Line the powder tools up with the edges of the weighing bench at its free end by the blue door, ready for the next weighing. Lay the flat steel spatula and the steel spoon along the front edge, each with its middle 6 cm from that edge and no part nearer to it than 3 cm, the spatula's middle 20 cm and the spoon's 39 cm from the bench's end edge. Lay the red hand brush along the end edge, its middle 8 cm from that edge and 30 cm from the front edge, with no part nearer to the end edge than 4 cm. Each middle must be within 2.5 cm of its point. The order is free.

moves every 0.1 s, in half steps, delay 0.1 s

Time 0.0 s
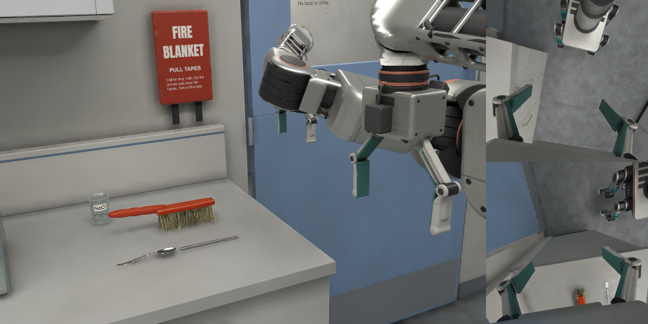C516 R533578569500600500543500410144e520529487 L553567404500600500543500410144e593515331

hold
R500496500 L500494500e506488500
R502484501e506484502 L502480501e515464505
R502466501499500502500e510468501 L502462501499500502500e526436509
R502448501e514454503 L504446501e532418513
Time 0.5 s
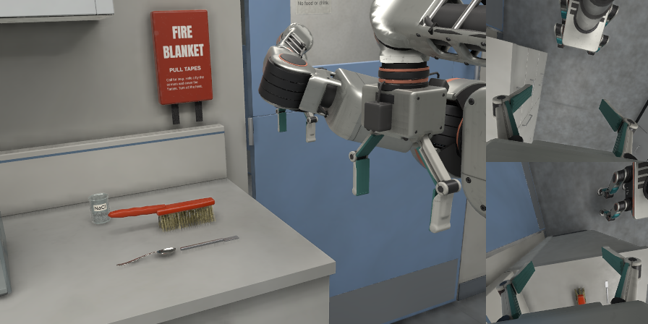C516 R533575569500600500543500410144e521527487 L553565404500600500543500410144e595510332

R502436501e515444501 L502436501e531412515
R500434500e513442500 L500434500e527416514
R498436499e511442499 L496438499e521424512
R498444499e509448499 L498446499e516432510
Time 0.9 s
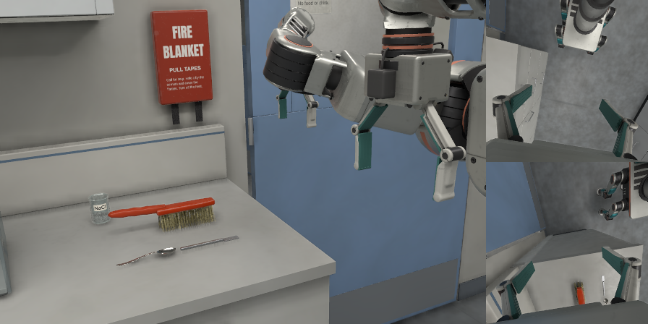C516 R534564569499600500543500410144e523517487 L553554404499600500543500410144e600496334

R498448499e505452498 L498450499e511440506
R498450499501500498500e503454499 L498452499e509440505
R498450499e503454499 L498452499501500498500e505442504
R500448500e500452500 L500450500e505440504
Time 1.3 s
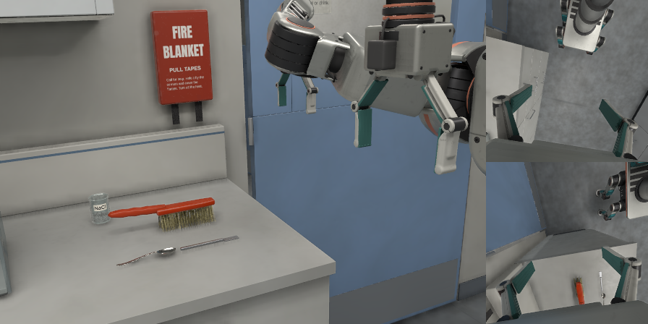C516 R533555569500600500543500410144e524509487 L553545404500600500543500410144e601486335

R500452500e500454500 L498452499e504442501
R500460500e496460501 L500458500e503446499
R500474500e496474501 L500474500e503460499
hold
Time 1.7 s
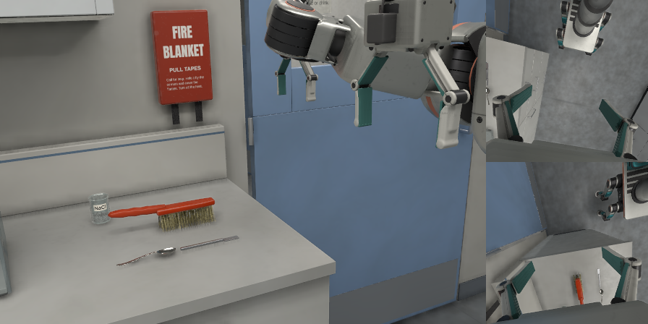C516 R533548569500600500543500410144e524502487 L553538404500600500543500410144e602476336

hold
hold
hold
R498500499
R487504494 L500498500
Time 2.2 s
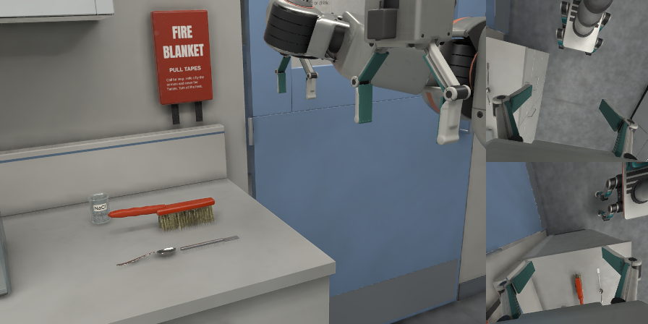C516 R533548569500600500543500410144e524501487 L553538404500600500543500410144e602476336

R473512486
R449526476
R428538465500500500488
R407548455
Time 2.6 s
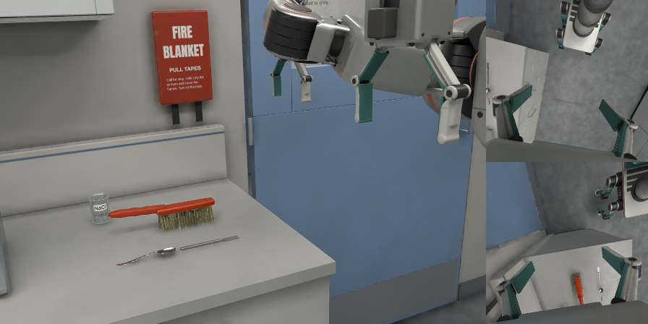C516 R526551565500600500542500409141e523506483 L553537404500600500543500410144e602475336

R397554450500500500480
R391556448
R389558447499502502491
R391558448
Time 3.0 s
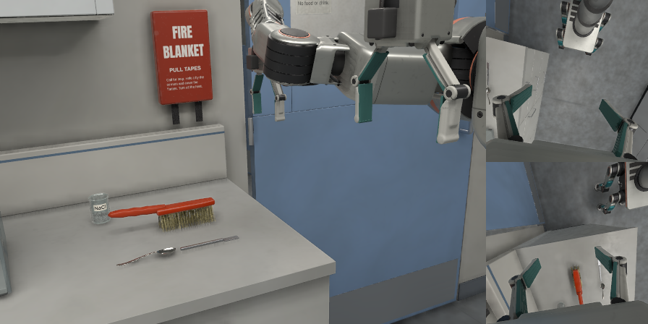C516 R509560557501600500542500409111e522519477 L553537404500600500543500410144e602475336

R391558448499502502491
R391558448
R391560448499500502491
R391560448
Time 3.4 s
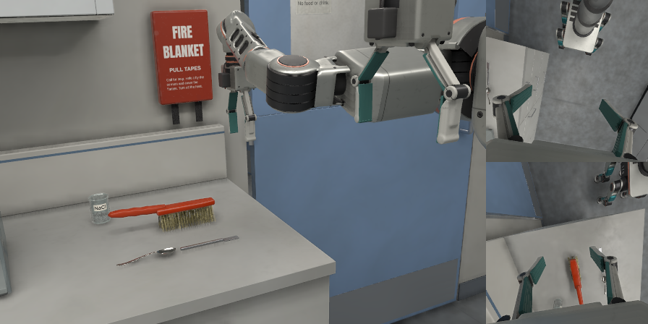C516 R490571547501600500541500409092e522531474 L553537404500600500543500410144e602475336

R393560448499502502500e505554504
R390560450e503548516
R390560450499502504488e502546526
R392562450e502552537
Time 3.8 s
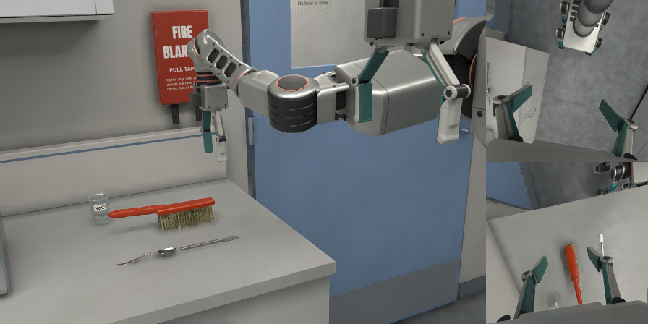C516 R472581539501600500541500409080e523540476 L553537404500600500543500410144e602475336

R394564451e503550546
R402564454e501540553
R411560459e501524551
R431548468
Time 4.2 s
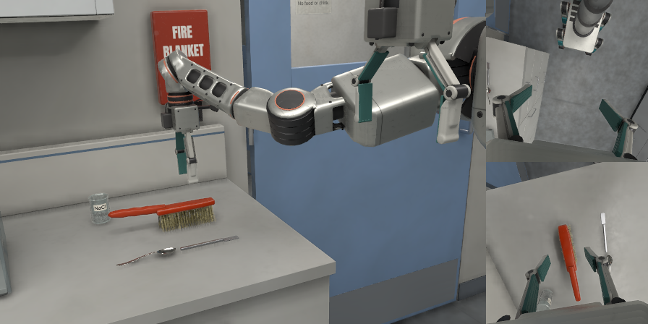C516 R455592530502600500541499409080e523547485 L553537404500600500543500410144e602475336

R450534479
R472518490
R484506497
hold
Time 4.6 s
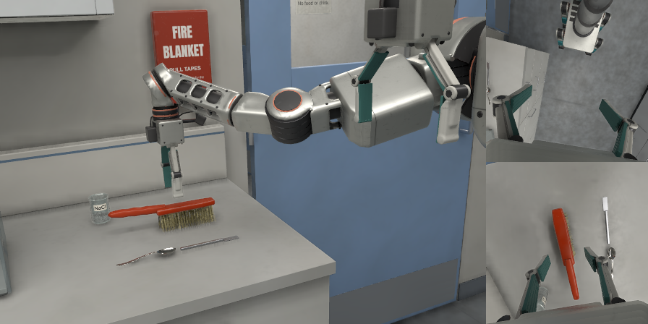C516 R449597527501600500540500409080e522547489 L553537404500600500543500410144e602475336

hold
hold
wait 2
R501516503
R502532505
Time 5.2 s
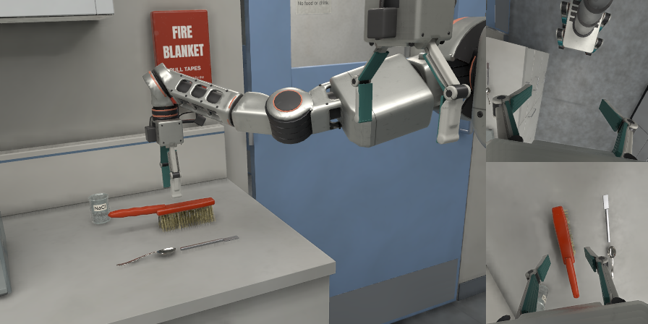C516 R449597527500600500541500409080e522547489 L553537404500600500543500410144e602475336

R502558505501502498500
R502570505
R503568503
R501550503
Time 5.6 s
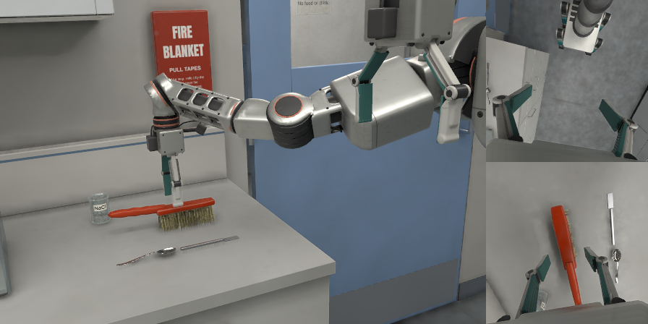C516 R449606528501600500540500408080e524552490 L553537404500600500543500410144e602475336

R500528500
R500512500
hold
hold
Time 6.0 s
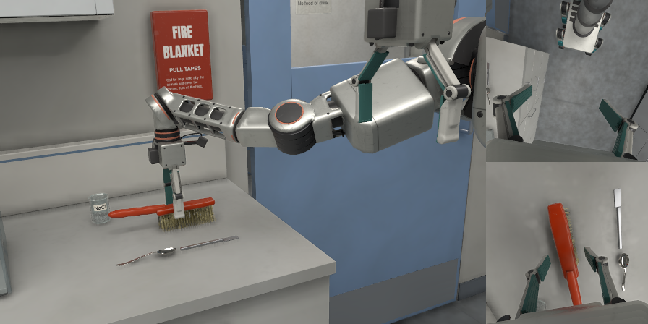C516 R449611528500600500540500408080e524553491 L553537404500600500543500410144e602475336

hold
R500500500500500500460
R500500500500500500460
R500500500500500500460
R500500500500500500460
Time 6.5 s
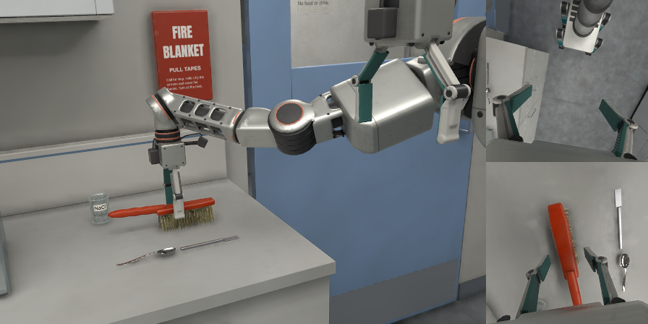C516 R449611528500600500540500408060e524553491 L553537404500600500543500410144e602475336

R500500500500500500460
R500500500500500500460
hold
hold
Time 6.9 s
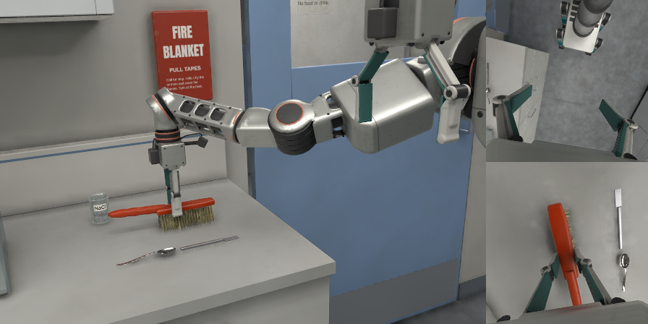C516 R449611528500600500540500408034e524553491 L553537404500600500543500410144e602475336

R500498500
R500492500
R500482500
R502466501
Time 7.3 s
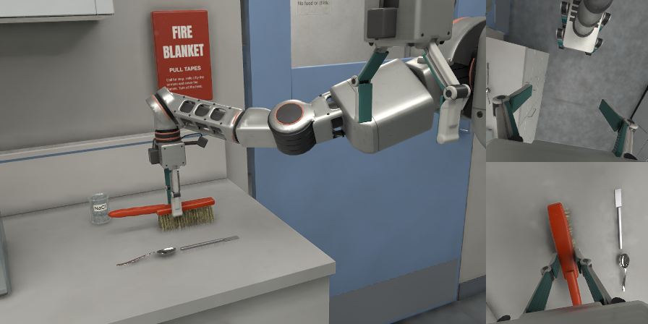C516 R449610528500600500540500408034e524553490 L553537404500600500543500410144e602475336

R508456503
R512458502
R514468503
R512482502
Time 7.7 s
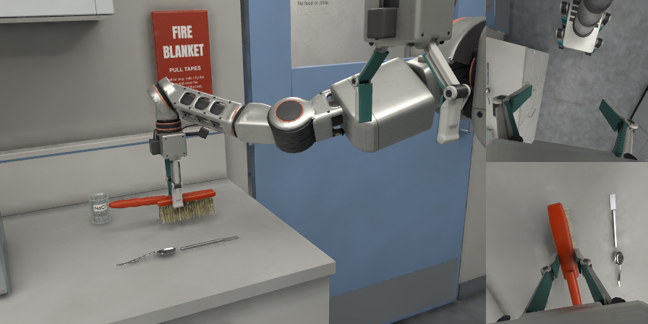C516 R451604528500600500540500408034e524552488 L553537404500600500543500410144e602475336

hold
hold
R500498500
hold
hold
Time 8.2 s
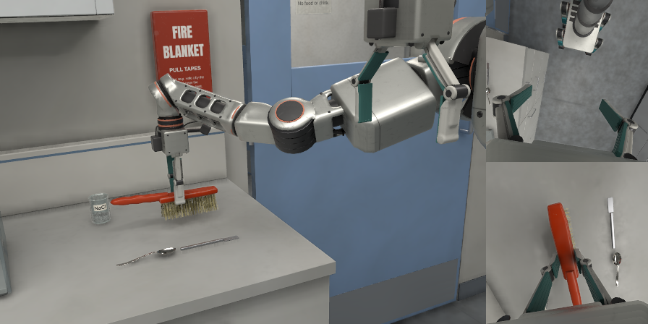C516 R451603529500600500540500408034e524552488 L553537404500600500543500410144e602475336

R513498505500490500500
R528496510502476501500
R548496514500458500500
R558494516500446500500
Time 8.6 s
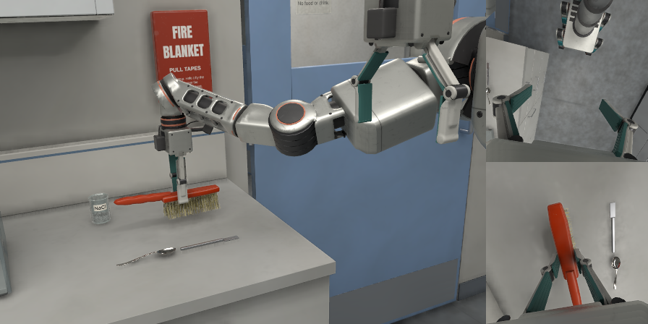C516 R455603530499600500550501413034e525554484 L553537404500600500543500410144e602475336

R564494518501438498500
R564496518501434498500
R562498517501432498500
R560498516501432498500
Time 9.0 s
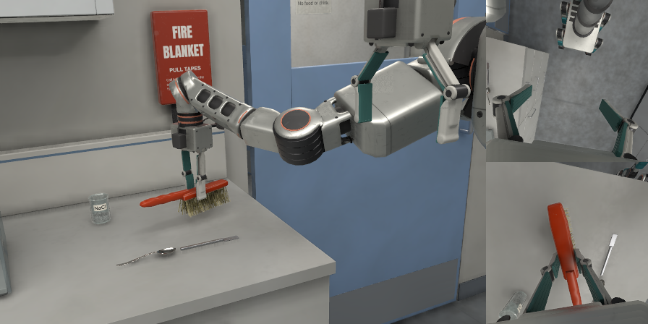C516 R466602533499600500578501438034e526555477 L553537404500600500543500410144e602475336

R558498516501432498500
R558498516501432498500
R558498516501432498500
R557500518503432499500
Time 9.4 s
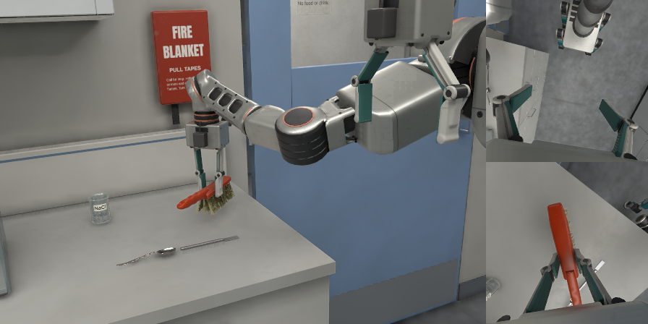C516 R475602536499600500596501473034e527553471 L553537404500600500543500410144e602475336

R557502518503432499500
R559504518501432498500
R562508517501432498500
R564514518501434498500
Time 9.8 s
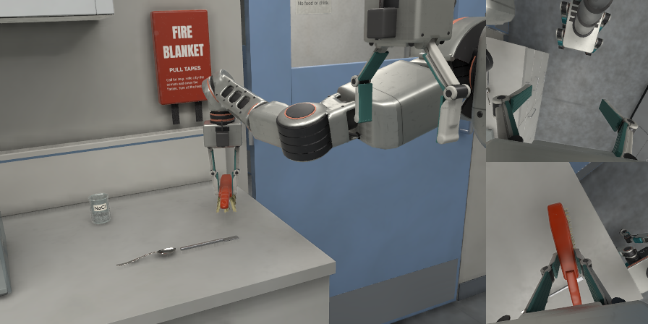C516 R485603539499600500599501513034e527550466 L553537404500600500543500410144e602475336

R556528515501446498500
R542538512501458498500
R523538506501476498500
R511530504
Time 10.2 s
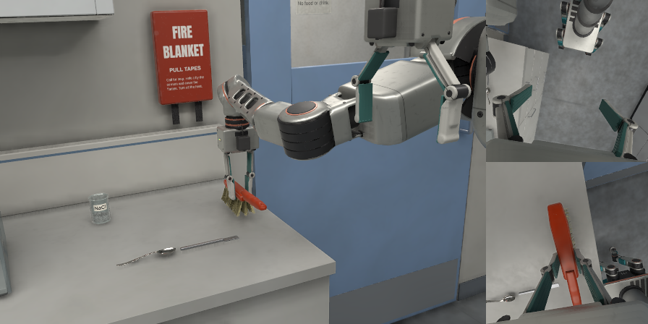C516 R493609541500600500592500539034e528550465 L553537404500600500543500410144e602475336

R504518501
R502508501500500500510
R500502500499500502507
hold
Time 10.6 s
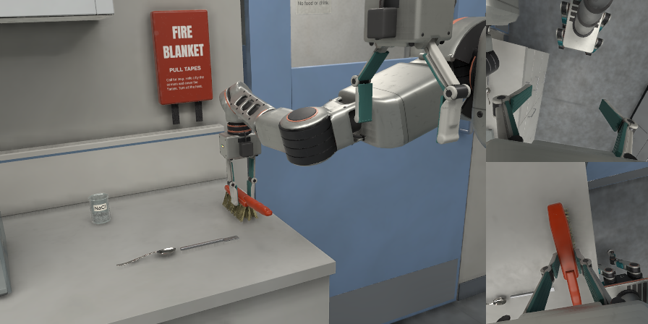C516 R494611541500600500592500540034e528552465 L553537404500600500543500410144e602475336

hold
hold
hold
hold
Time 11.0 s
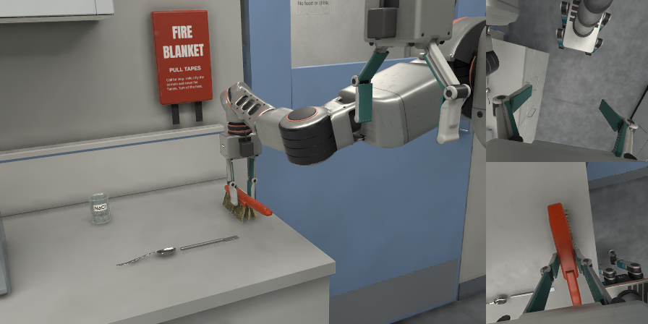C516 R494611541499600500592500540041e528552465 L553537404500600500543500410144e602475336

hold
R500500500501500498511
hold
hold
hold
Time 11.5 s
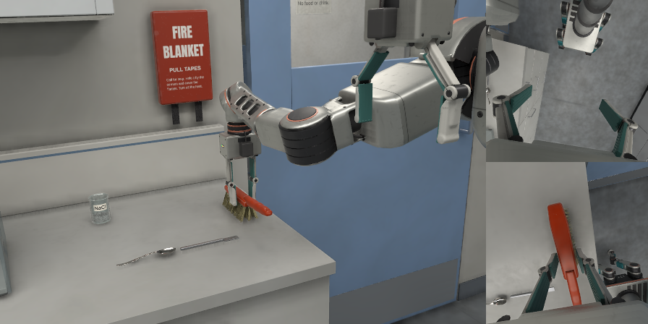C516 R494611541500600500592500540052e528552465 L553537404500600500543500410144e602475336

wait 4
R500498500499500502528
R498494499
R498484499
R499470497
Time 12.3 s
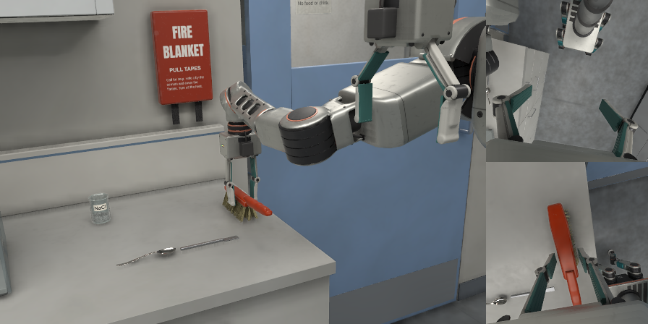C516 R494610541499600500592500540065e528552465 L553537404500600500543500410144e602475336

R496450494
R488434485501502498500
R466432465501514498500
R446444443499528497491
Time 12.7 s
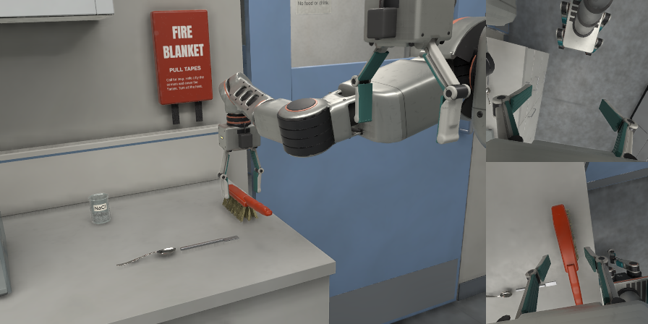C516 R492602540499600500592500540080e527545463 L553537404500600500543500410144e602475336

R425464423498544499500
R417482414496558499485
R416494412496566501500
R419502415496568501493
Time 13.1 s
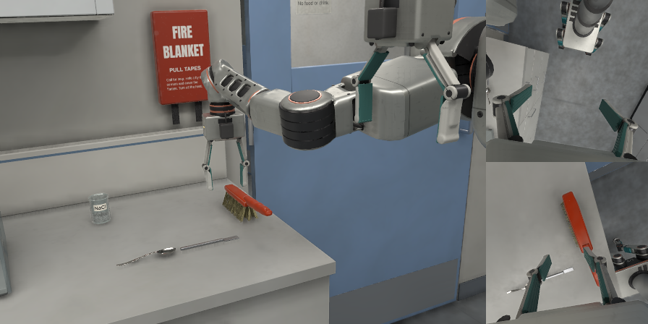C516 R480596528501600499599500514065e528545460 L553537404500600500543500410144e602475336

R420508418495568502500
R424512421495570502494
R425518423495570502500
R426520426497570503500
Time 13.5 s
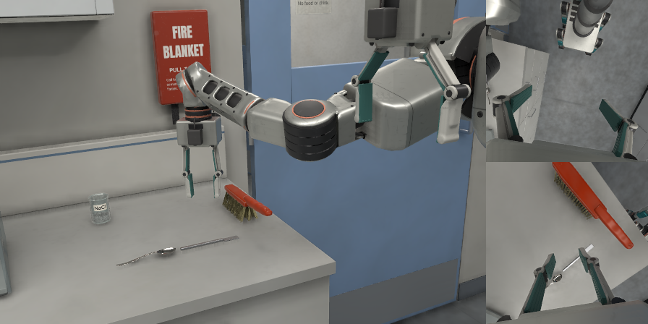C516 R467597514499600498597500474054e529551461 L553537404500600500543500410144e602475336

R426526426497570503500
R427530424497570503491
R425534421494570504500
R424536421496568505500
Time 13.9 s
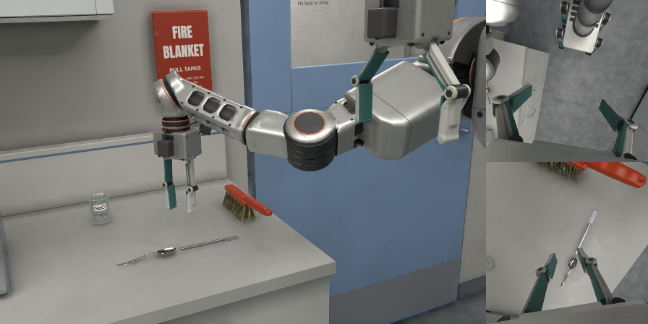C516 R455601501498600497578500438045e529555466 L553537404500600500543500410144e602475336

R423540423496564505500
R425540428498558506500
R440532441496546505500
R456522457498532506500
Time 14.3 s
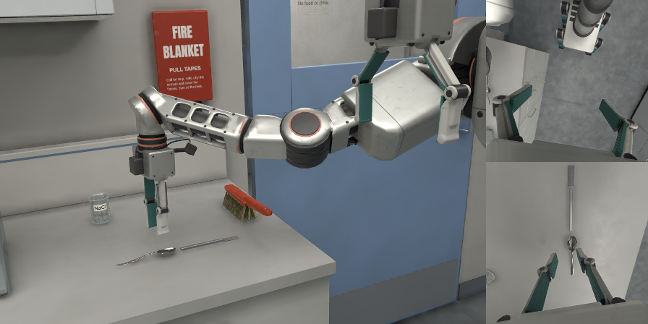C516 R443608488496600498551500414045e527552471 L553537404500600500543500410144e602475336

R474512476
R485506488499508504500
hold
hold
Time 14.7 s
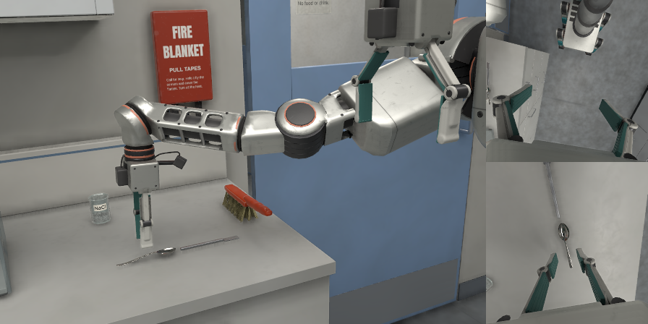C516 R438610483494600498541500409045e525550473 L553537404500600500543500410144e602475336

hold
hold
hold
R500510500
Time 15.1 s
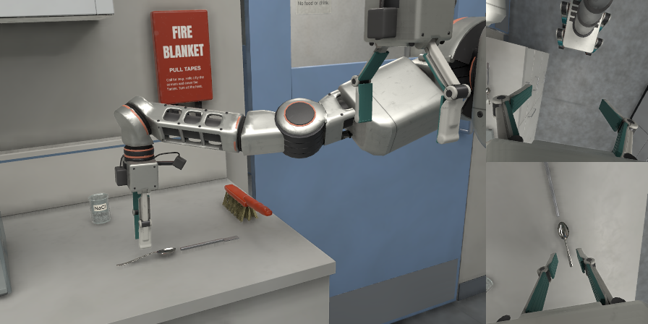C516 R438610483494600497541500409045e526550472 L553537404500600500543500410144e602475336

R501524503
R503540503499498502500
R503550503
R503546503
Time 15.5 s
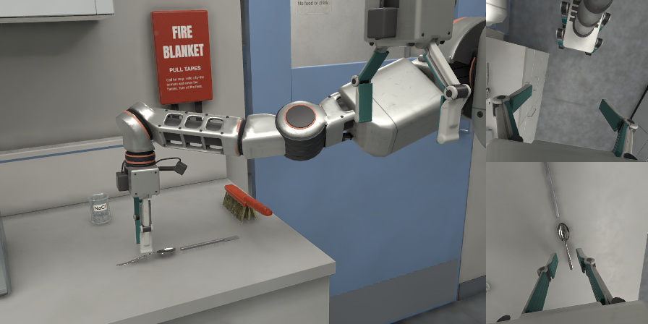C516 R438615484493600497542500409045e526553473 L553537404500600500543500410144e602475336

R502538501
R500520500
hold
hold
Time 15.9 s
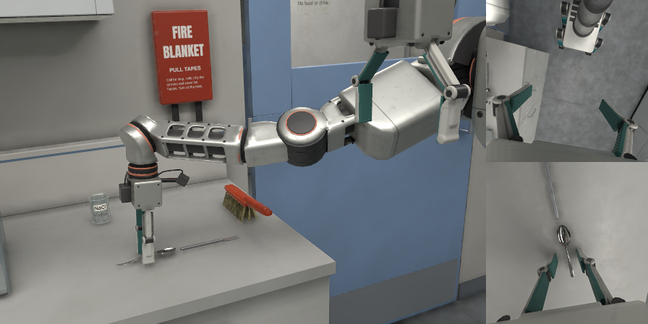C516 R439620484493600497542500409045e527555473 L553537404500600500543500410144e602475336

hold
R500500500500500500460
R500500500500500500460
R500500500500500500460
R500500500500500500462
hold
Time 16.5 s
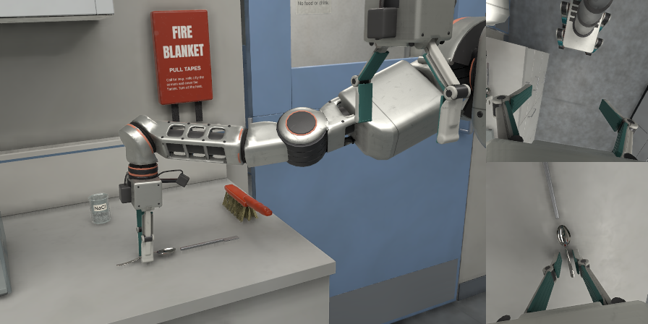C516 R439620484493600497542500409005e527555473 L553537404500600500543500410144e602475336

hold
R500496500
R500488500
R501476498
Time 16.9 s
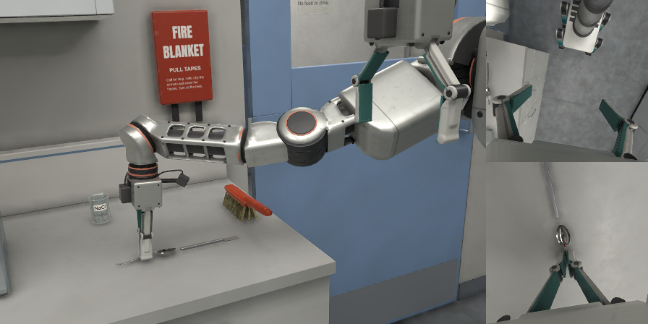C516 R439620484493600497542500409005e527555473 L553537404500600500543500410144e602475336

R502462494
R503460491
R505464487
R505478487
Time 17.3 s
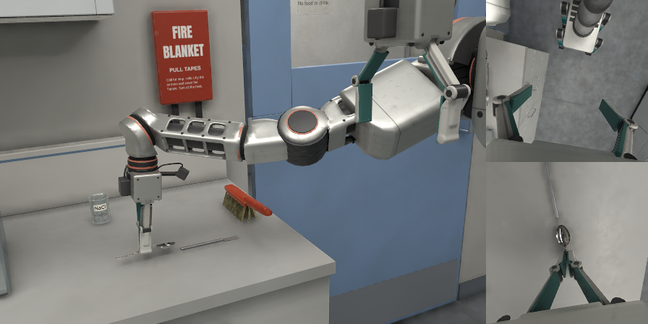C516 R439614483493600497542500409005e527553470 L553537404500600500543500410144e602475336

hold
hold
hold
hold
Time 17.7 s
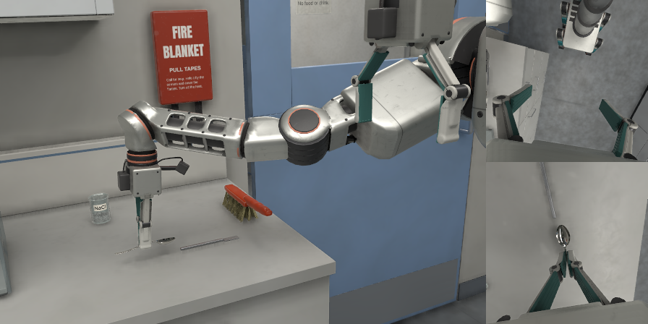C516 R439612481493600497542500409005e527553469 L553537404500600500543500410144e602475336

hold
Re498506512
Re500516519
R500500500e498520525
Re500524530
R500500500498500499500e499518527
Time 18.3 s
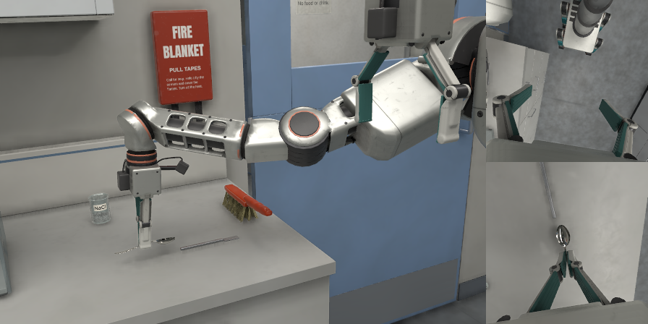C516 R439612481493600497542501409005e527555473 L553537404500600500543500410144e602475336

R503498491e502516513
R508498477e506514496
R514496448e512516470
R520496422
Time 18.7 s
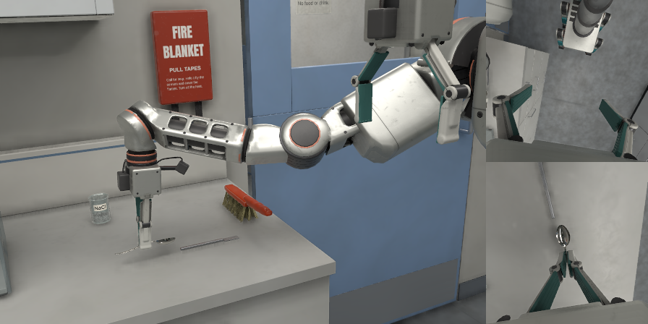C516 R440612479493600497542500409005e528558473 L553537404500600500543500410144e602475336

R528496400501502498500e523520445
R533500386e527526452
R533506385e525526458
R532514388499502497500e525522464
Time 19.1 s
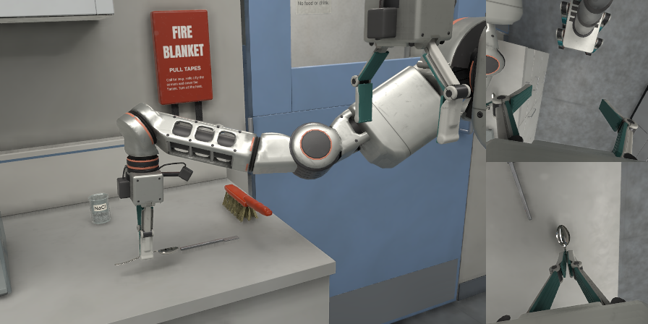C516 R445611463493600497541500409002e532562464 L553537404500600500543500410144e602475336

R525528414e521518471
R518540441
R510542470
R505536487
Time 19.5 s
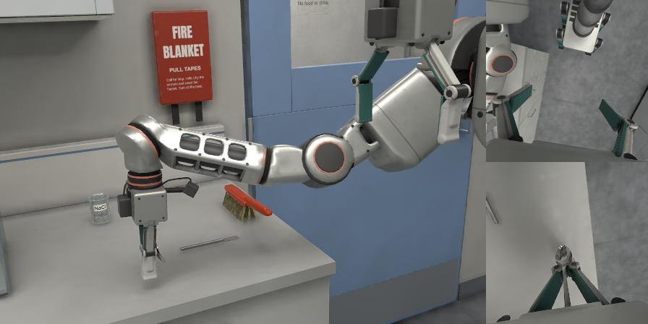C516 R449616449495600497540500408000e536565460 L553537404500600500543500410144e602475336

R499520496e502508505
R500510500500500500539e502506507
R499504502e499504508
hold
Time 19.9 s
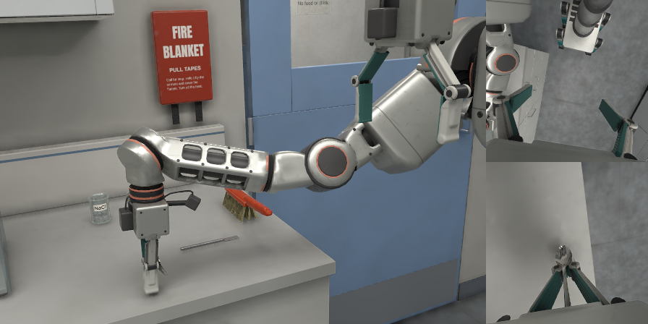C516 R449620448495600497540499409000e536566461 L553537404500600500543500410144e602475336

hold
hold
hold
hold
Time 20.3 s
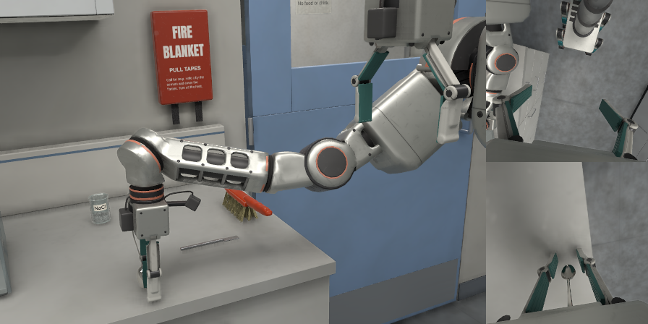C516 R449620448495600497540499408045e536566461 L553537404500600500543500410144e602475336

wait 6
R499488502500500500531
R500476506500500500540
R497460516500500500540
R495456526500500500540
R491456537500500500540
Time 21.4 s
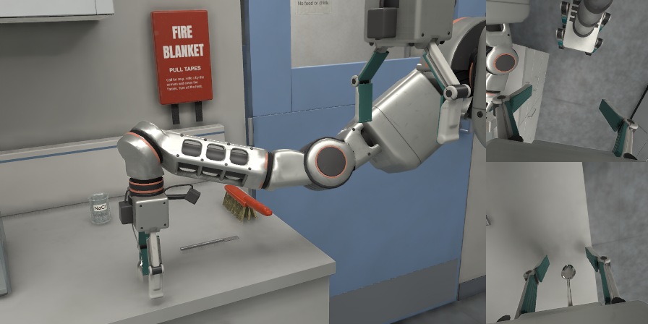C516 R449615450494600497540499408101e535565462 L553537404500600500543500410144e602475336

R489460543500500500540
R490466541500500500528
R491474533
R495484521
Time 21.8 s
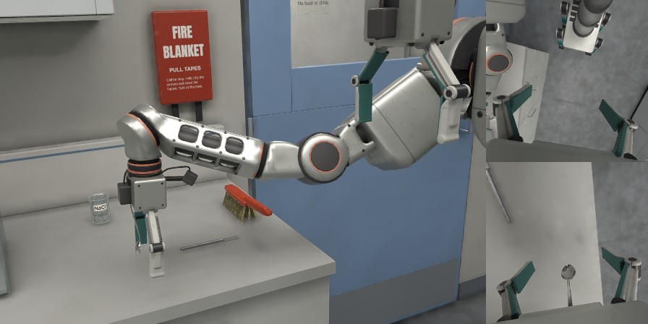C516 R447609457494600497540499409143e533564465 L553537404500600500543500410144e602475336

hold
hold
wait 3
R497490501506496500500 L499502502502500501500
R496476505512492502500 L497504503504498501500
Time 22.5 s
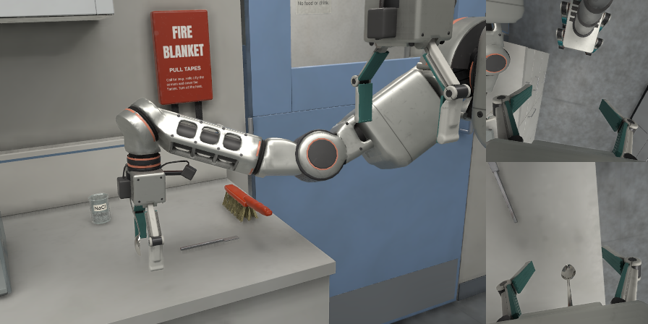C516 R447608458494600497540499408143e532563465 L553537404500600500543500410144e602475336

R492448512523482501500 L496508507508496503500
R490424518533474503500 L493510508509494503500
R485400525546464503500 L491516514514494503500
R484386528552460503500e484444492 L488520517518492504500
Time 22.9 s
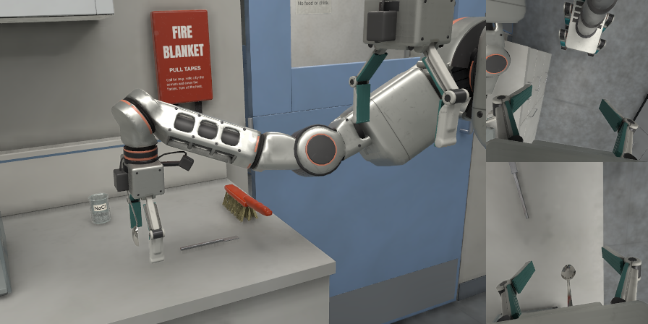C516 R446599460493599510550512414143e530557464 L552539405499600504545504411144e601478333

R481378530558456505500e487450487 L485524520521492505500
R481376531558456505500e492458487 L482524521525490507500
R481378530558454503500e498468482 L481528525527488507500
R480380527558456503500e501478484 L480530527531486509500
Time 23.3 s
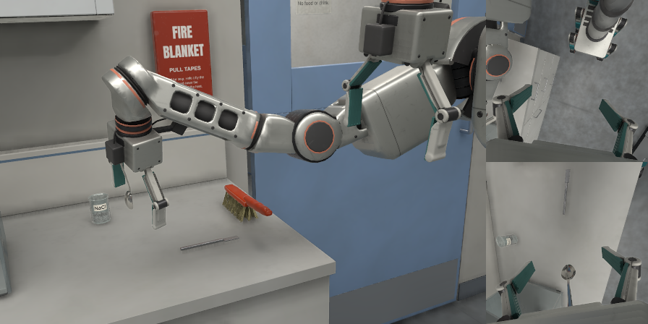C516 R442579465483591538568539438143e529549462 L549543409495599516549517414144e599485327

R480386527560456504500 L477534530533486509500
R481390525560456504500 L476534532535486510500
R481396523560456504500 L474536533535484510500
R482402521560456504500 L476536534537484510476
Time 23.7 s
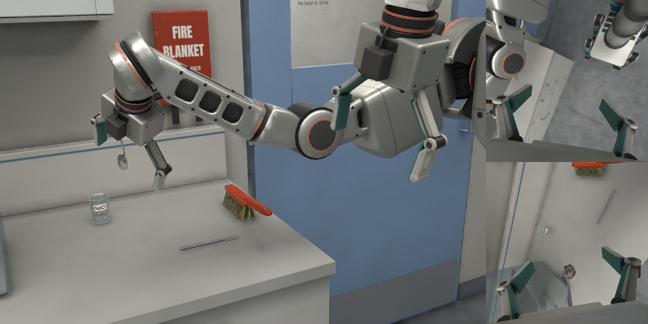C516 R439559469468573560579556475143e530550459 L545548414488593534554535423144e597497320

R480412521561458502500 L474538533537484510500
R481418519563460502500 L473538535538484511460
R481426517563460502500 L473538535538482511460
R482434515564462503500e510562544 L473538535538482511460
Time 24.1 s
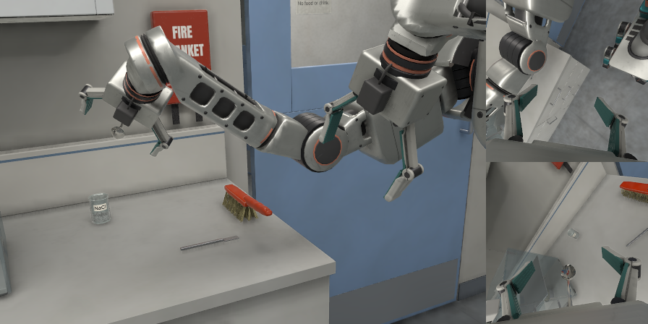C516 R436544473450549572580559515143e532558461 L541555420478583551558553438100e597512313

R483442511564462503500e510566556 L473538535538484511475
R484448509565464501500 L473538535538484511468
R485458507565464501500 L474536533537484510500
R485462506565466501500 L476534532535484510477
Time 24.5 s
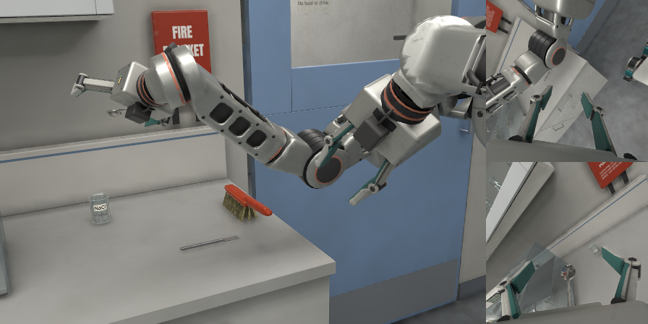C516 R433534475433521572571546553143e533568471 L536561426468569565560568458052e598528310

R485470506566466504500 L477532530533486509500
R484474503566466504500 L478532528533486509500
R485480501567466502500e516540620 L478530526531486509500
R485484499567466502500 L481528523529488508500
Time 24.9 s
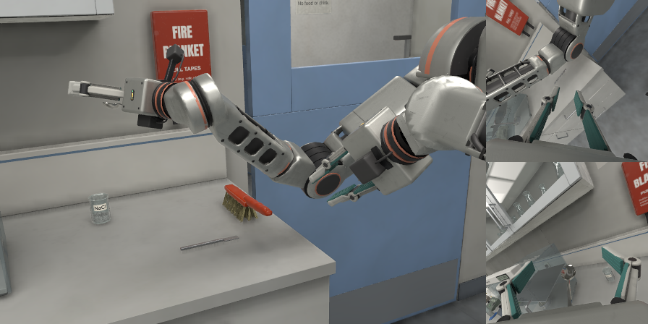C516 R430529475420494560557521579143e536578487 L532567431458553574559578477036e600543309

R487486500567466502500 L484524522525488507500
R487492500565468501500 L485522520521490505500
R488492498561470502500 L486518516519492507500
R491496497552472501500 L489516513515494505500
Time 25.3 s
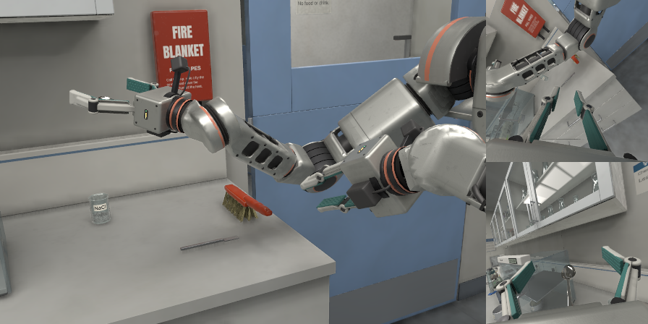C516 R428527475411474537541488590143e539580509 L529571434452541578557582492036e603556311

R492496497540478501500 L493512508511494504500
R496498499527484501500 L496506507508496503500
L497502503
R498500499506496500500
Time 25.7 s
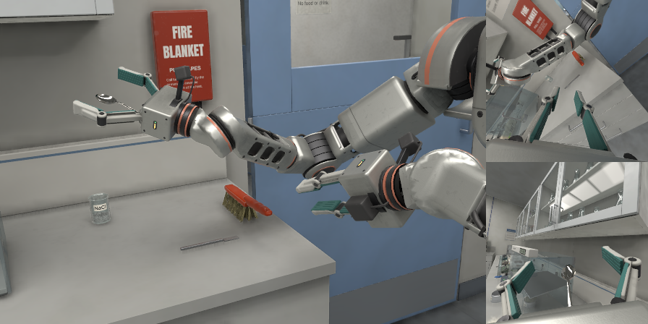C516 R427526475408467519530468590143e541577521 L528573436449534579555584499036e605562313

hold
hold
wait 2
R502496501504502501500
R506488502514506503500
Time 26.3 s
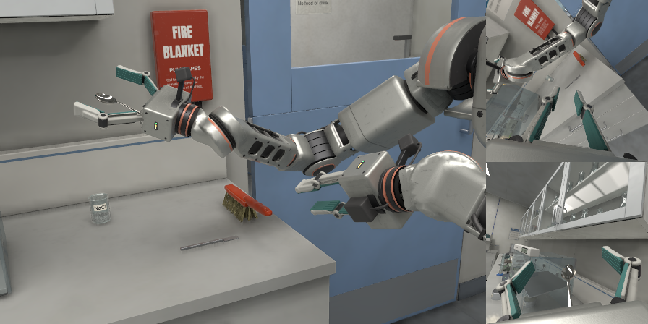C516 R427526475407466518529466589143e541577521 L528573436449534579555584500036e605562313

R511478504525510507500
R518466504538514511500e497484520
R522458503550518515500e499482527
R529448502561524519500e498478531
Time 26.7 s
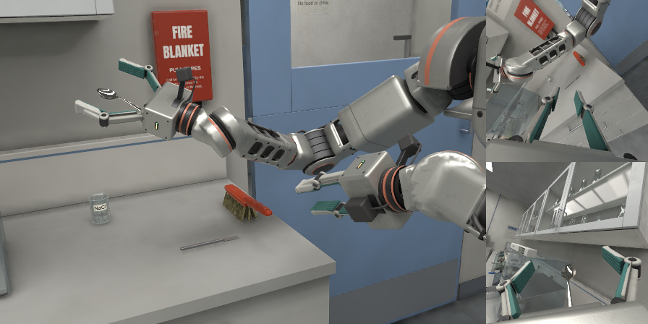C516 R429522475410460517536454581143e541575524 L528573436449534579555584500036e605562313

R537442496572530525500e500478532
R546438490581536528500e501476534
R555436483590542533500e503472539 L500500500
R564440473595548537500e504468544
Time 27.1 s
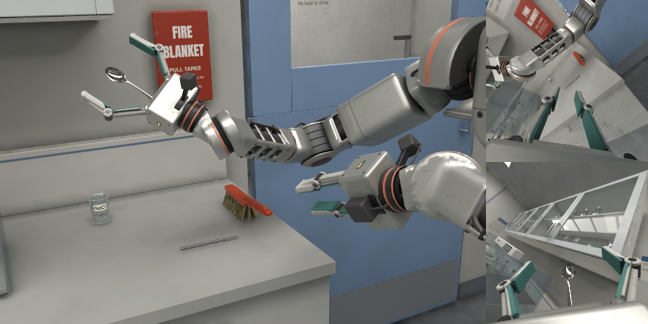C516 R435513475420441512556433548143e541571530 L528572436449534579555584500036e605562313

R574446464602554541500e507466547
R581456454606560547500e508464549
R587470443608564554500e510460552
R594488437610568561500e512458553
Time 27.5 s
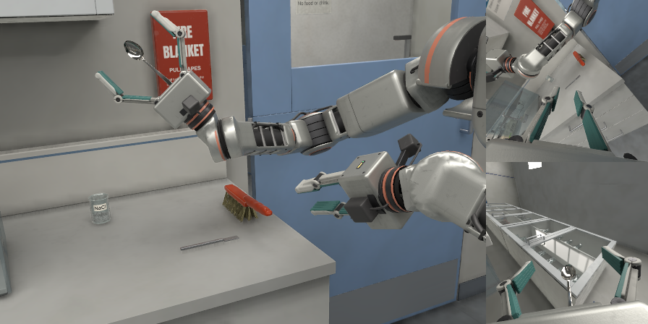C516 R448504468438422493578439485143e542566538 L528573436449534579555584500036e605562313

R596510429608570567500e515456554
R599532428607570575500e519454555
R599556428605568583500e520452553
R597578434601564588500e522452552
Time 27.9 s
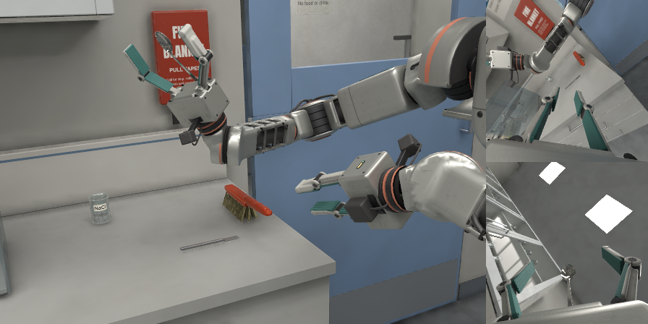C516 R464506457462416461572499431143e545558547 L528573436449534579555584500036e605562313

R592600441597560593500e525452551
R588620452592552595500e525452549
R584634465587546598500e528452548
R576646482583538596500e527454543
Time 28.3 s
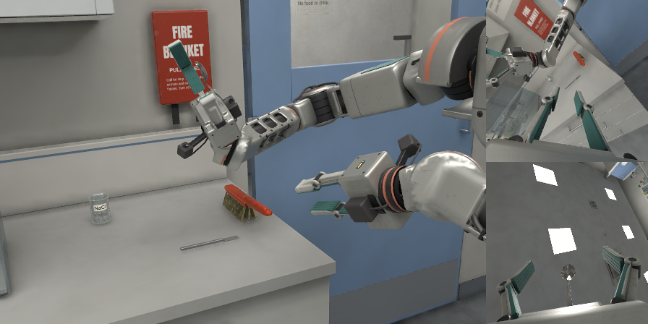C516 R480522447483434427527568432143e549550556 L528573436449534579555584500036e605562313

R568650498577530596500e530452542
R563652513572520592500
R557650526567512589500
R551642537561506582500
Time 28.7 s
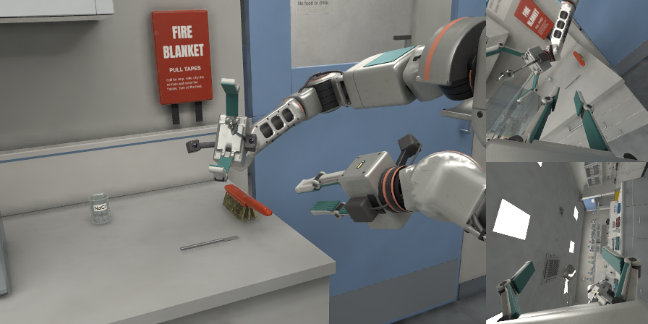C516 R491547447496466406471590468143e555543562 L528573436449534579555584500036e605562313

R544632545555502574500
R540618550547498565500
R534604548542494557500
R529588546534492548500
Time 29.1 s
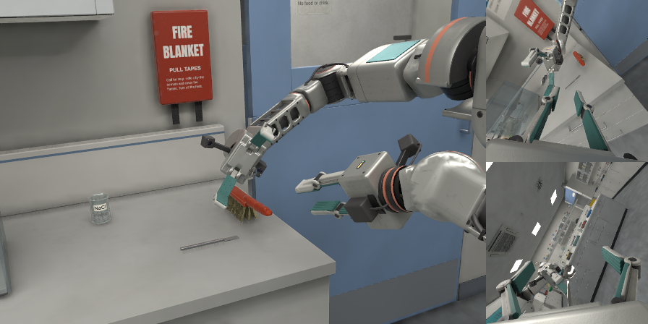C516 R499570455502496400434575496143e560539567 L528573436449534579555584500036e605562313

R522570539529492539500
R518554534522494529500
R513536524514494520500
R508520513509496511500
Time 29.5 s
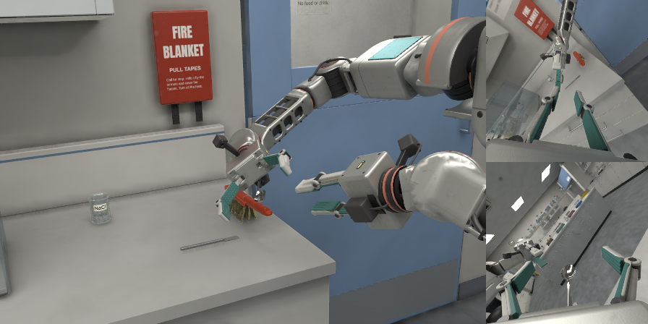C516 R503581461505513401418558503143e562536569 L528573436449534579555584500036e605562313

hold
R499502502502500501500
R500500500
hold
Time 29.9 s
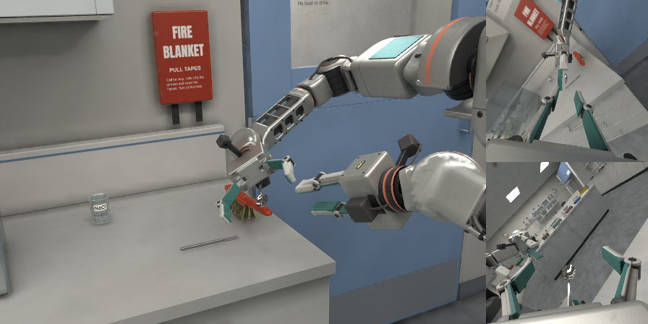C516 R503583462506516401416555504143e562536569 L528573436449534579555584500036e605562313

hold
Le499494497
Le494480494
Le491466490
L497502503
L491508514503498499500
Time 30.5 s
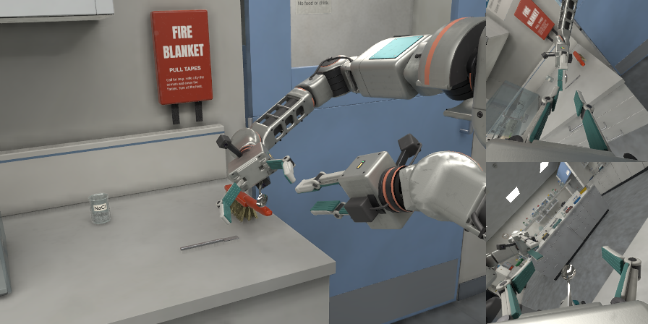C516 R503583462506516401416555504143e562536569 L528573436449534579555584500036e604558312

L481516530504496499500
L470526551509492499500
L460532567511488499500
L455538575513486498500
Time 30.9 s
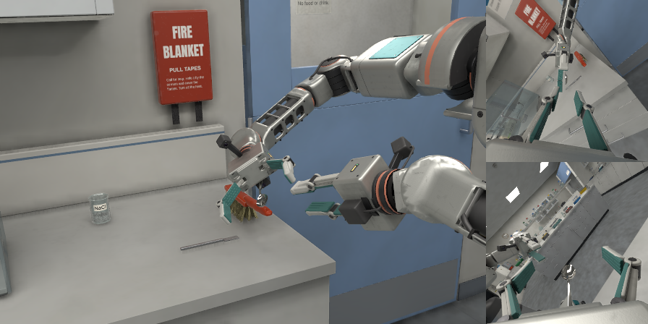C516 R503583462506516401416555504143e562536569 L524575441447532578555583504036e602565320

L450538578515486499500
L448538577513488500500
L446536577511490499500
L450530572
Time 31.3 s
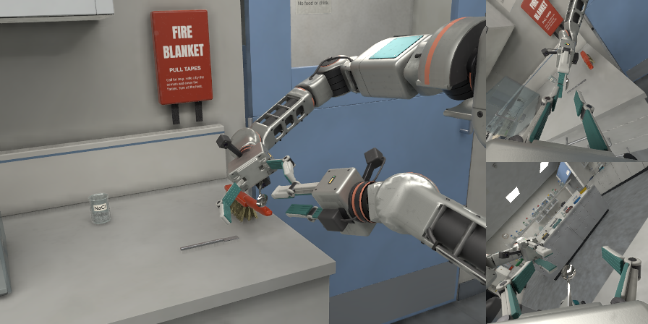C516 R503583462506516401416555504143e562536569 L516582454442526577555582514036e600575337

L455524563
L464518549e482494559
L471512536e481484542
L476508528e481480530
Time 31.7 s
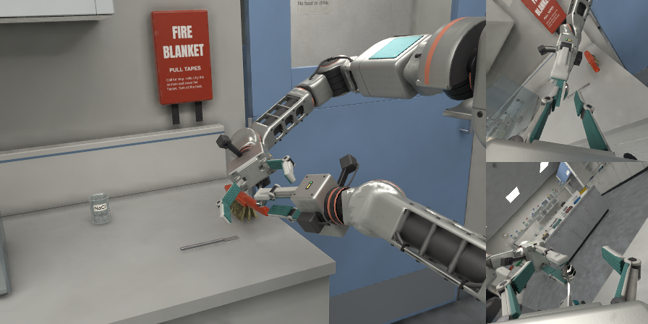C516 R503583462506516401416555504143e562536569 L508586465440525576555582516036e597575348

L482506521e484480522
L489506513500498500500e491488514
hold
L499500502
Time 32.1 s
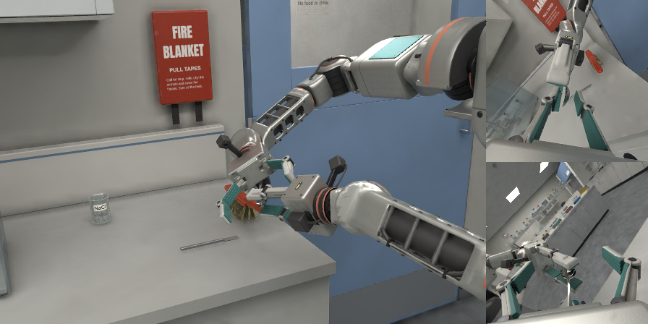C516 R503583462506516401416555504143e562536569 L505587468440525576555582517036e595573351

hold
hold
L500500500500500500464
hold
hold
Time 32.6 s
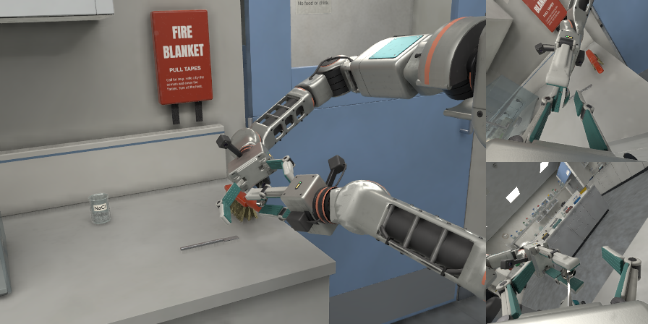C516 R503583462506516401416555504143e562536569 L505587468439525576555582517036e595573351

hold
hold
hold
hold
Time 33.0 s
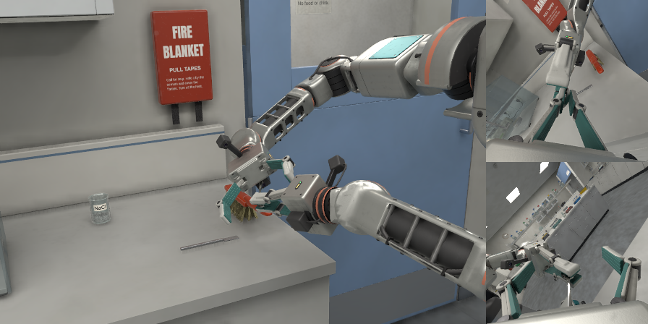C516 R503583462506516401417555504143e562536569 L505587468439525576555582517010e595573351

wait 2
R501498504
R501498511
R500496519
R497496527
R497496533
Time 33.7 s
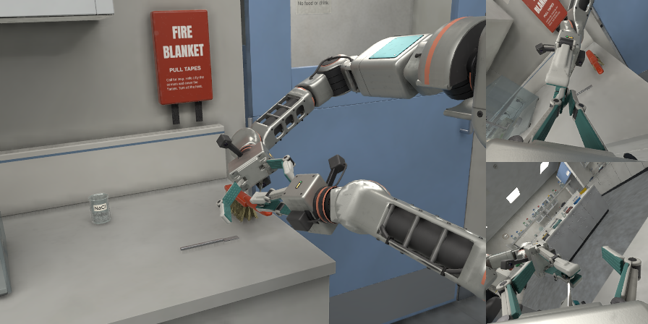C516 R503583463506515401417555504143e563535570 L506587469439524576555582517010e595573352

R495496539
R496496543
R495496545
R493498544
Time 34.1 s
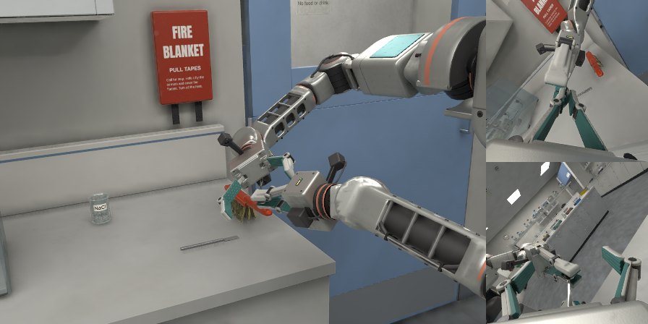C516 R504582466505514401417555504143e564533571 L506586472440524576555582517010e595573354

R492498542
hold
hold
R500500500500500500500 L500500500500500500500
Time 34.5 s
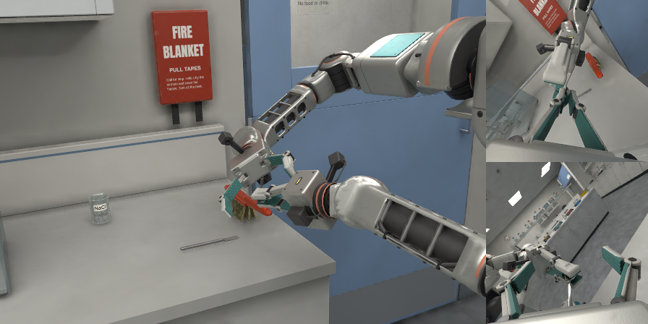C516 R504582467504513401417556504143e564533571 L506586473440524576554582517010e595573354

hold
hold
hold
hold
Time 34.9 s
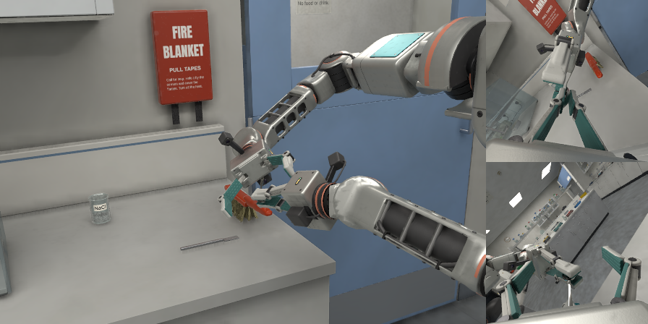C516 R504581467504513401417556504143e564533571 L506586472440524576554582517010e595573354

R499500508
R500498517
R502496526500498500500
R500500500500500500500
R500500500
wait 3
R501500492
R501502485
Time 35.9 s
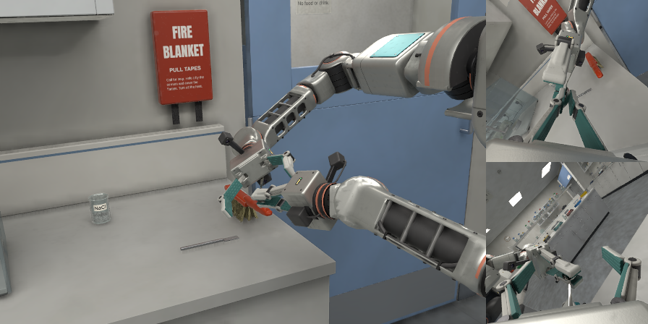C516 R504582467504513401417555504143e564533571 L506586472440524576554582517009e595573354

R501502479
R502502475
R503500478498498499500
R507498479496498499500
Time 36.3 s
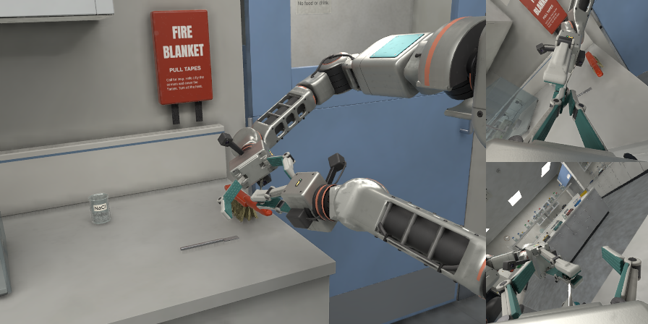C516 R503582465505514401417555504143e563534570 L506587471440524576554582517009e595573353

R512492483492494497500
R516488484490490499500
R522484484486484497500
R526482486482480496500
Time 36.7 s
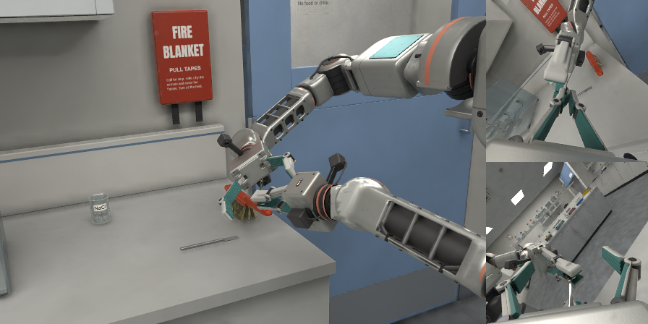C516 R505581465509511401417556499143e562536569 L506586471439525576554582517009e595573353

R530480487480476495500
R531480490480476495500
R529480491482478496500
R525484489484480497500
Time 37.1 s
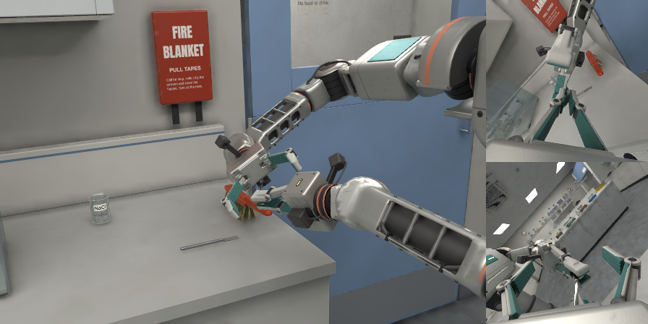C516 R509579465521503402419557484143e560540567 L506586471439525575554582517009e595574353

R517486489487486495500
R511492487491492497500
hold
hold
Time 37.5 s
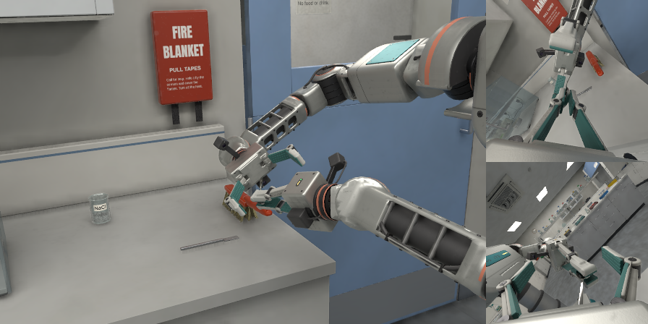C516 R510577466527498404421557477143e559541566 L506586471439524576554582517009e595573353

R505496491496498494500
R499496496498500489500
R491502497503508491500
R481512493510518495500
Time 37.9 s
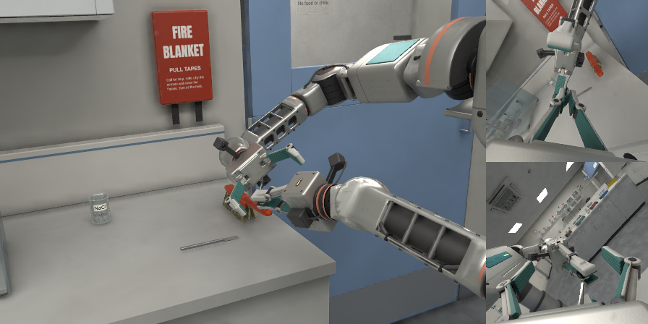C516 R510577466526498403423560478143e559541566 L506586471440524576555582517009e595573353

R472522490518528502500
R465528490524534504500
R462528493526536505500
R463528496523534506500
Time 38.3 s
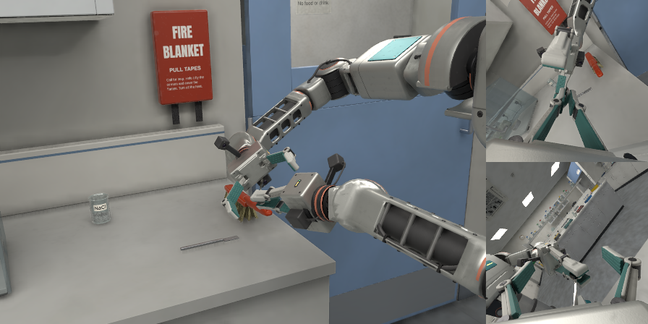C516 R505581465510510401420560498143e562536569 L506587471440524577555582517009e594572353

R472520497518526504500
R486510497508514503500
R506494494494496498500
R523482493482480496500
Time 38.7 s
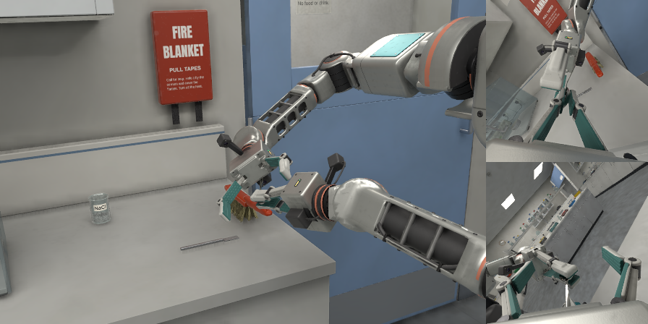C516 R502583466501516401419559509143e564533571 L506586472440524576555582517009e595573354

R538472494475468493500
R544468496471462492500
R545466499469460491500
R544466502469462491500
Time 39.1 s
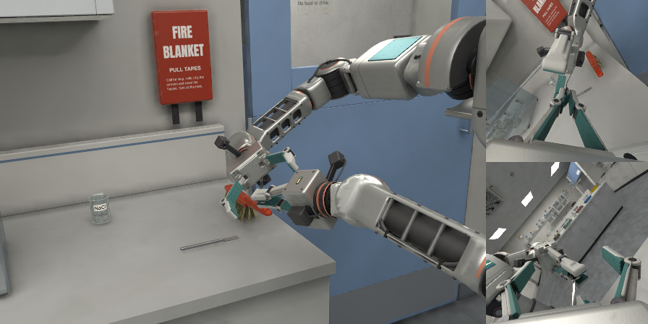C516 R508579466520502402422560486143e560539568 L506586472439525575555582517009e595573354

R533472503475470492500
R521482501483480494500
R502498494497498497500
R487512489508514501500
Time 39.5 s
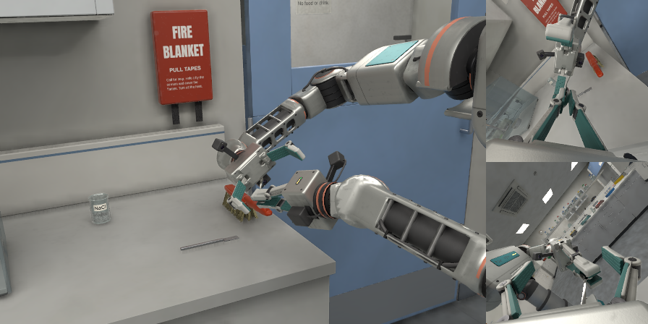C516 R512576467531493405426560471143e558543565 L506586472439525576555582517009e595573354

R474522485518528502500
R465528486524534504500
R463530490526534505500
R465528492523532506500
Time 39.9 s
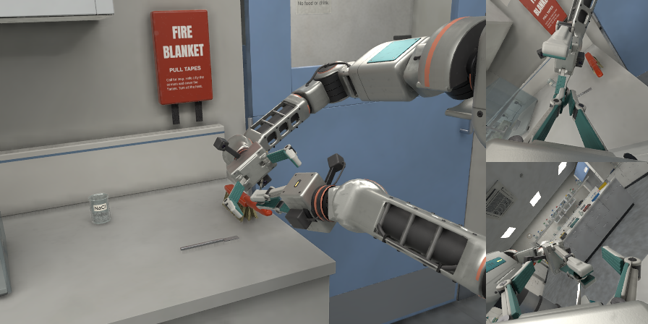C516 R507580466516505401421561490143e561538568 L506587471441524577555582517009e594572353

R474518495516522503500
hold
hold
R498502495
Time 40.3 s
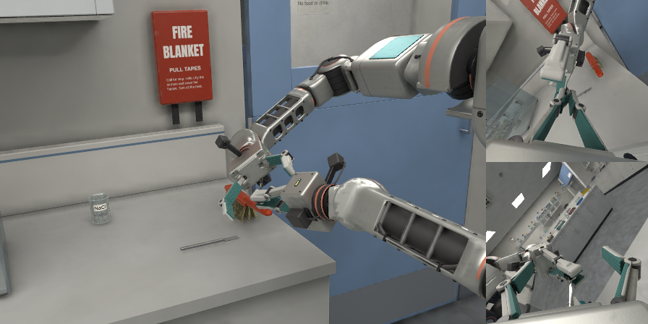C516 R504582466507512401420560501143e563535570 L506587472440524576555582517009e595573354

hold
hold
R498502495501504492500
R495504496501506479500
R491506497501508466500
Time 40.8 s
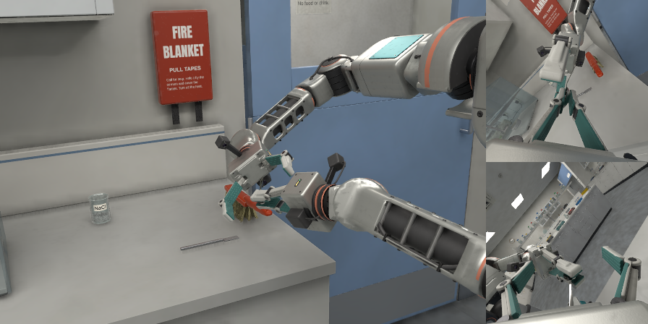C516 R504582466507512401422563502143e563535570 L506587472440524576555582517009e595573353

R490506499502508458500
R490508499502508456500
R492508497502508458500
R495506496502506471500
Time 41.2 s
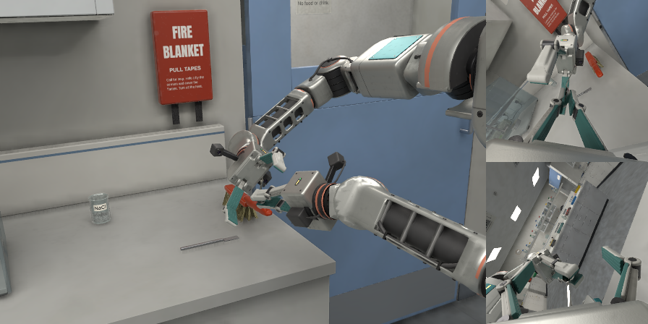C516 R502583466506512401439579506143e562536569 L506587472440525576555581517010e595573354

R498502495501502485500
R502498494499500508500
R506496496497496527500
R508494494497496539500
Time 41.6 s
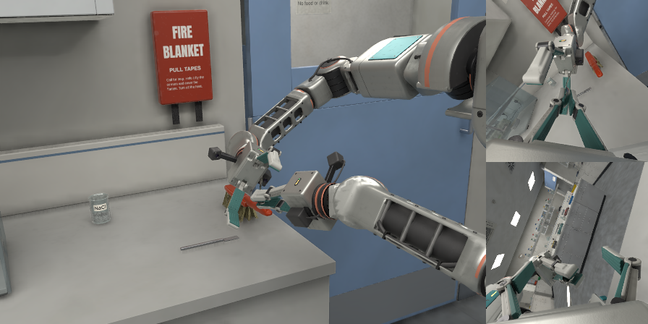C516 R502583466505512401439579506143e562536569 L506587472440525576555582517010e595573354

R510492495498494544500
R510492495497494546500
R512494496497494546500
R512494496497494546500
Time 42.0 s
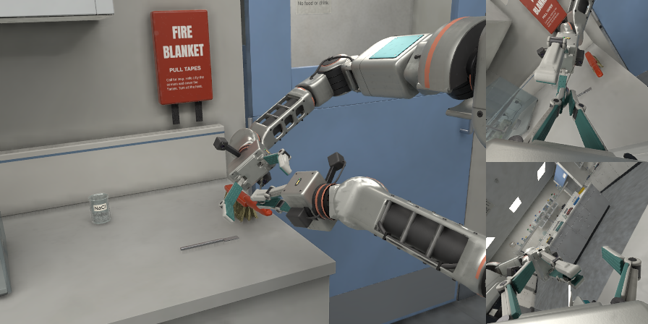C516 R503582466506513401420560503143e563535570 L506587472440524576555582517010e595573354

R512496496496494547500
R513496494496494547500
R512496496496494547500
R512498496496494541500
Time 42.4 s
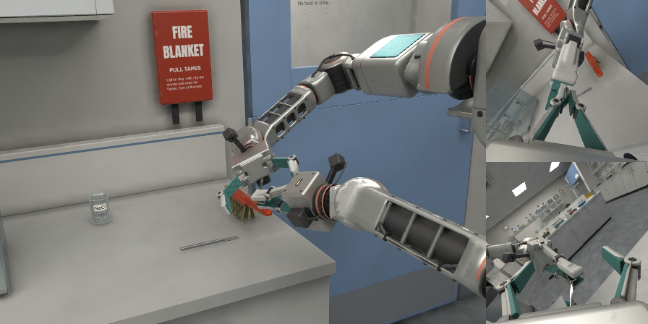C516 R505581466507513401407537499143e564533571 L506587472440524576554583516010e595573354

R510498495497496533500
R508500496497498520500
hold
L501500504
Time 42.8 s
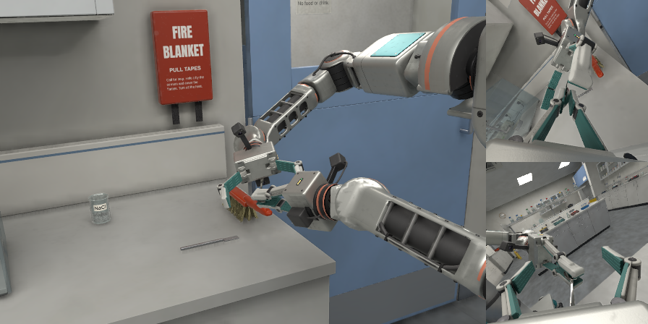C516 R506581466506513401403524497143e565533571 L506586472439523576553583517010e595574354

hold
hold
R515496494497488503500
R528492497494476500500
R542488500490462499500
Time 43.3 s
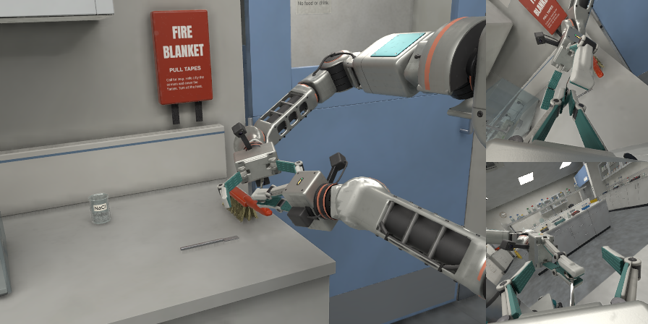C516 R508581466510512401403524493143e564534571 L506586472439523575553583517010e596575354

R550488502489456496500
R549488506489456496500
R544490507491462495500e469530474
R530492504494472498500
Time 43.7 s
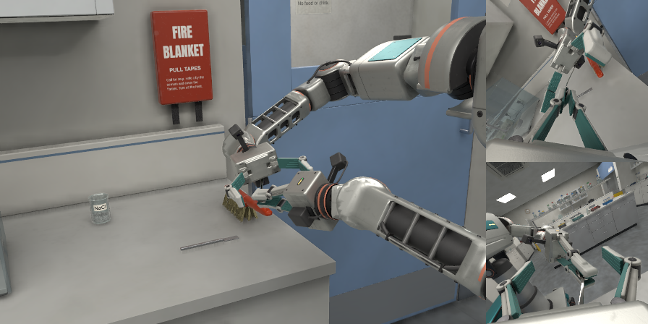C516 R515579468533506406408526470143e560540567 L506586472439523576553583517010e596575354

R517496500498486499500
R496502492501506503500
R479506487504522506500
R463510485508536509500
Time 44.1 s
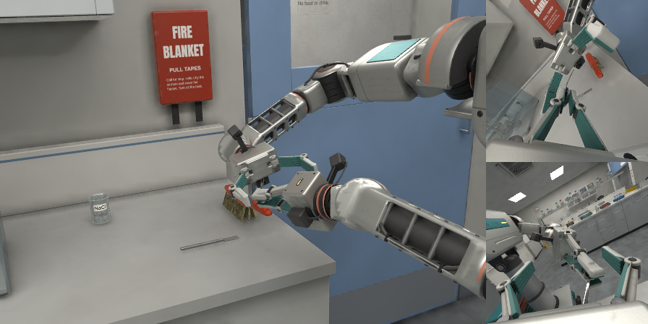C516 R515579467533506406409527469143e560539567 L506586472440523577554583517010e595573353

R452512486509542510500
R449512489511546510500
R449512493512546508500
R459508496510538508500
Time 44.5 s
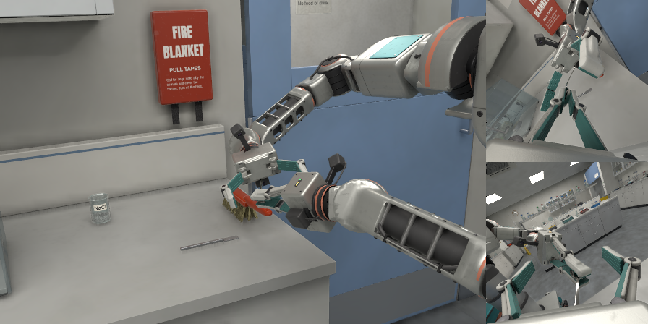C516 R508581466510512401403524493143e564534571 L506586472440523577553583517010e595573353

R472506497506526506500
hold
hold
R497500497501504503500
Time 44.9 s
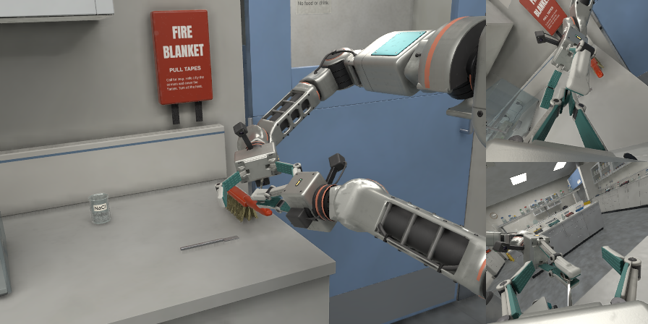C516 R504582466499515401403523504143e566531572 L506586472440523577554583517010e595573354

R499500497
hold
hold
R499500502499502496500
R500498506498500487500
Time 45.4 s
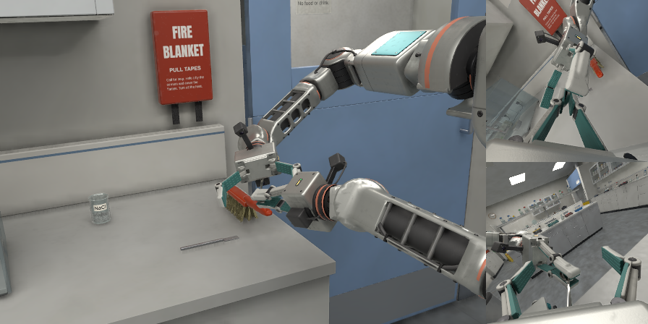C516 R504582466499515401403523505143e566531572 L506586472440523576554583517010e595573354

R498498512499502478500
R495498515500502475500
R493500519501504473500
R501500498501500503500 L501500498500500500500
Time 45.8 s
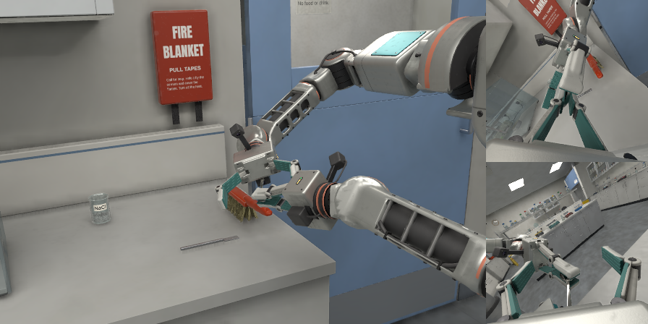C516 R504581467500514401405531505143e566531572 L506586473440524576554583517010e595573354

hold
hold
R500500500499500502500 L500500500
hold
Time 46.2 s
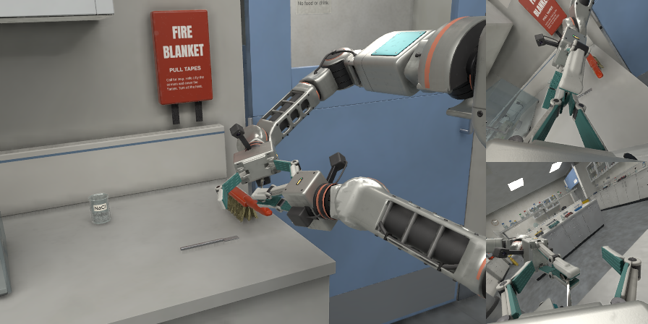C516 R504581466500514401405530505143e566531572 L506586472440523576553583517010e595574354

R501500498501500498500
R498502493501500492500
R496504486501502484500
R496508482501502477500
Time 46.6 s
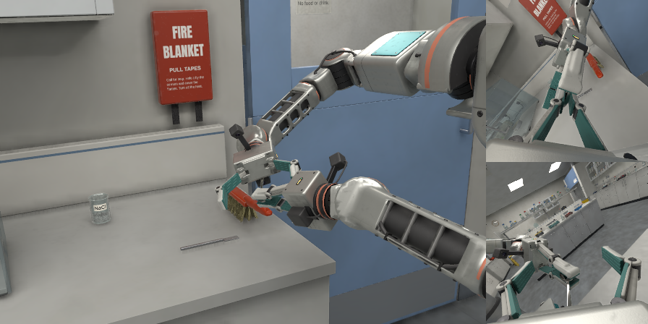C516 R504582466500515401406534505143e565532572 L506586472439523576553583517010e595574354

R496510480505502474500
R502514482509500474500
R505518485513496475500
R511524487518492479500
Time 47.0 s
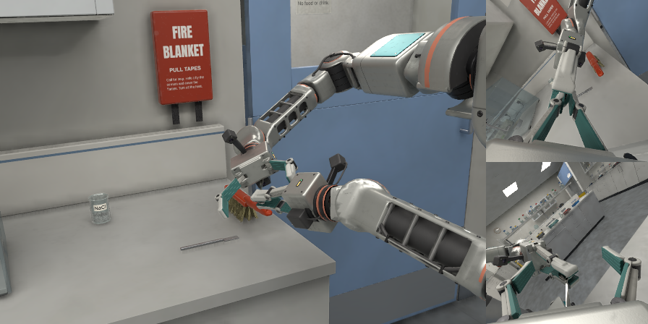C516 R503584465503519402413548507143e564533571 L506586471439523576553583517010e595574353

R517526489522490484500
R518528489524488491500
R522528491525486494500
R522528491525484496500
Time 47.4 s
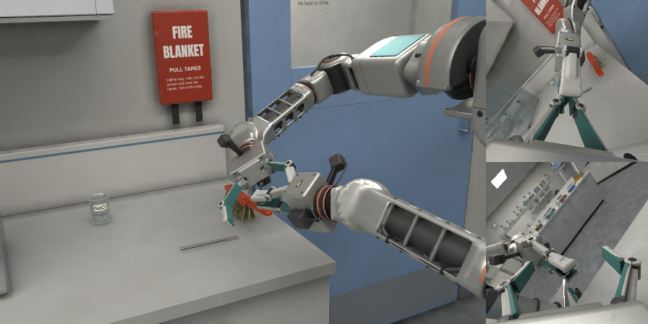C516 R505588465511531406415553508143e563534570 L506586471439523576554582518010e596574353

R522528493525484496500
R521526495522486497500
R517520493520488498500
R513514492
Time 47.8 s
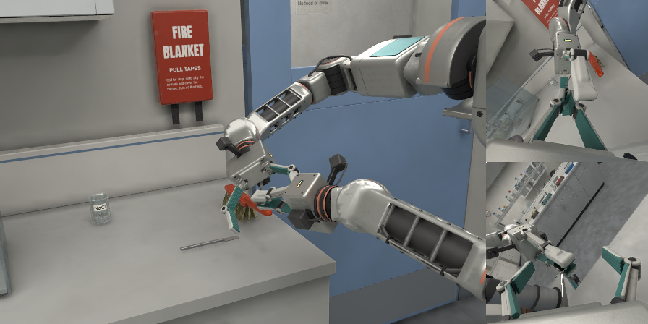C516 R508592466518542411415553508143e561535569 L506587471439523576554582518010e596575353

hold
hold
hold
R513512494511492499500
R518522496520486498500
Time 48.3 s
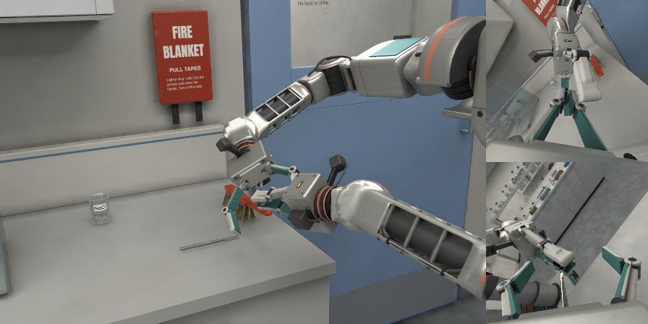C516 R508593466519543412415553508143e561535568 L506587471439523576554582518010e596575353

R525530500528482497500
R528534503532480498500
R528536505534478499500
R527534507532480498500
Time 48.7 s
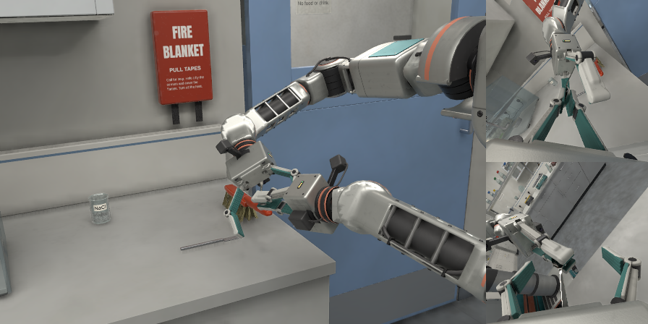C516 R511596467526554420415552508143e559536567 L506587471439523575554582519010e597576354

R522526503524484498500
hold
hold
R508508488
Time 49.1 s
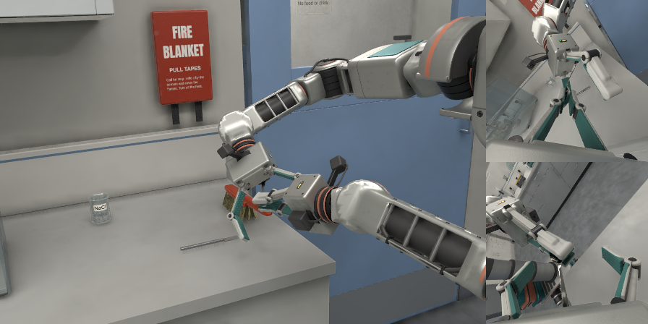C516 R513599470532562428415552507143e557537566 L506587471440526576554583515009e594572352

hold
hold
R510510491509494499500
R514514496515490499500
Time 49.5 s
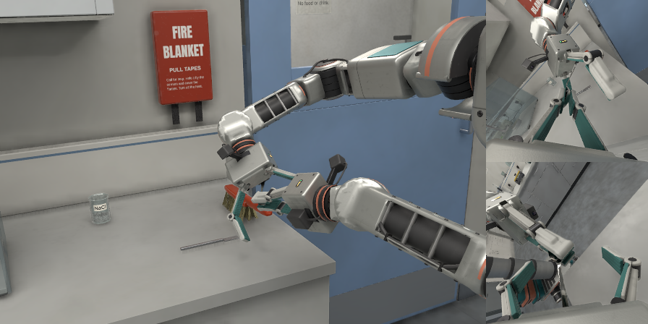C516 R513600470533563430415552507143e557538565 L506587470440526576554583515009e594572352

R516520501522486499500
R518522504523484500500
R517522506526482498500
R516520508526484498500
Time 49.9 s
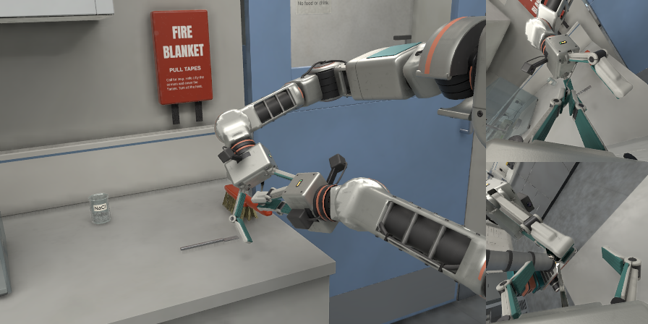C516 R515602472538570440414551506143e554539563 L506587470440526576554583515009e595572352

R512516502520488498500
R509510499
hold
hold
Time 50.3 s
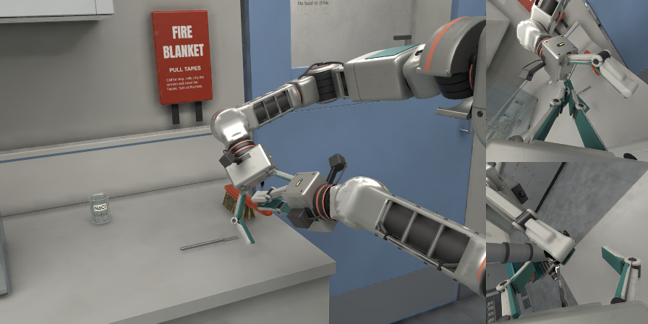C516 R516604473541575448414551506143e552539561 L506587471440526576554583515009e595572353

hold
R509510499508494501500
R513514505515490499500
R516518510520486498500
R515518512520486498500
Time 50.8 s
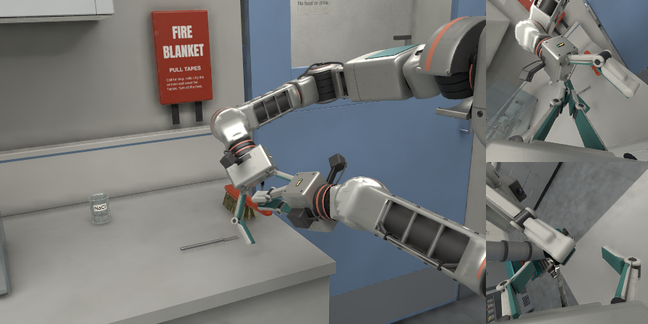C516 R517605474542577452414551506143e551540560 L506587471440526576554583515009e594572353

R513518513522484499500
R513516513520486498500
R510512508515488499500
R506508502
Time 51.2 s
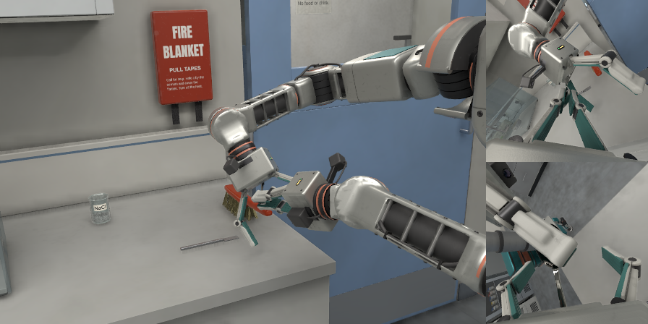C516 R518607477546581464414551505143e548540558 L506587471440526576554583515009e595573353

hold
hold
R505504487
R504504476
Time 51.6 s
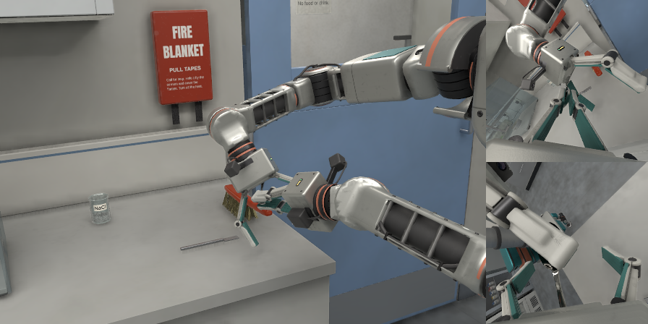C516 R518607477546582467414550505143e548540557 L506587471440525576554583516009e595573353

R503506465
R504506463
R504506470
hold
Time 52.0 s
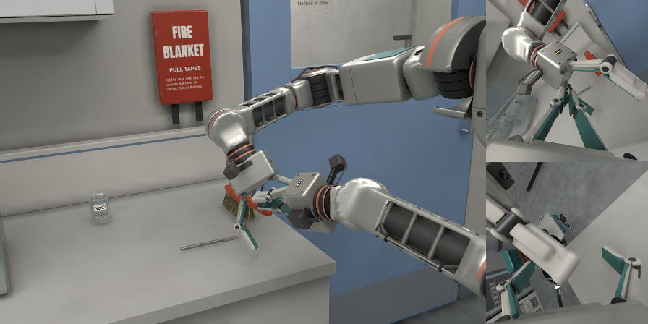C516 R518607473546582466414551504143e546542555 L506587471440525576554583515009e595573353

hold
hold
hold
R503496497
R497488501
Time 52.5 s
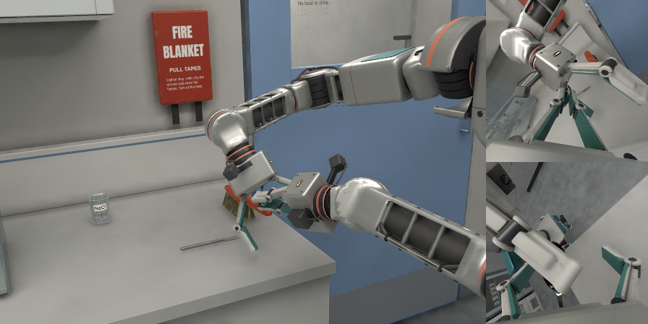C516 R518607472546582466414551504143e546542555 L506587471440525576554583516009e595573353

R488472511
R479464518
R481468517
R490482509
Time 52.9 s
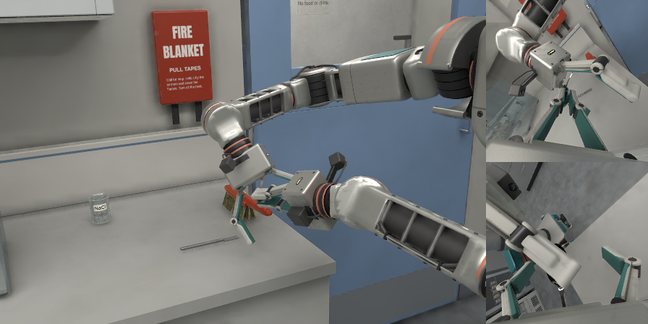C516 R515602475547582467414551504143e545540554 L506586472440524576554583517009e595573354

hold
hold
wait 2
R503508491
R507514481
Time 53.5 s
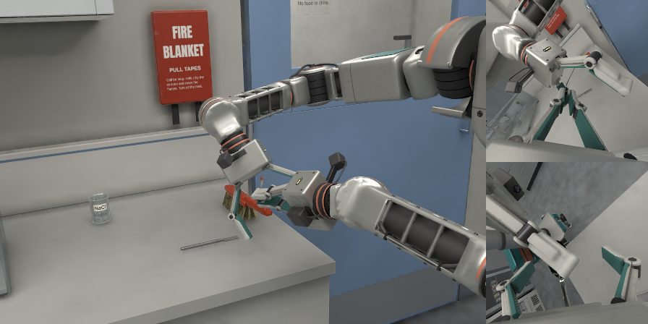C516 R515601475547582467414551504143e545540554 L506586472440524576554583517010e595573354

R507514481
hold
hold
hold
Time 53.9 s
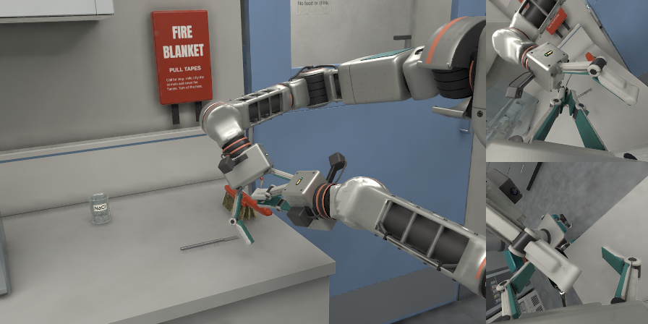C516 R516603472547582468414551504143e544541553 L506586472440524576554583517010e595573354

R497494503503500499486
R491484508507496498465
R481464519511492498500
R473448529518488496460
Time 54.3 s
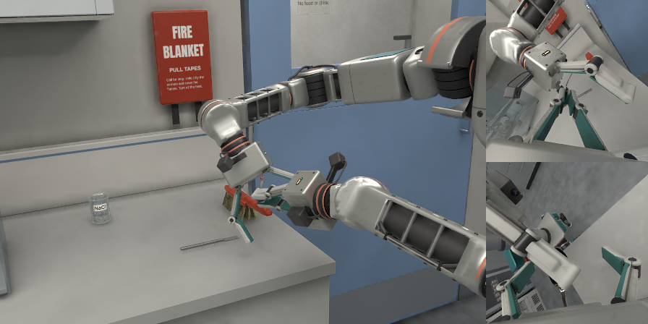C516 R515601473548583471414551504143e543540552 L506586472440524576554583517010e595573354

R466434537523486495460
R461428539525484494460
R461426539525484494461
R462430536523484493460
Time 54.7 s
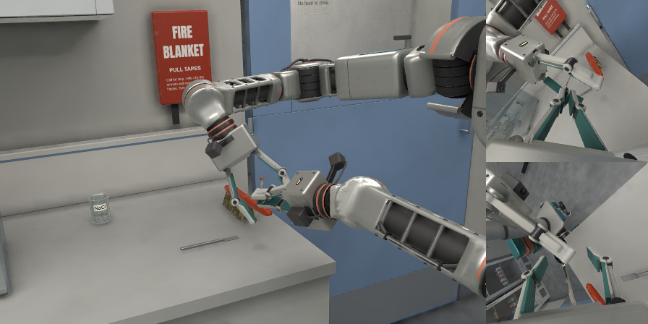C516 R509590480552584486415553504078e537534546 L506586472440524576554583517010e595573354

R471444530519488494467
R480460521514492496500
R490478511
R496490507504498499500
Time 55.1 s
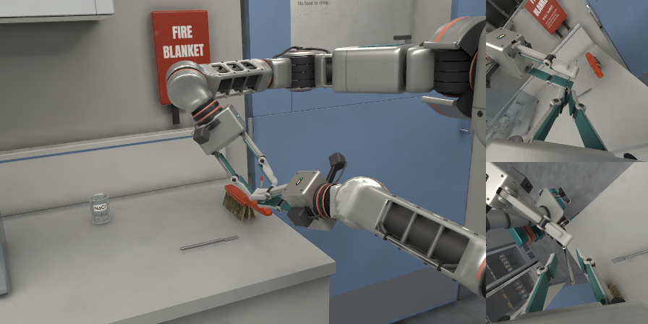C516 R505582484555584496417555504045e534527541 L506586472440524576554583517010e595573354

hold
hold
hold
R503502499500498500475
R503504499500498500460
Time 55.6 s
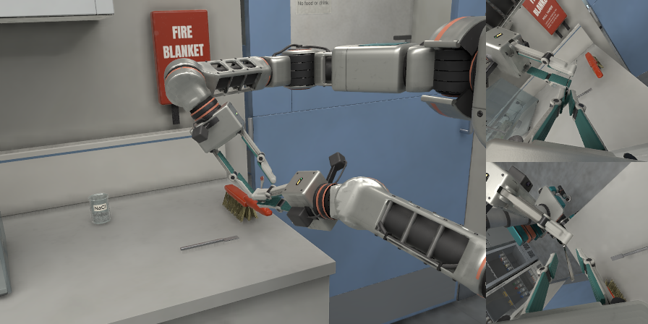C516 R504581484555584497417555504045e533527540 L506586472440524576554583517010e595573354

R503504499500498500460
R500502500500500500464
R500500500
hold
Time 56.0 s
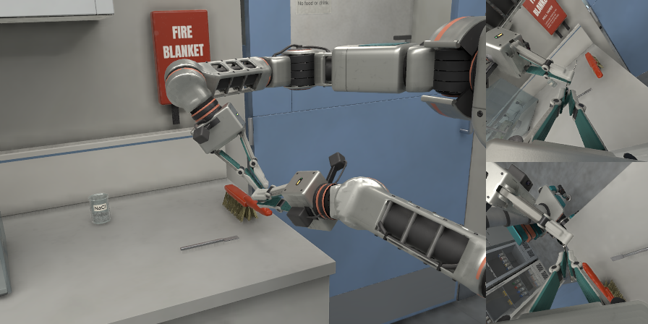C516 R505582484555584497416555504005e533527540 L506586472440524576554583517010e595573354

hold
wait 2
L500498500500500500535
hold
hold
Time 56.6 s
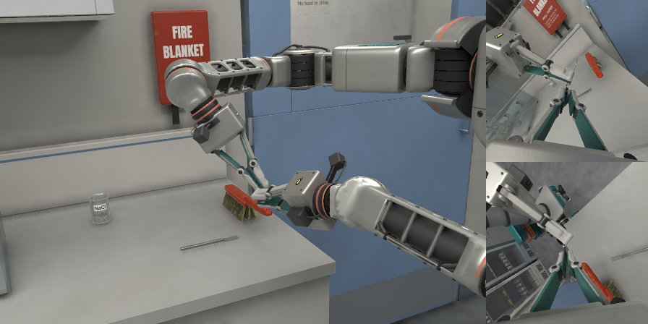C516 R505582484555584497416555504004e533527540 L506586472440524576554582517015e595573354

hold
hold
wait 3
L503500497
L510498489
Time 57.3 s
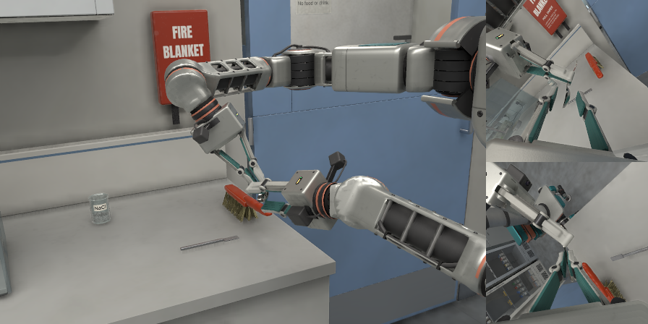C516 R505582484555584497416555504005e533527540 L506586472440524576554583517045e595573354

L520494473
L535488453
L550480435
L561476420
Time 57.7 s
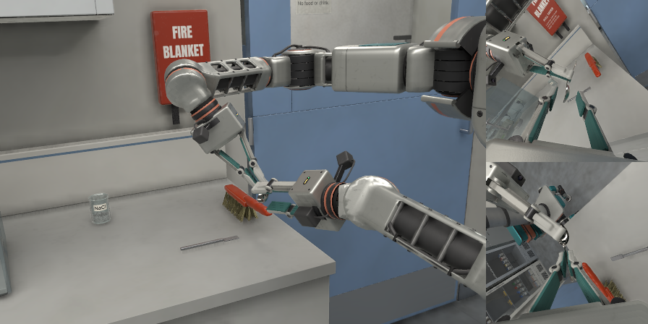C516 R505582484555584497417555504005e533527540 L511584466440524576554582517045e598576347

L565472410500500500540
L562468405500500500540
L559468402500500500540
L554466398500500500540e540480391
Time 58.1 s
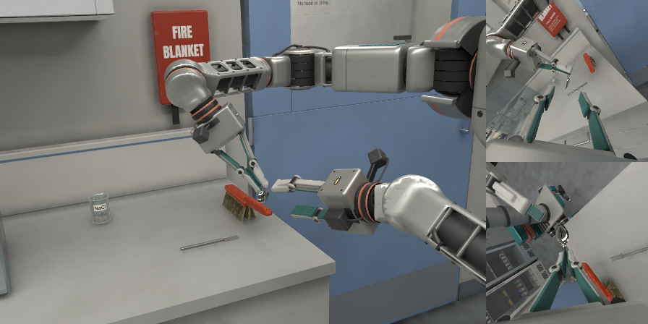C516 R505582484555584497417555504005e533527540 L522579451439524576554583517084e605578330

L548464396500502500540
L545464395500502500540
L540464397500502500540
L535466404500500500540
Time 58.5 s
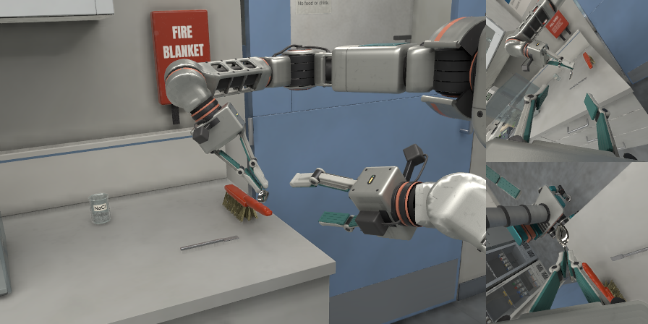C516 R505582484555584497417555504005e533527540 L530573433439524576554583517085e612573312

L527472422500500500540
L519480445500500500540
L511488468500502500526
L505492485
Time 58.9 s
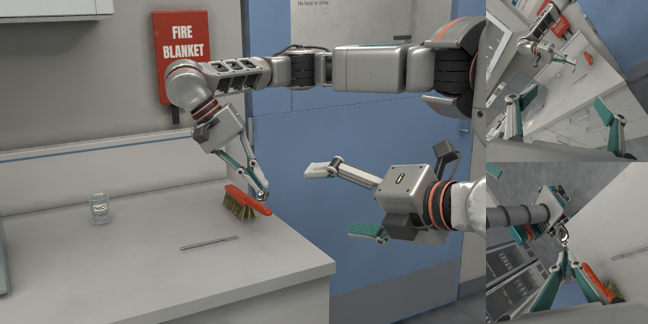C516 R505582484555584497416555504005e533527540 L534569422439524576554583517142e618568302

hold
hold
hold
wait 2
R492504493502504501500
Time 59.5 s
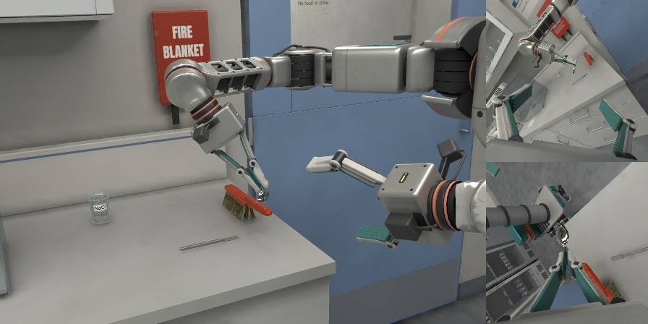C516 R505582484555584497416555504005e533527540 L534569421440524576554583517144e618567301

R481510487501508503500
R464518475504516508500
R450524466506524513500
R440528460507532517500
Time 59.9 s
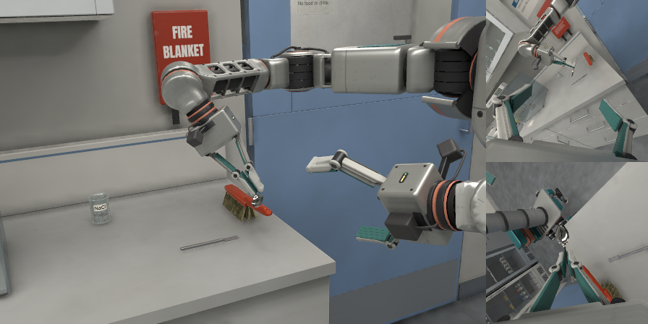C516 R500584481552585495415552511005e531529537 L534569421440524576554583517144e618567301

R435530456508536520500
R436530459507538522500
R438528458509540522500
R440526460509540524500
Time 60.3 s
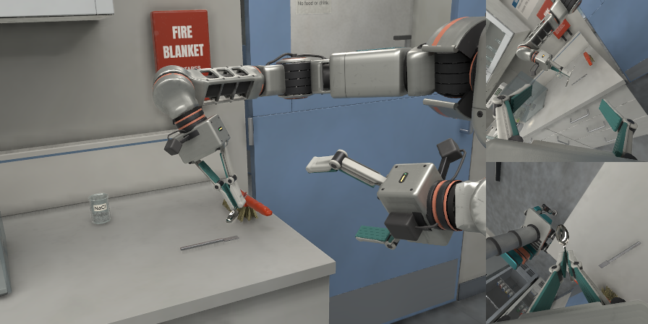C516 R489589474540591489415542532005e529533532 L534569421440524576554583517144e618567301

R442526461509540524500
R443526463509540522500
R445526464507540522500
R445526464509540522500
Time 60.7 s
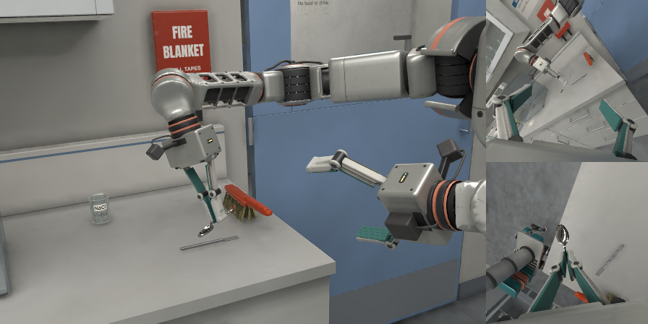C516 R479594467526596487421529554005e528537529 L534569421440524576554583517144e618567301

R445526464509540522500
R445528464509540522500
R443528463507540522500
R441532463507540522500
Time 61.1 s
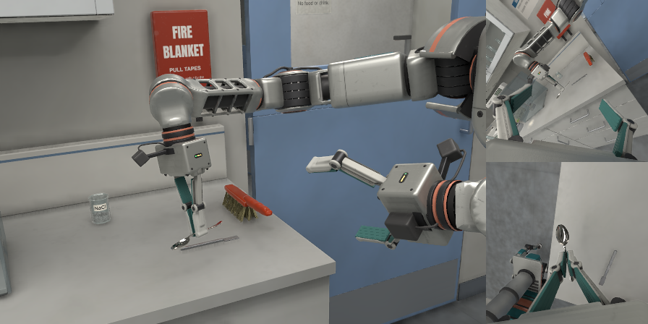C516 R470598461510599488433516572005e527540524 L534569421440524576554583517144e618567301

R439536462509540522500
R438540460509540522500
R436548459509538522500
R436562459509532518500
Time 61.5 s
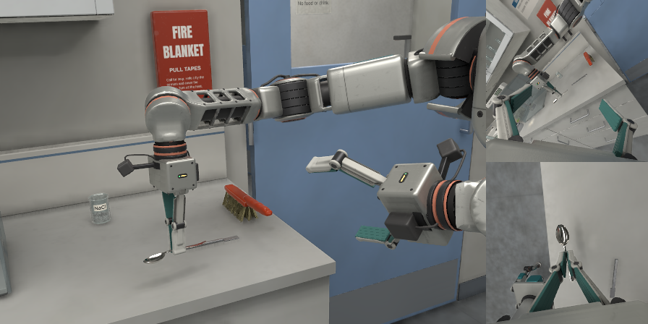C516 R460605454496600492450505586005e525544516 L534569421440524576554583517144e618567301

R439574462506524515500
R457572472
R475562485
R491542495 L500500500
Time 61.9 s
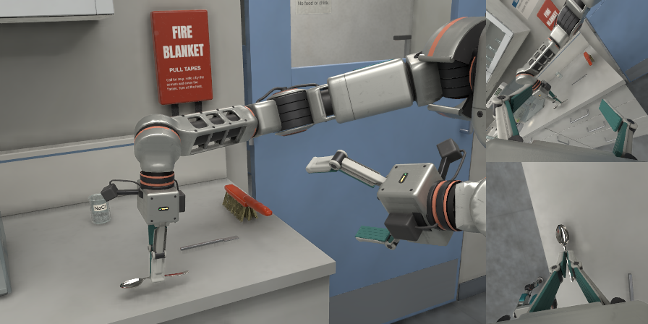C516 R451617449490599495459500591005e524549505 L534569421440524576554583517144e618567301

R498526499
R501516498500500500500
R500508500
hold
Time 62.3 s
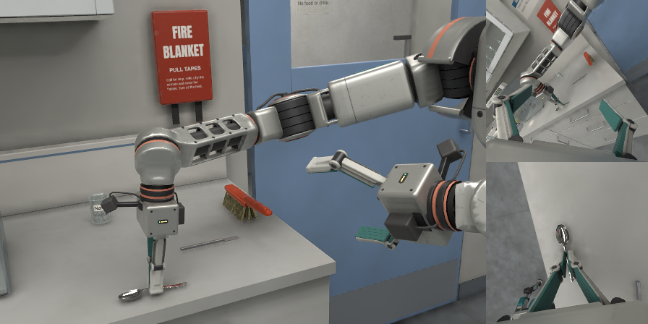C516 R451620449489599495459500591005e524551504 L534569421440524576554583517144e618567301

hold
hold
hold
R500502500500500500511
R500504500
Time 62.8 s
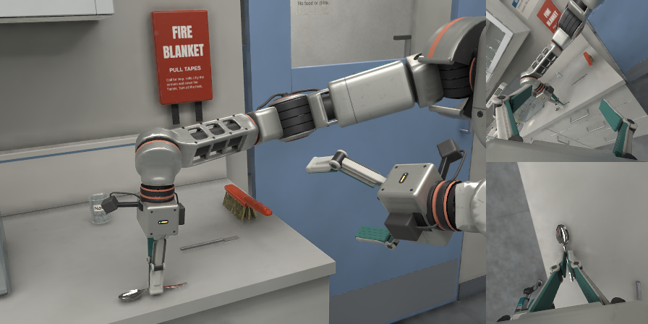C516 R451620449489599495459500591005e524551505 L534569421440524576554583517144e618567301

hold
hold
R500502500500500500528
hold
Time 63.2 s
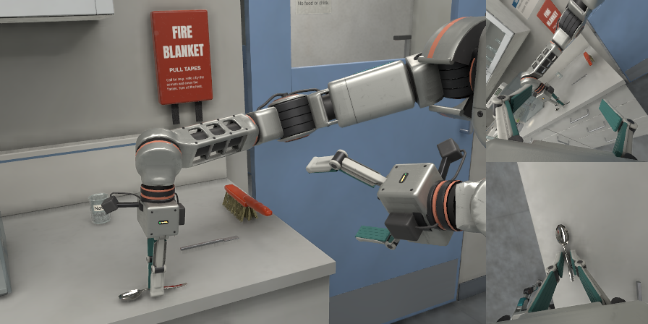C516 R451620449489599495459500591020e524551505 L534569421440524576554583517144e618567301

R500504500
hold
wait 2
R500490500
R501474504
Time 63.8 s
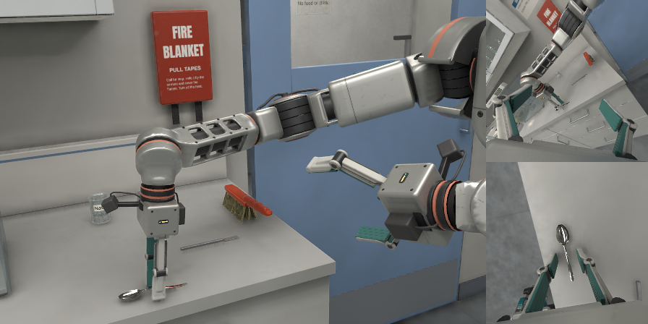C516 R451620449489599495459500591045e524551505 L534569421440524576554583517144e618567301

R508456520501500498500
R519446544
R535456577502502494500
R546468605503502492500e526488604
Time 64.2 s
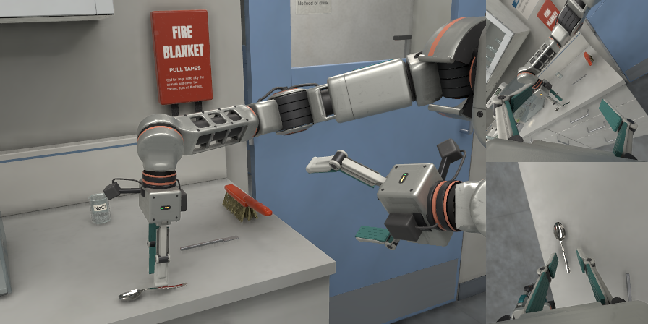C516 R454612455490599496460500591045e525547513 L534569421440524576554583517144e618567301

R553482622503502491500
R555490629503502491500
R556496631504502489500
R557500630504502489500
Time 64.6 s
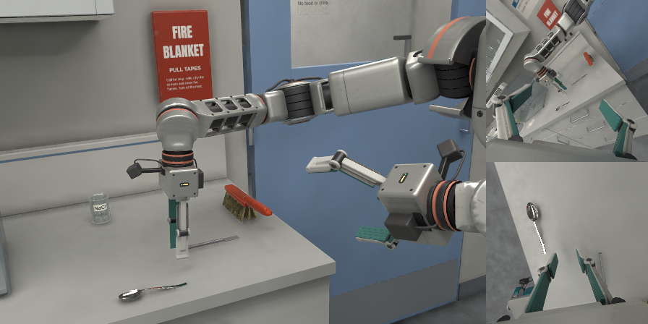C516 R463610476494600498461500592045e531546532 L534569421440524576554583517144e618567301

R554502624504502489500
R551504615503502491500
R541504590
R529504563502500494500
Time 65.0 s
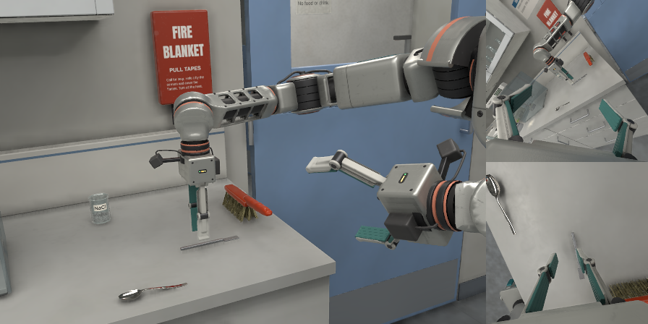C516 R471610495499600499462500592045e539543547 L534569421440524576554583517144e618567301

R515504535
R507502517
hold
hold
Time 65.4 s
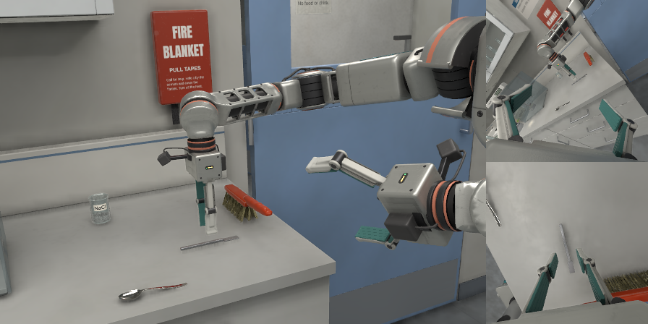C516 R473611500500600500462500592045e541542549 L534569421440524576554583517144e618567301

hold
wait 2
R499510502502498501500
R499522504502496501500
R501540504499494502500
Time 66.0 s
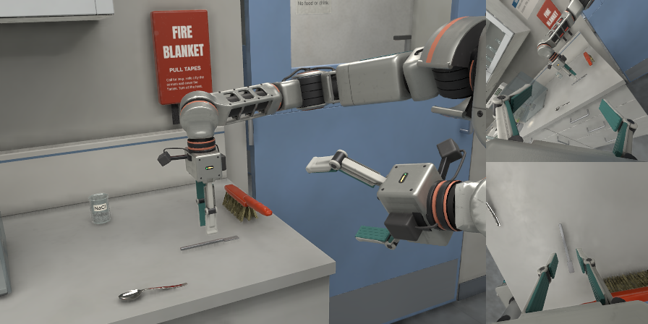C516 R473612500500600501461499592045e541542549 L534569421440524576554583517144e618567301

R501548504499492502500
R501546504
R499534502
hold
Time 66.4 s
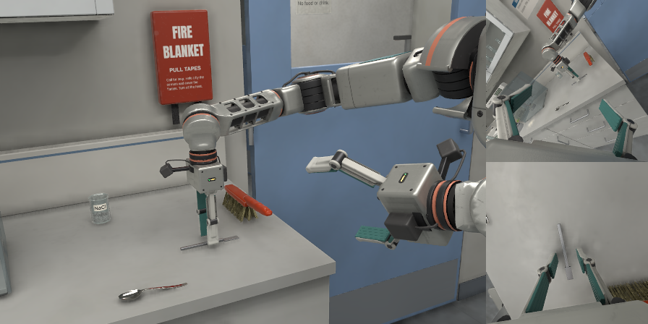C516 R473619501500600500458499591045e542545549 L534569421440524576554583517144e618567301

hold
R500502500
R500500500500500500460
R500500500500500500460
R500500500500500500460
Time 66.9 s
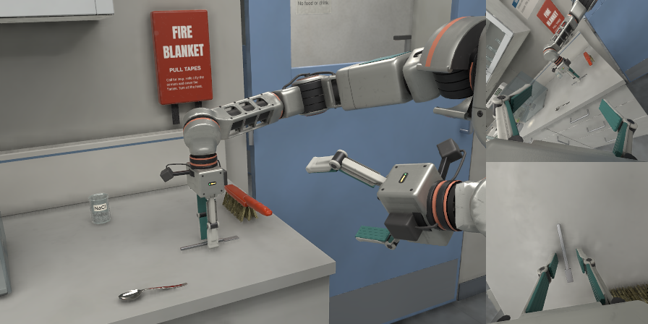C516 R473620501500600500458499591041e542545549 L534569421440524576554583517144e618567301

R500500500500500500468
hold
hold
hold
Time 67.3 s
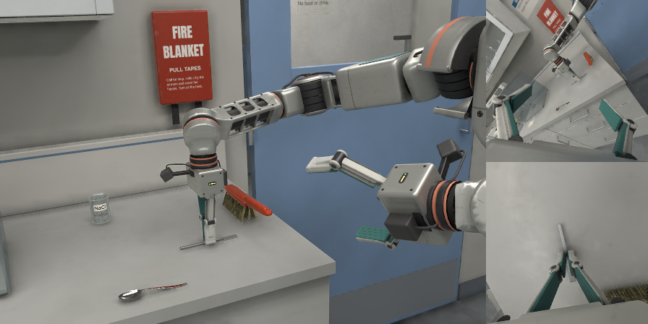C516 R473620501500600500458499591006e542545549 L534569421440524576554583517144e618567301

R500492500
R500482500
R501468496
R504460493
R506462487
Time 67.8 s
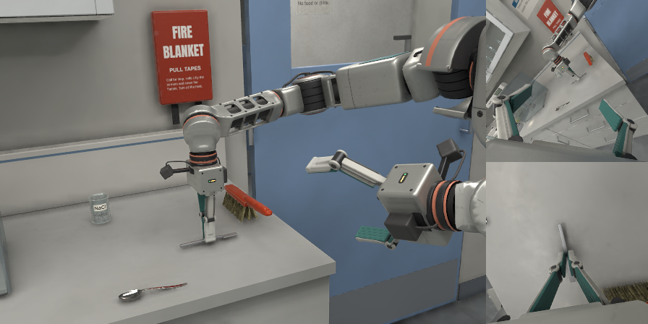C516 R473617501499600500458499591006e542544550 L534569421440524576554583517144e618567301

R508472488
R505484491
hold
hold
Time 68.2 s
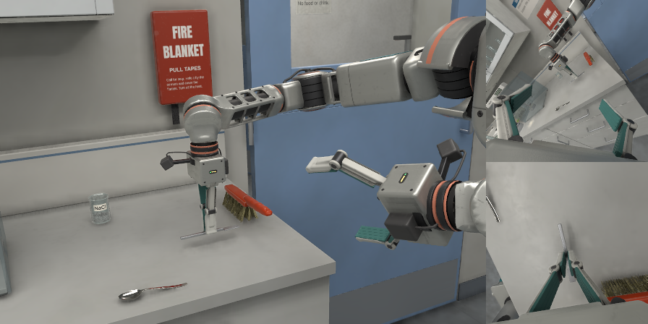C516 R474612499499600500458499591006e542542550 L534569421440524576554583517144e618567301

hold
R506500487
R516498472
R532496445
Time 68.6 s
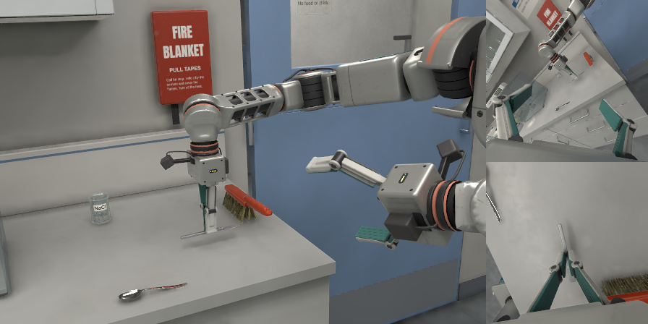C516 R475612497500600500458500591006e542542549 L534569421440524576554583517144e618567301

R545496425500502500500
R558496404
R564500393499504497500
R564506393
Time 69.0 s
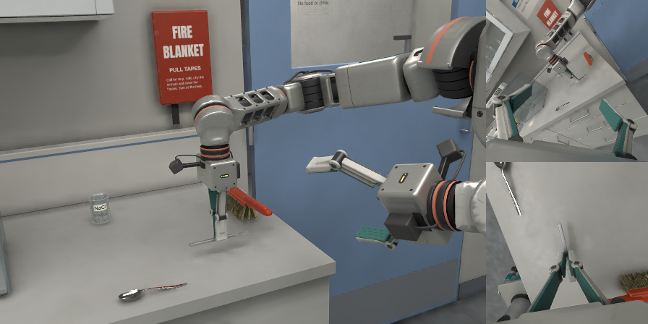C516 R484612483499600501459499591006e540544546 L534569421440524576554583517144e618567301

R560516398
R546532423
R531542447
R515542474
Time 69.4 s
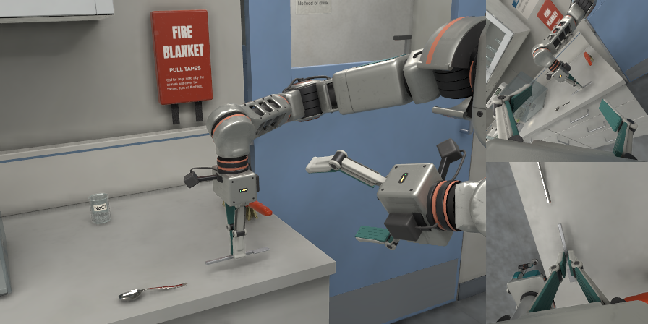C516 R493616469500600500459500591006e537549540 L534569421440524576554583517144e618567301

R506534489
hold
R500508500500502500538
hold
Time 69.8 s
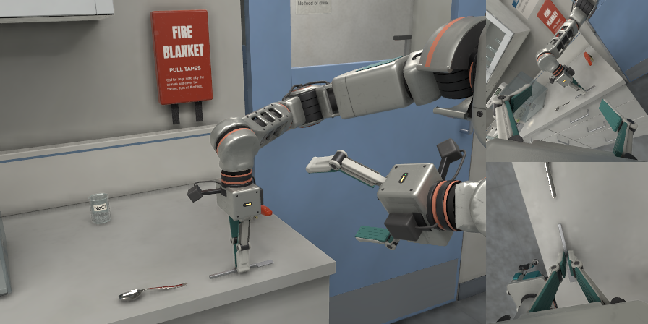C516 R493620467500600500460500591006e537551539 L534569421440524576554583517144e618567301

hold
R500500500500500500500
hold
R500500500
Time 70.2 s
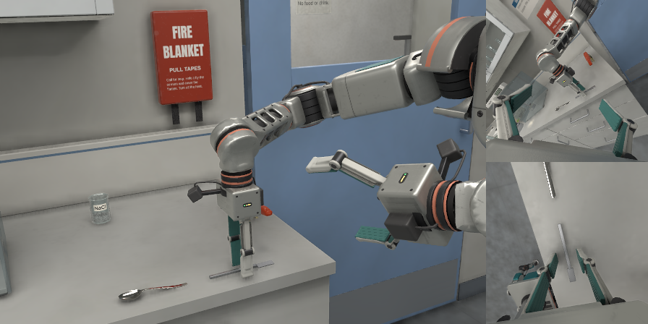C516 R493620467500600500460500592045e537551539 L534569421440524576554583517144e618567301

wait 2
R500484500
R500464500
R500432500
R500412500
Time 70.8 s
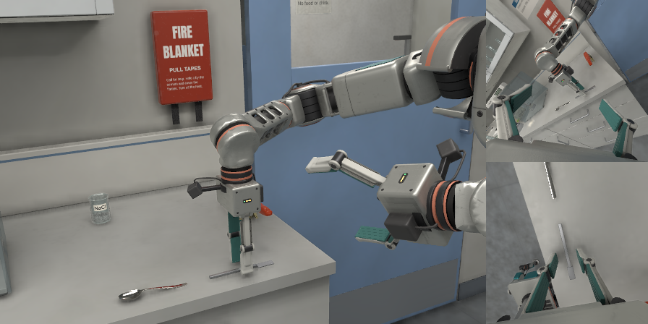C516 R493615467500600500460500592045e536549540 L534569421440524576554583517144e618567301

R500414500
R500432500
R500460500
hold
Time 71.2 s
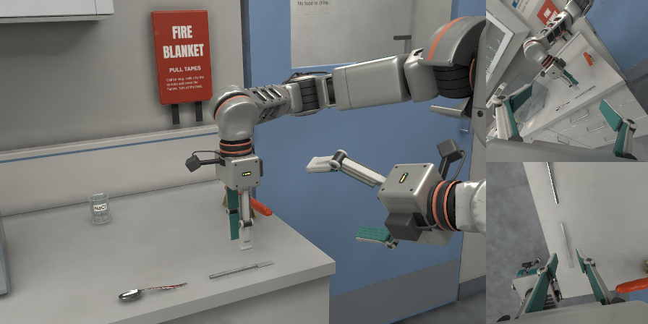C516 R493603467500600500460500592045e535543540 L534569421440524576554583517144e618567301

hold
hold
hold
hold
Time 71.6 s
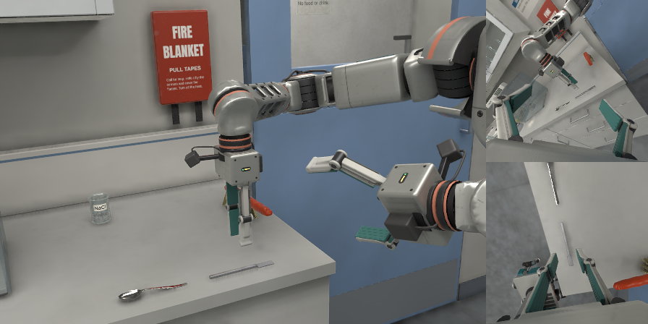C516 R493602467500600500460500592045e535543540 L534569421440524576554583517144e618567301

hold
hold
hold
hold
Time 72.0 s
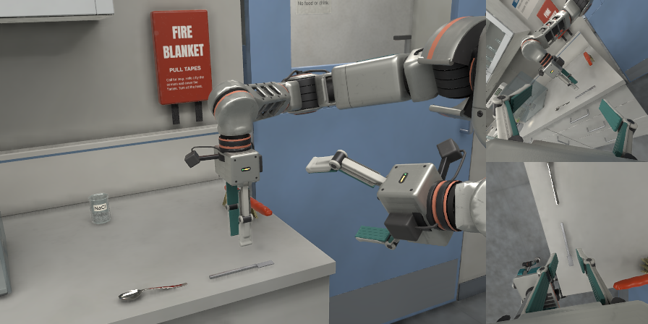C516 R493602467500600500460500592045e535543540 L534569421440524576554583517144e618567301

hold
hold
hold
hold
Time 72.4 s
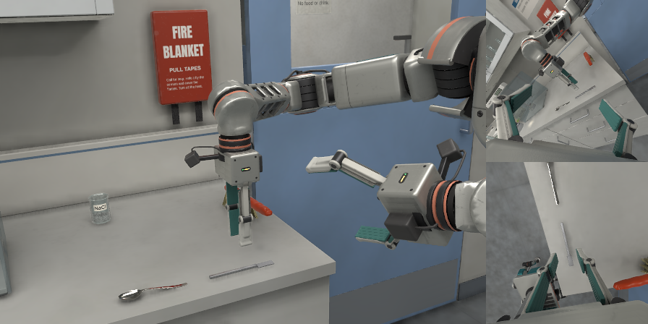C516 R493602467500600500460500592045e535543540 L534569421440524576554583517144e618567301

done
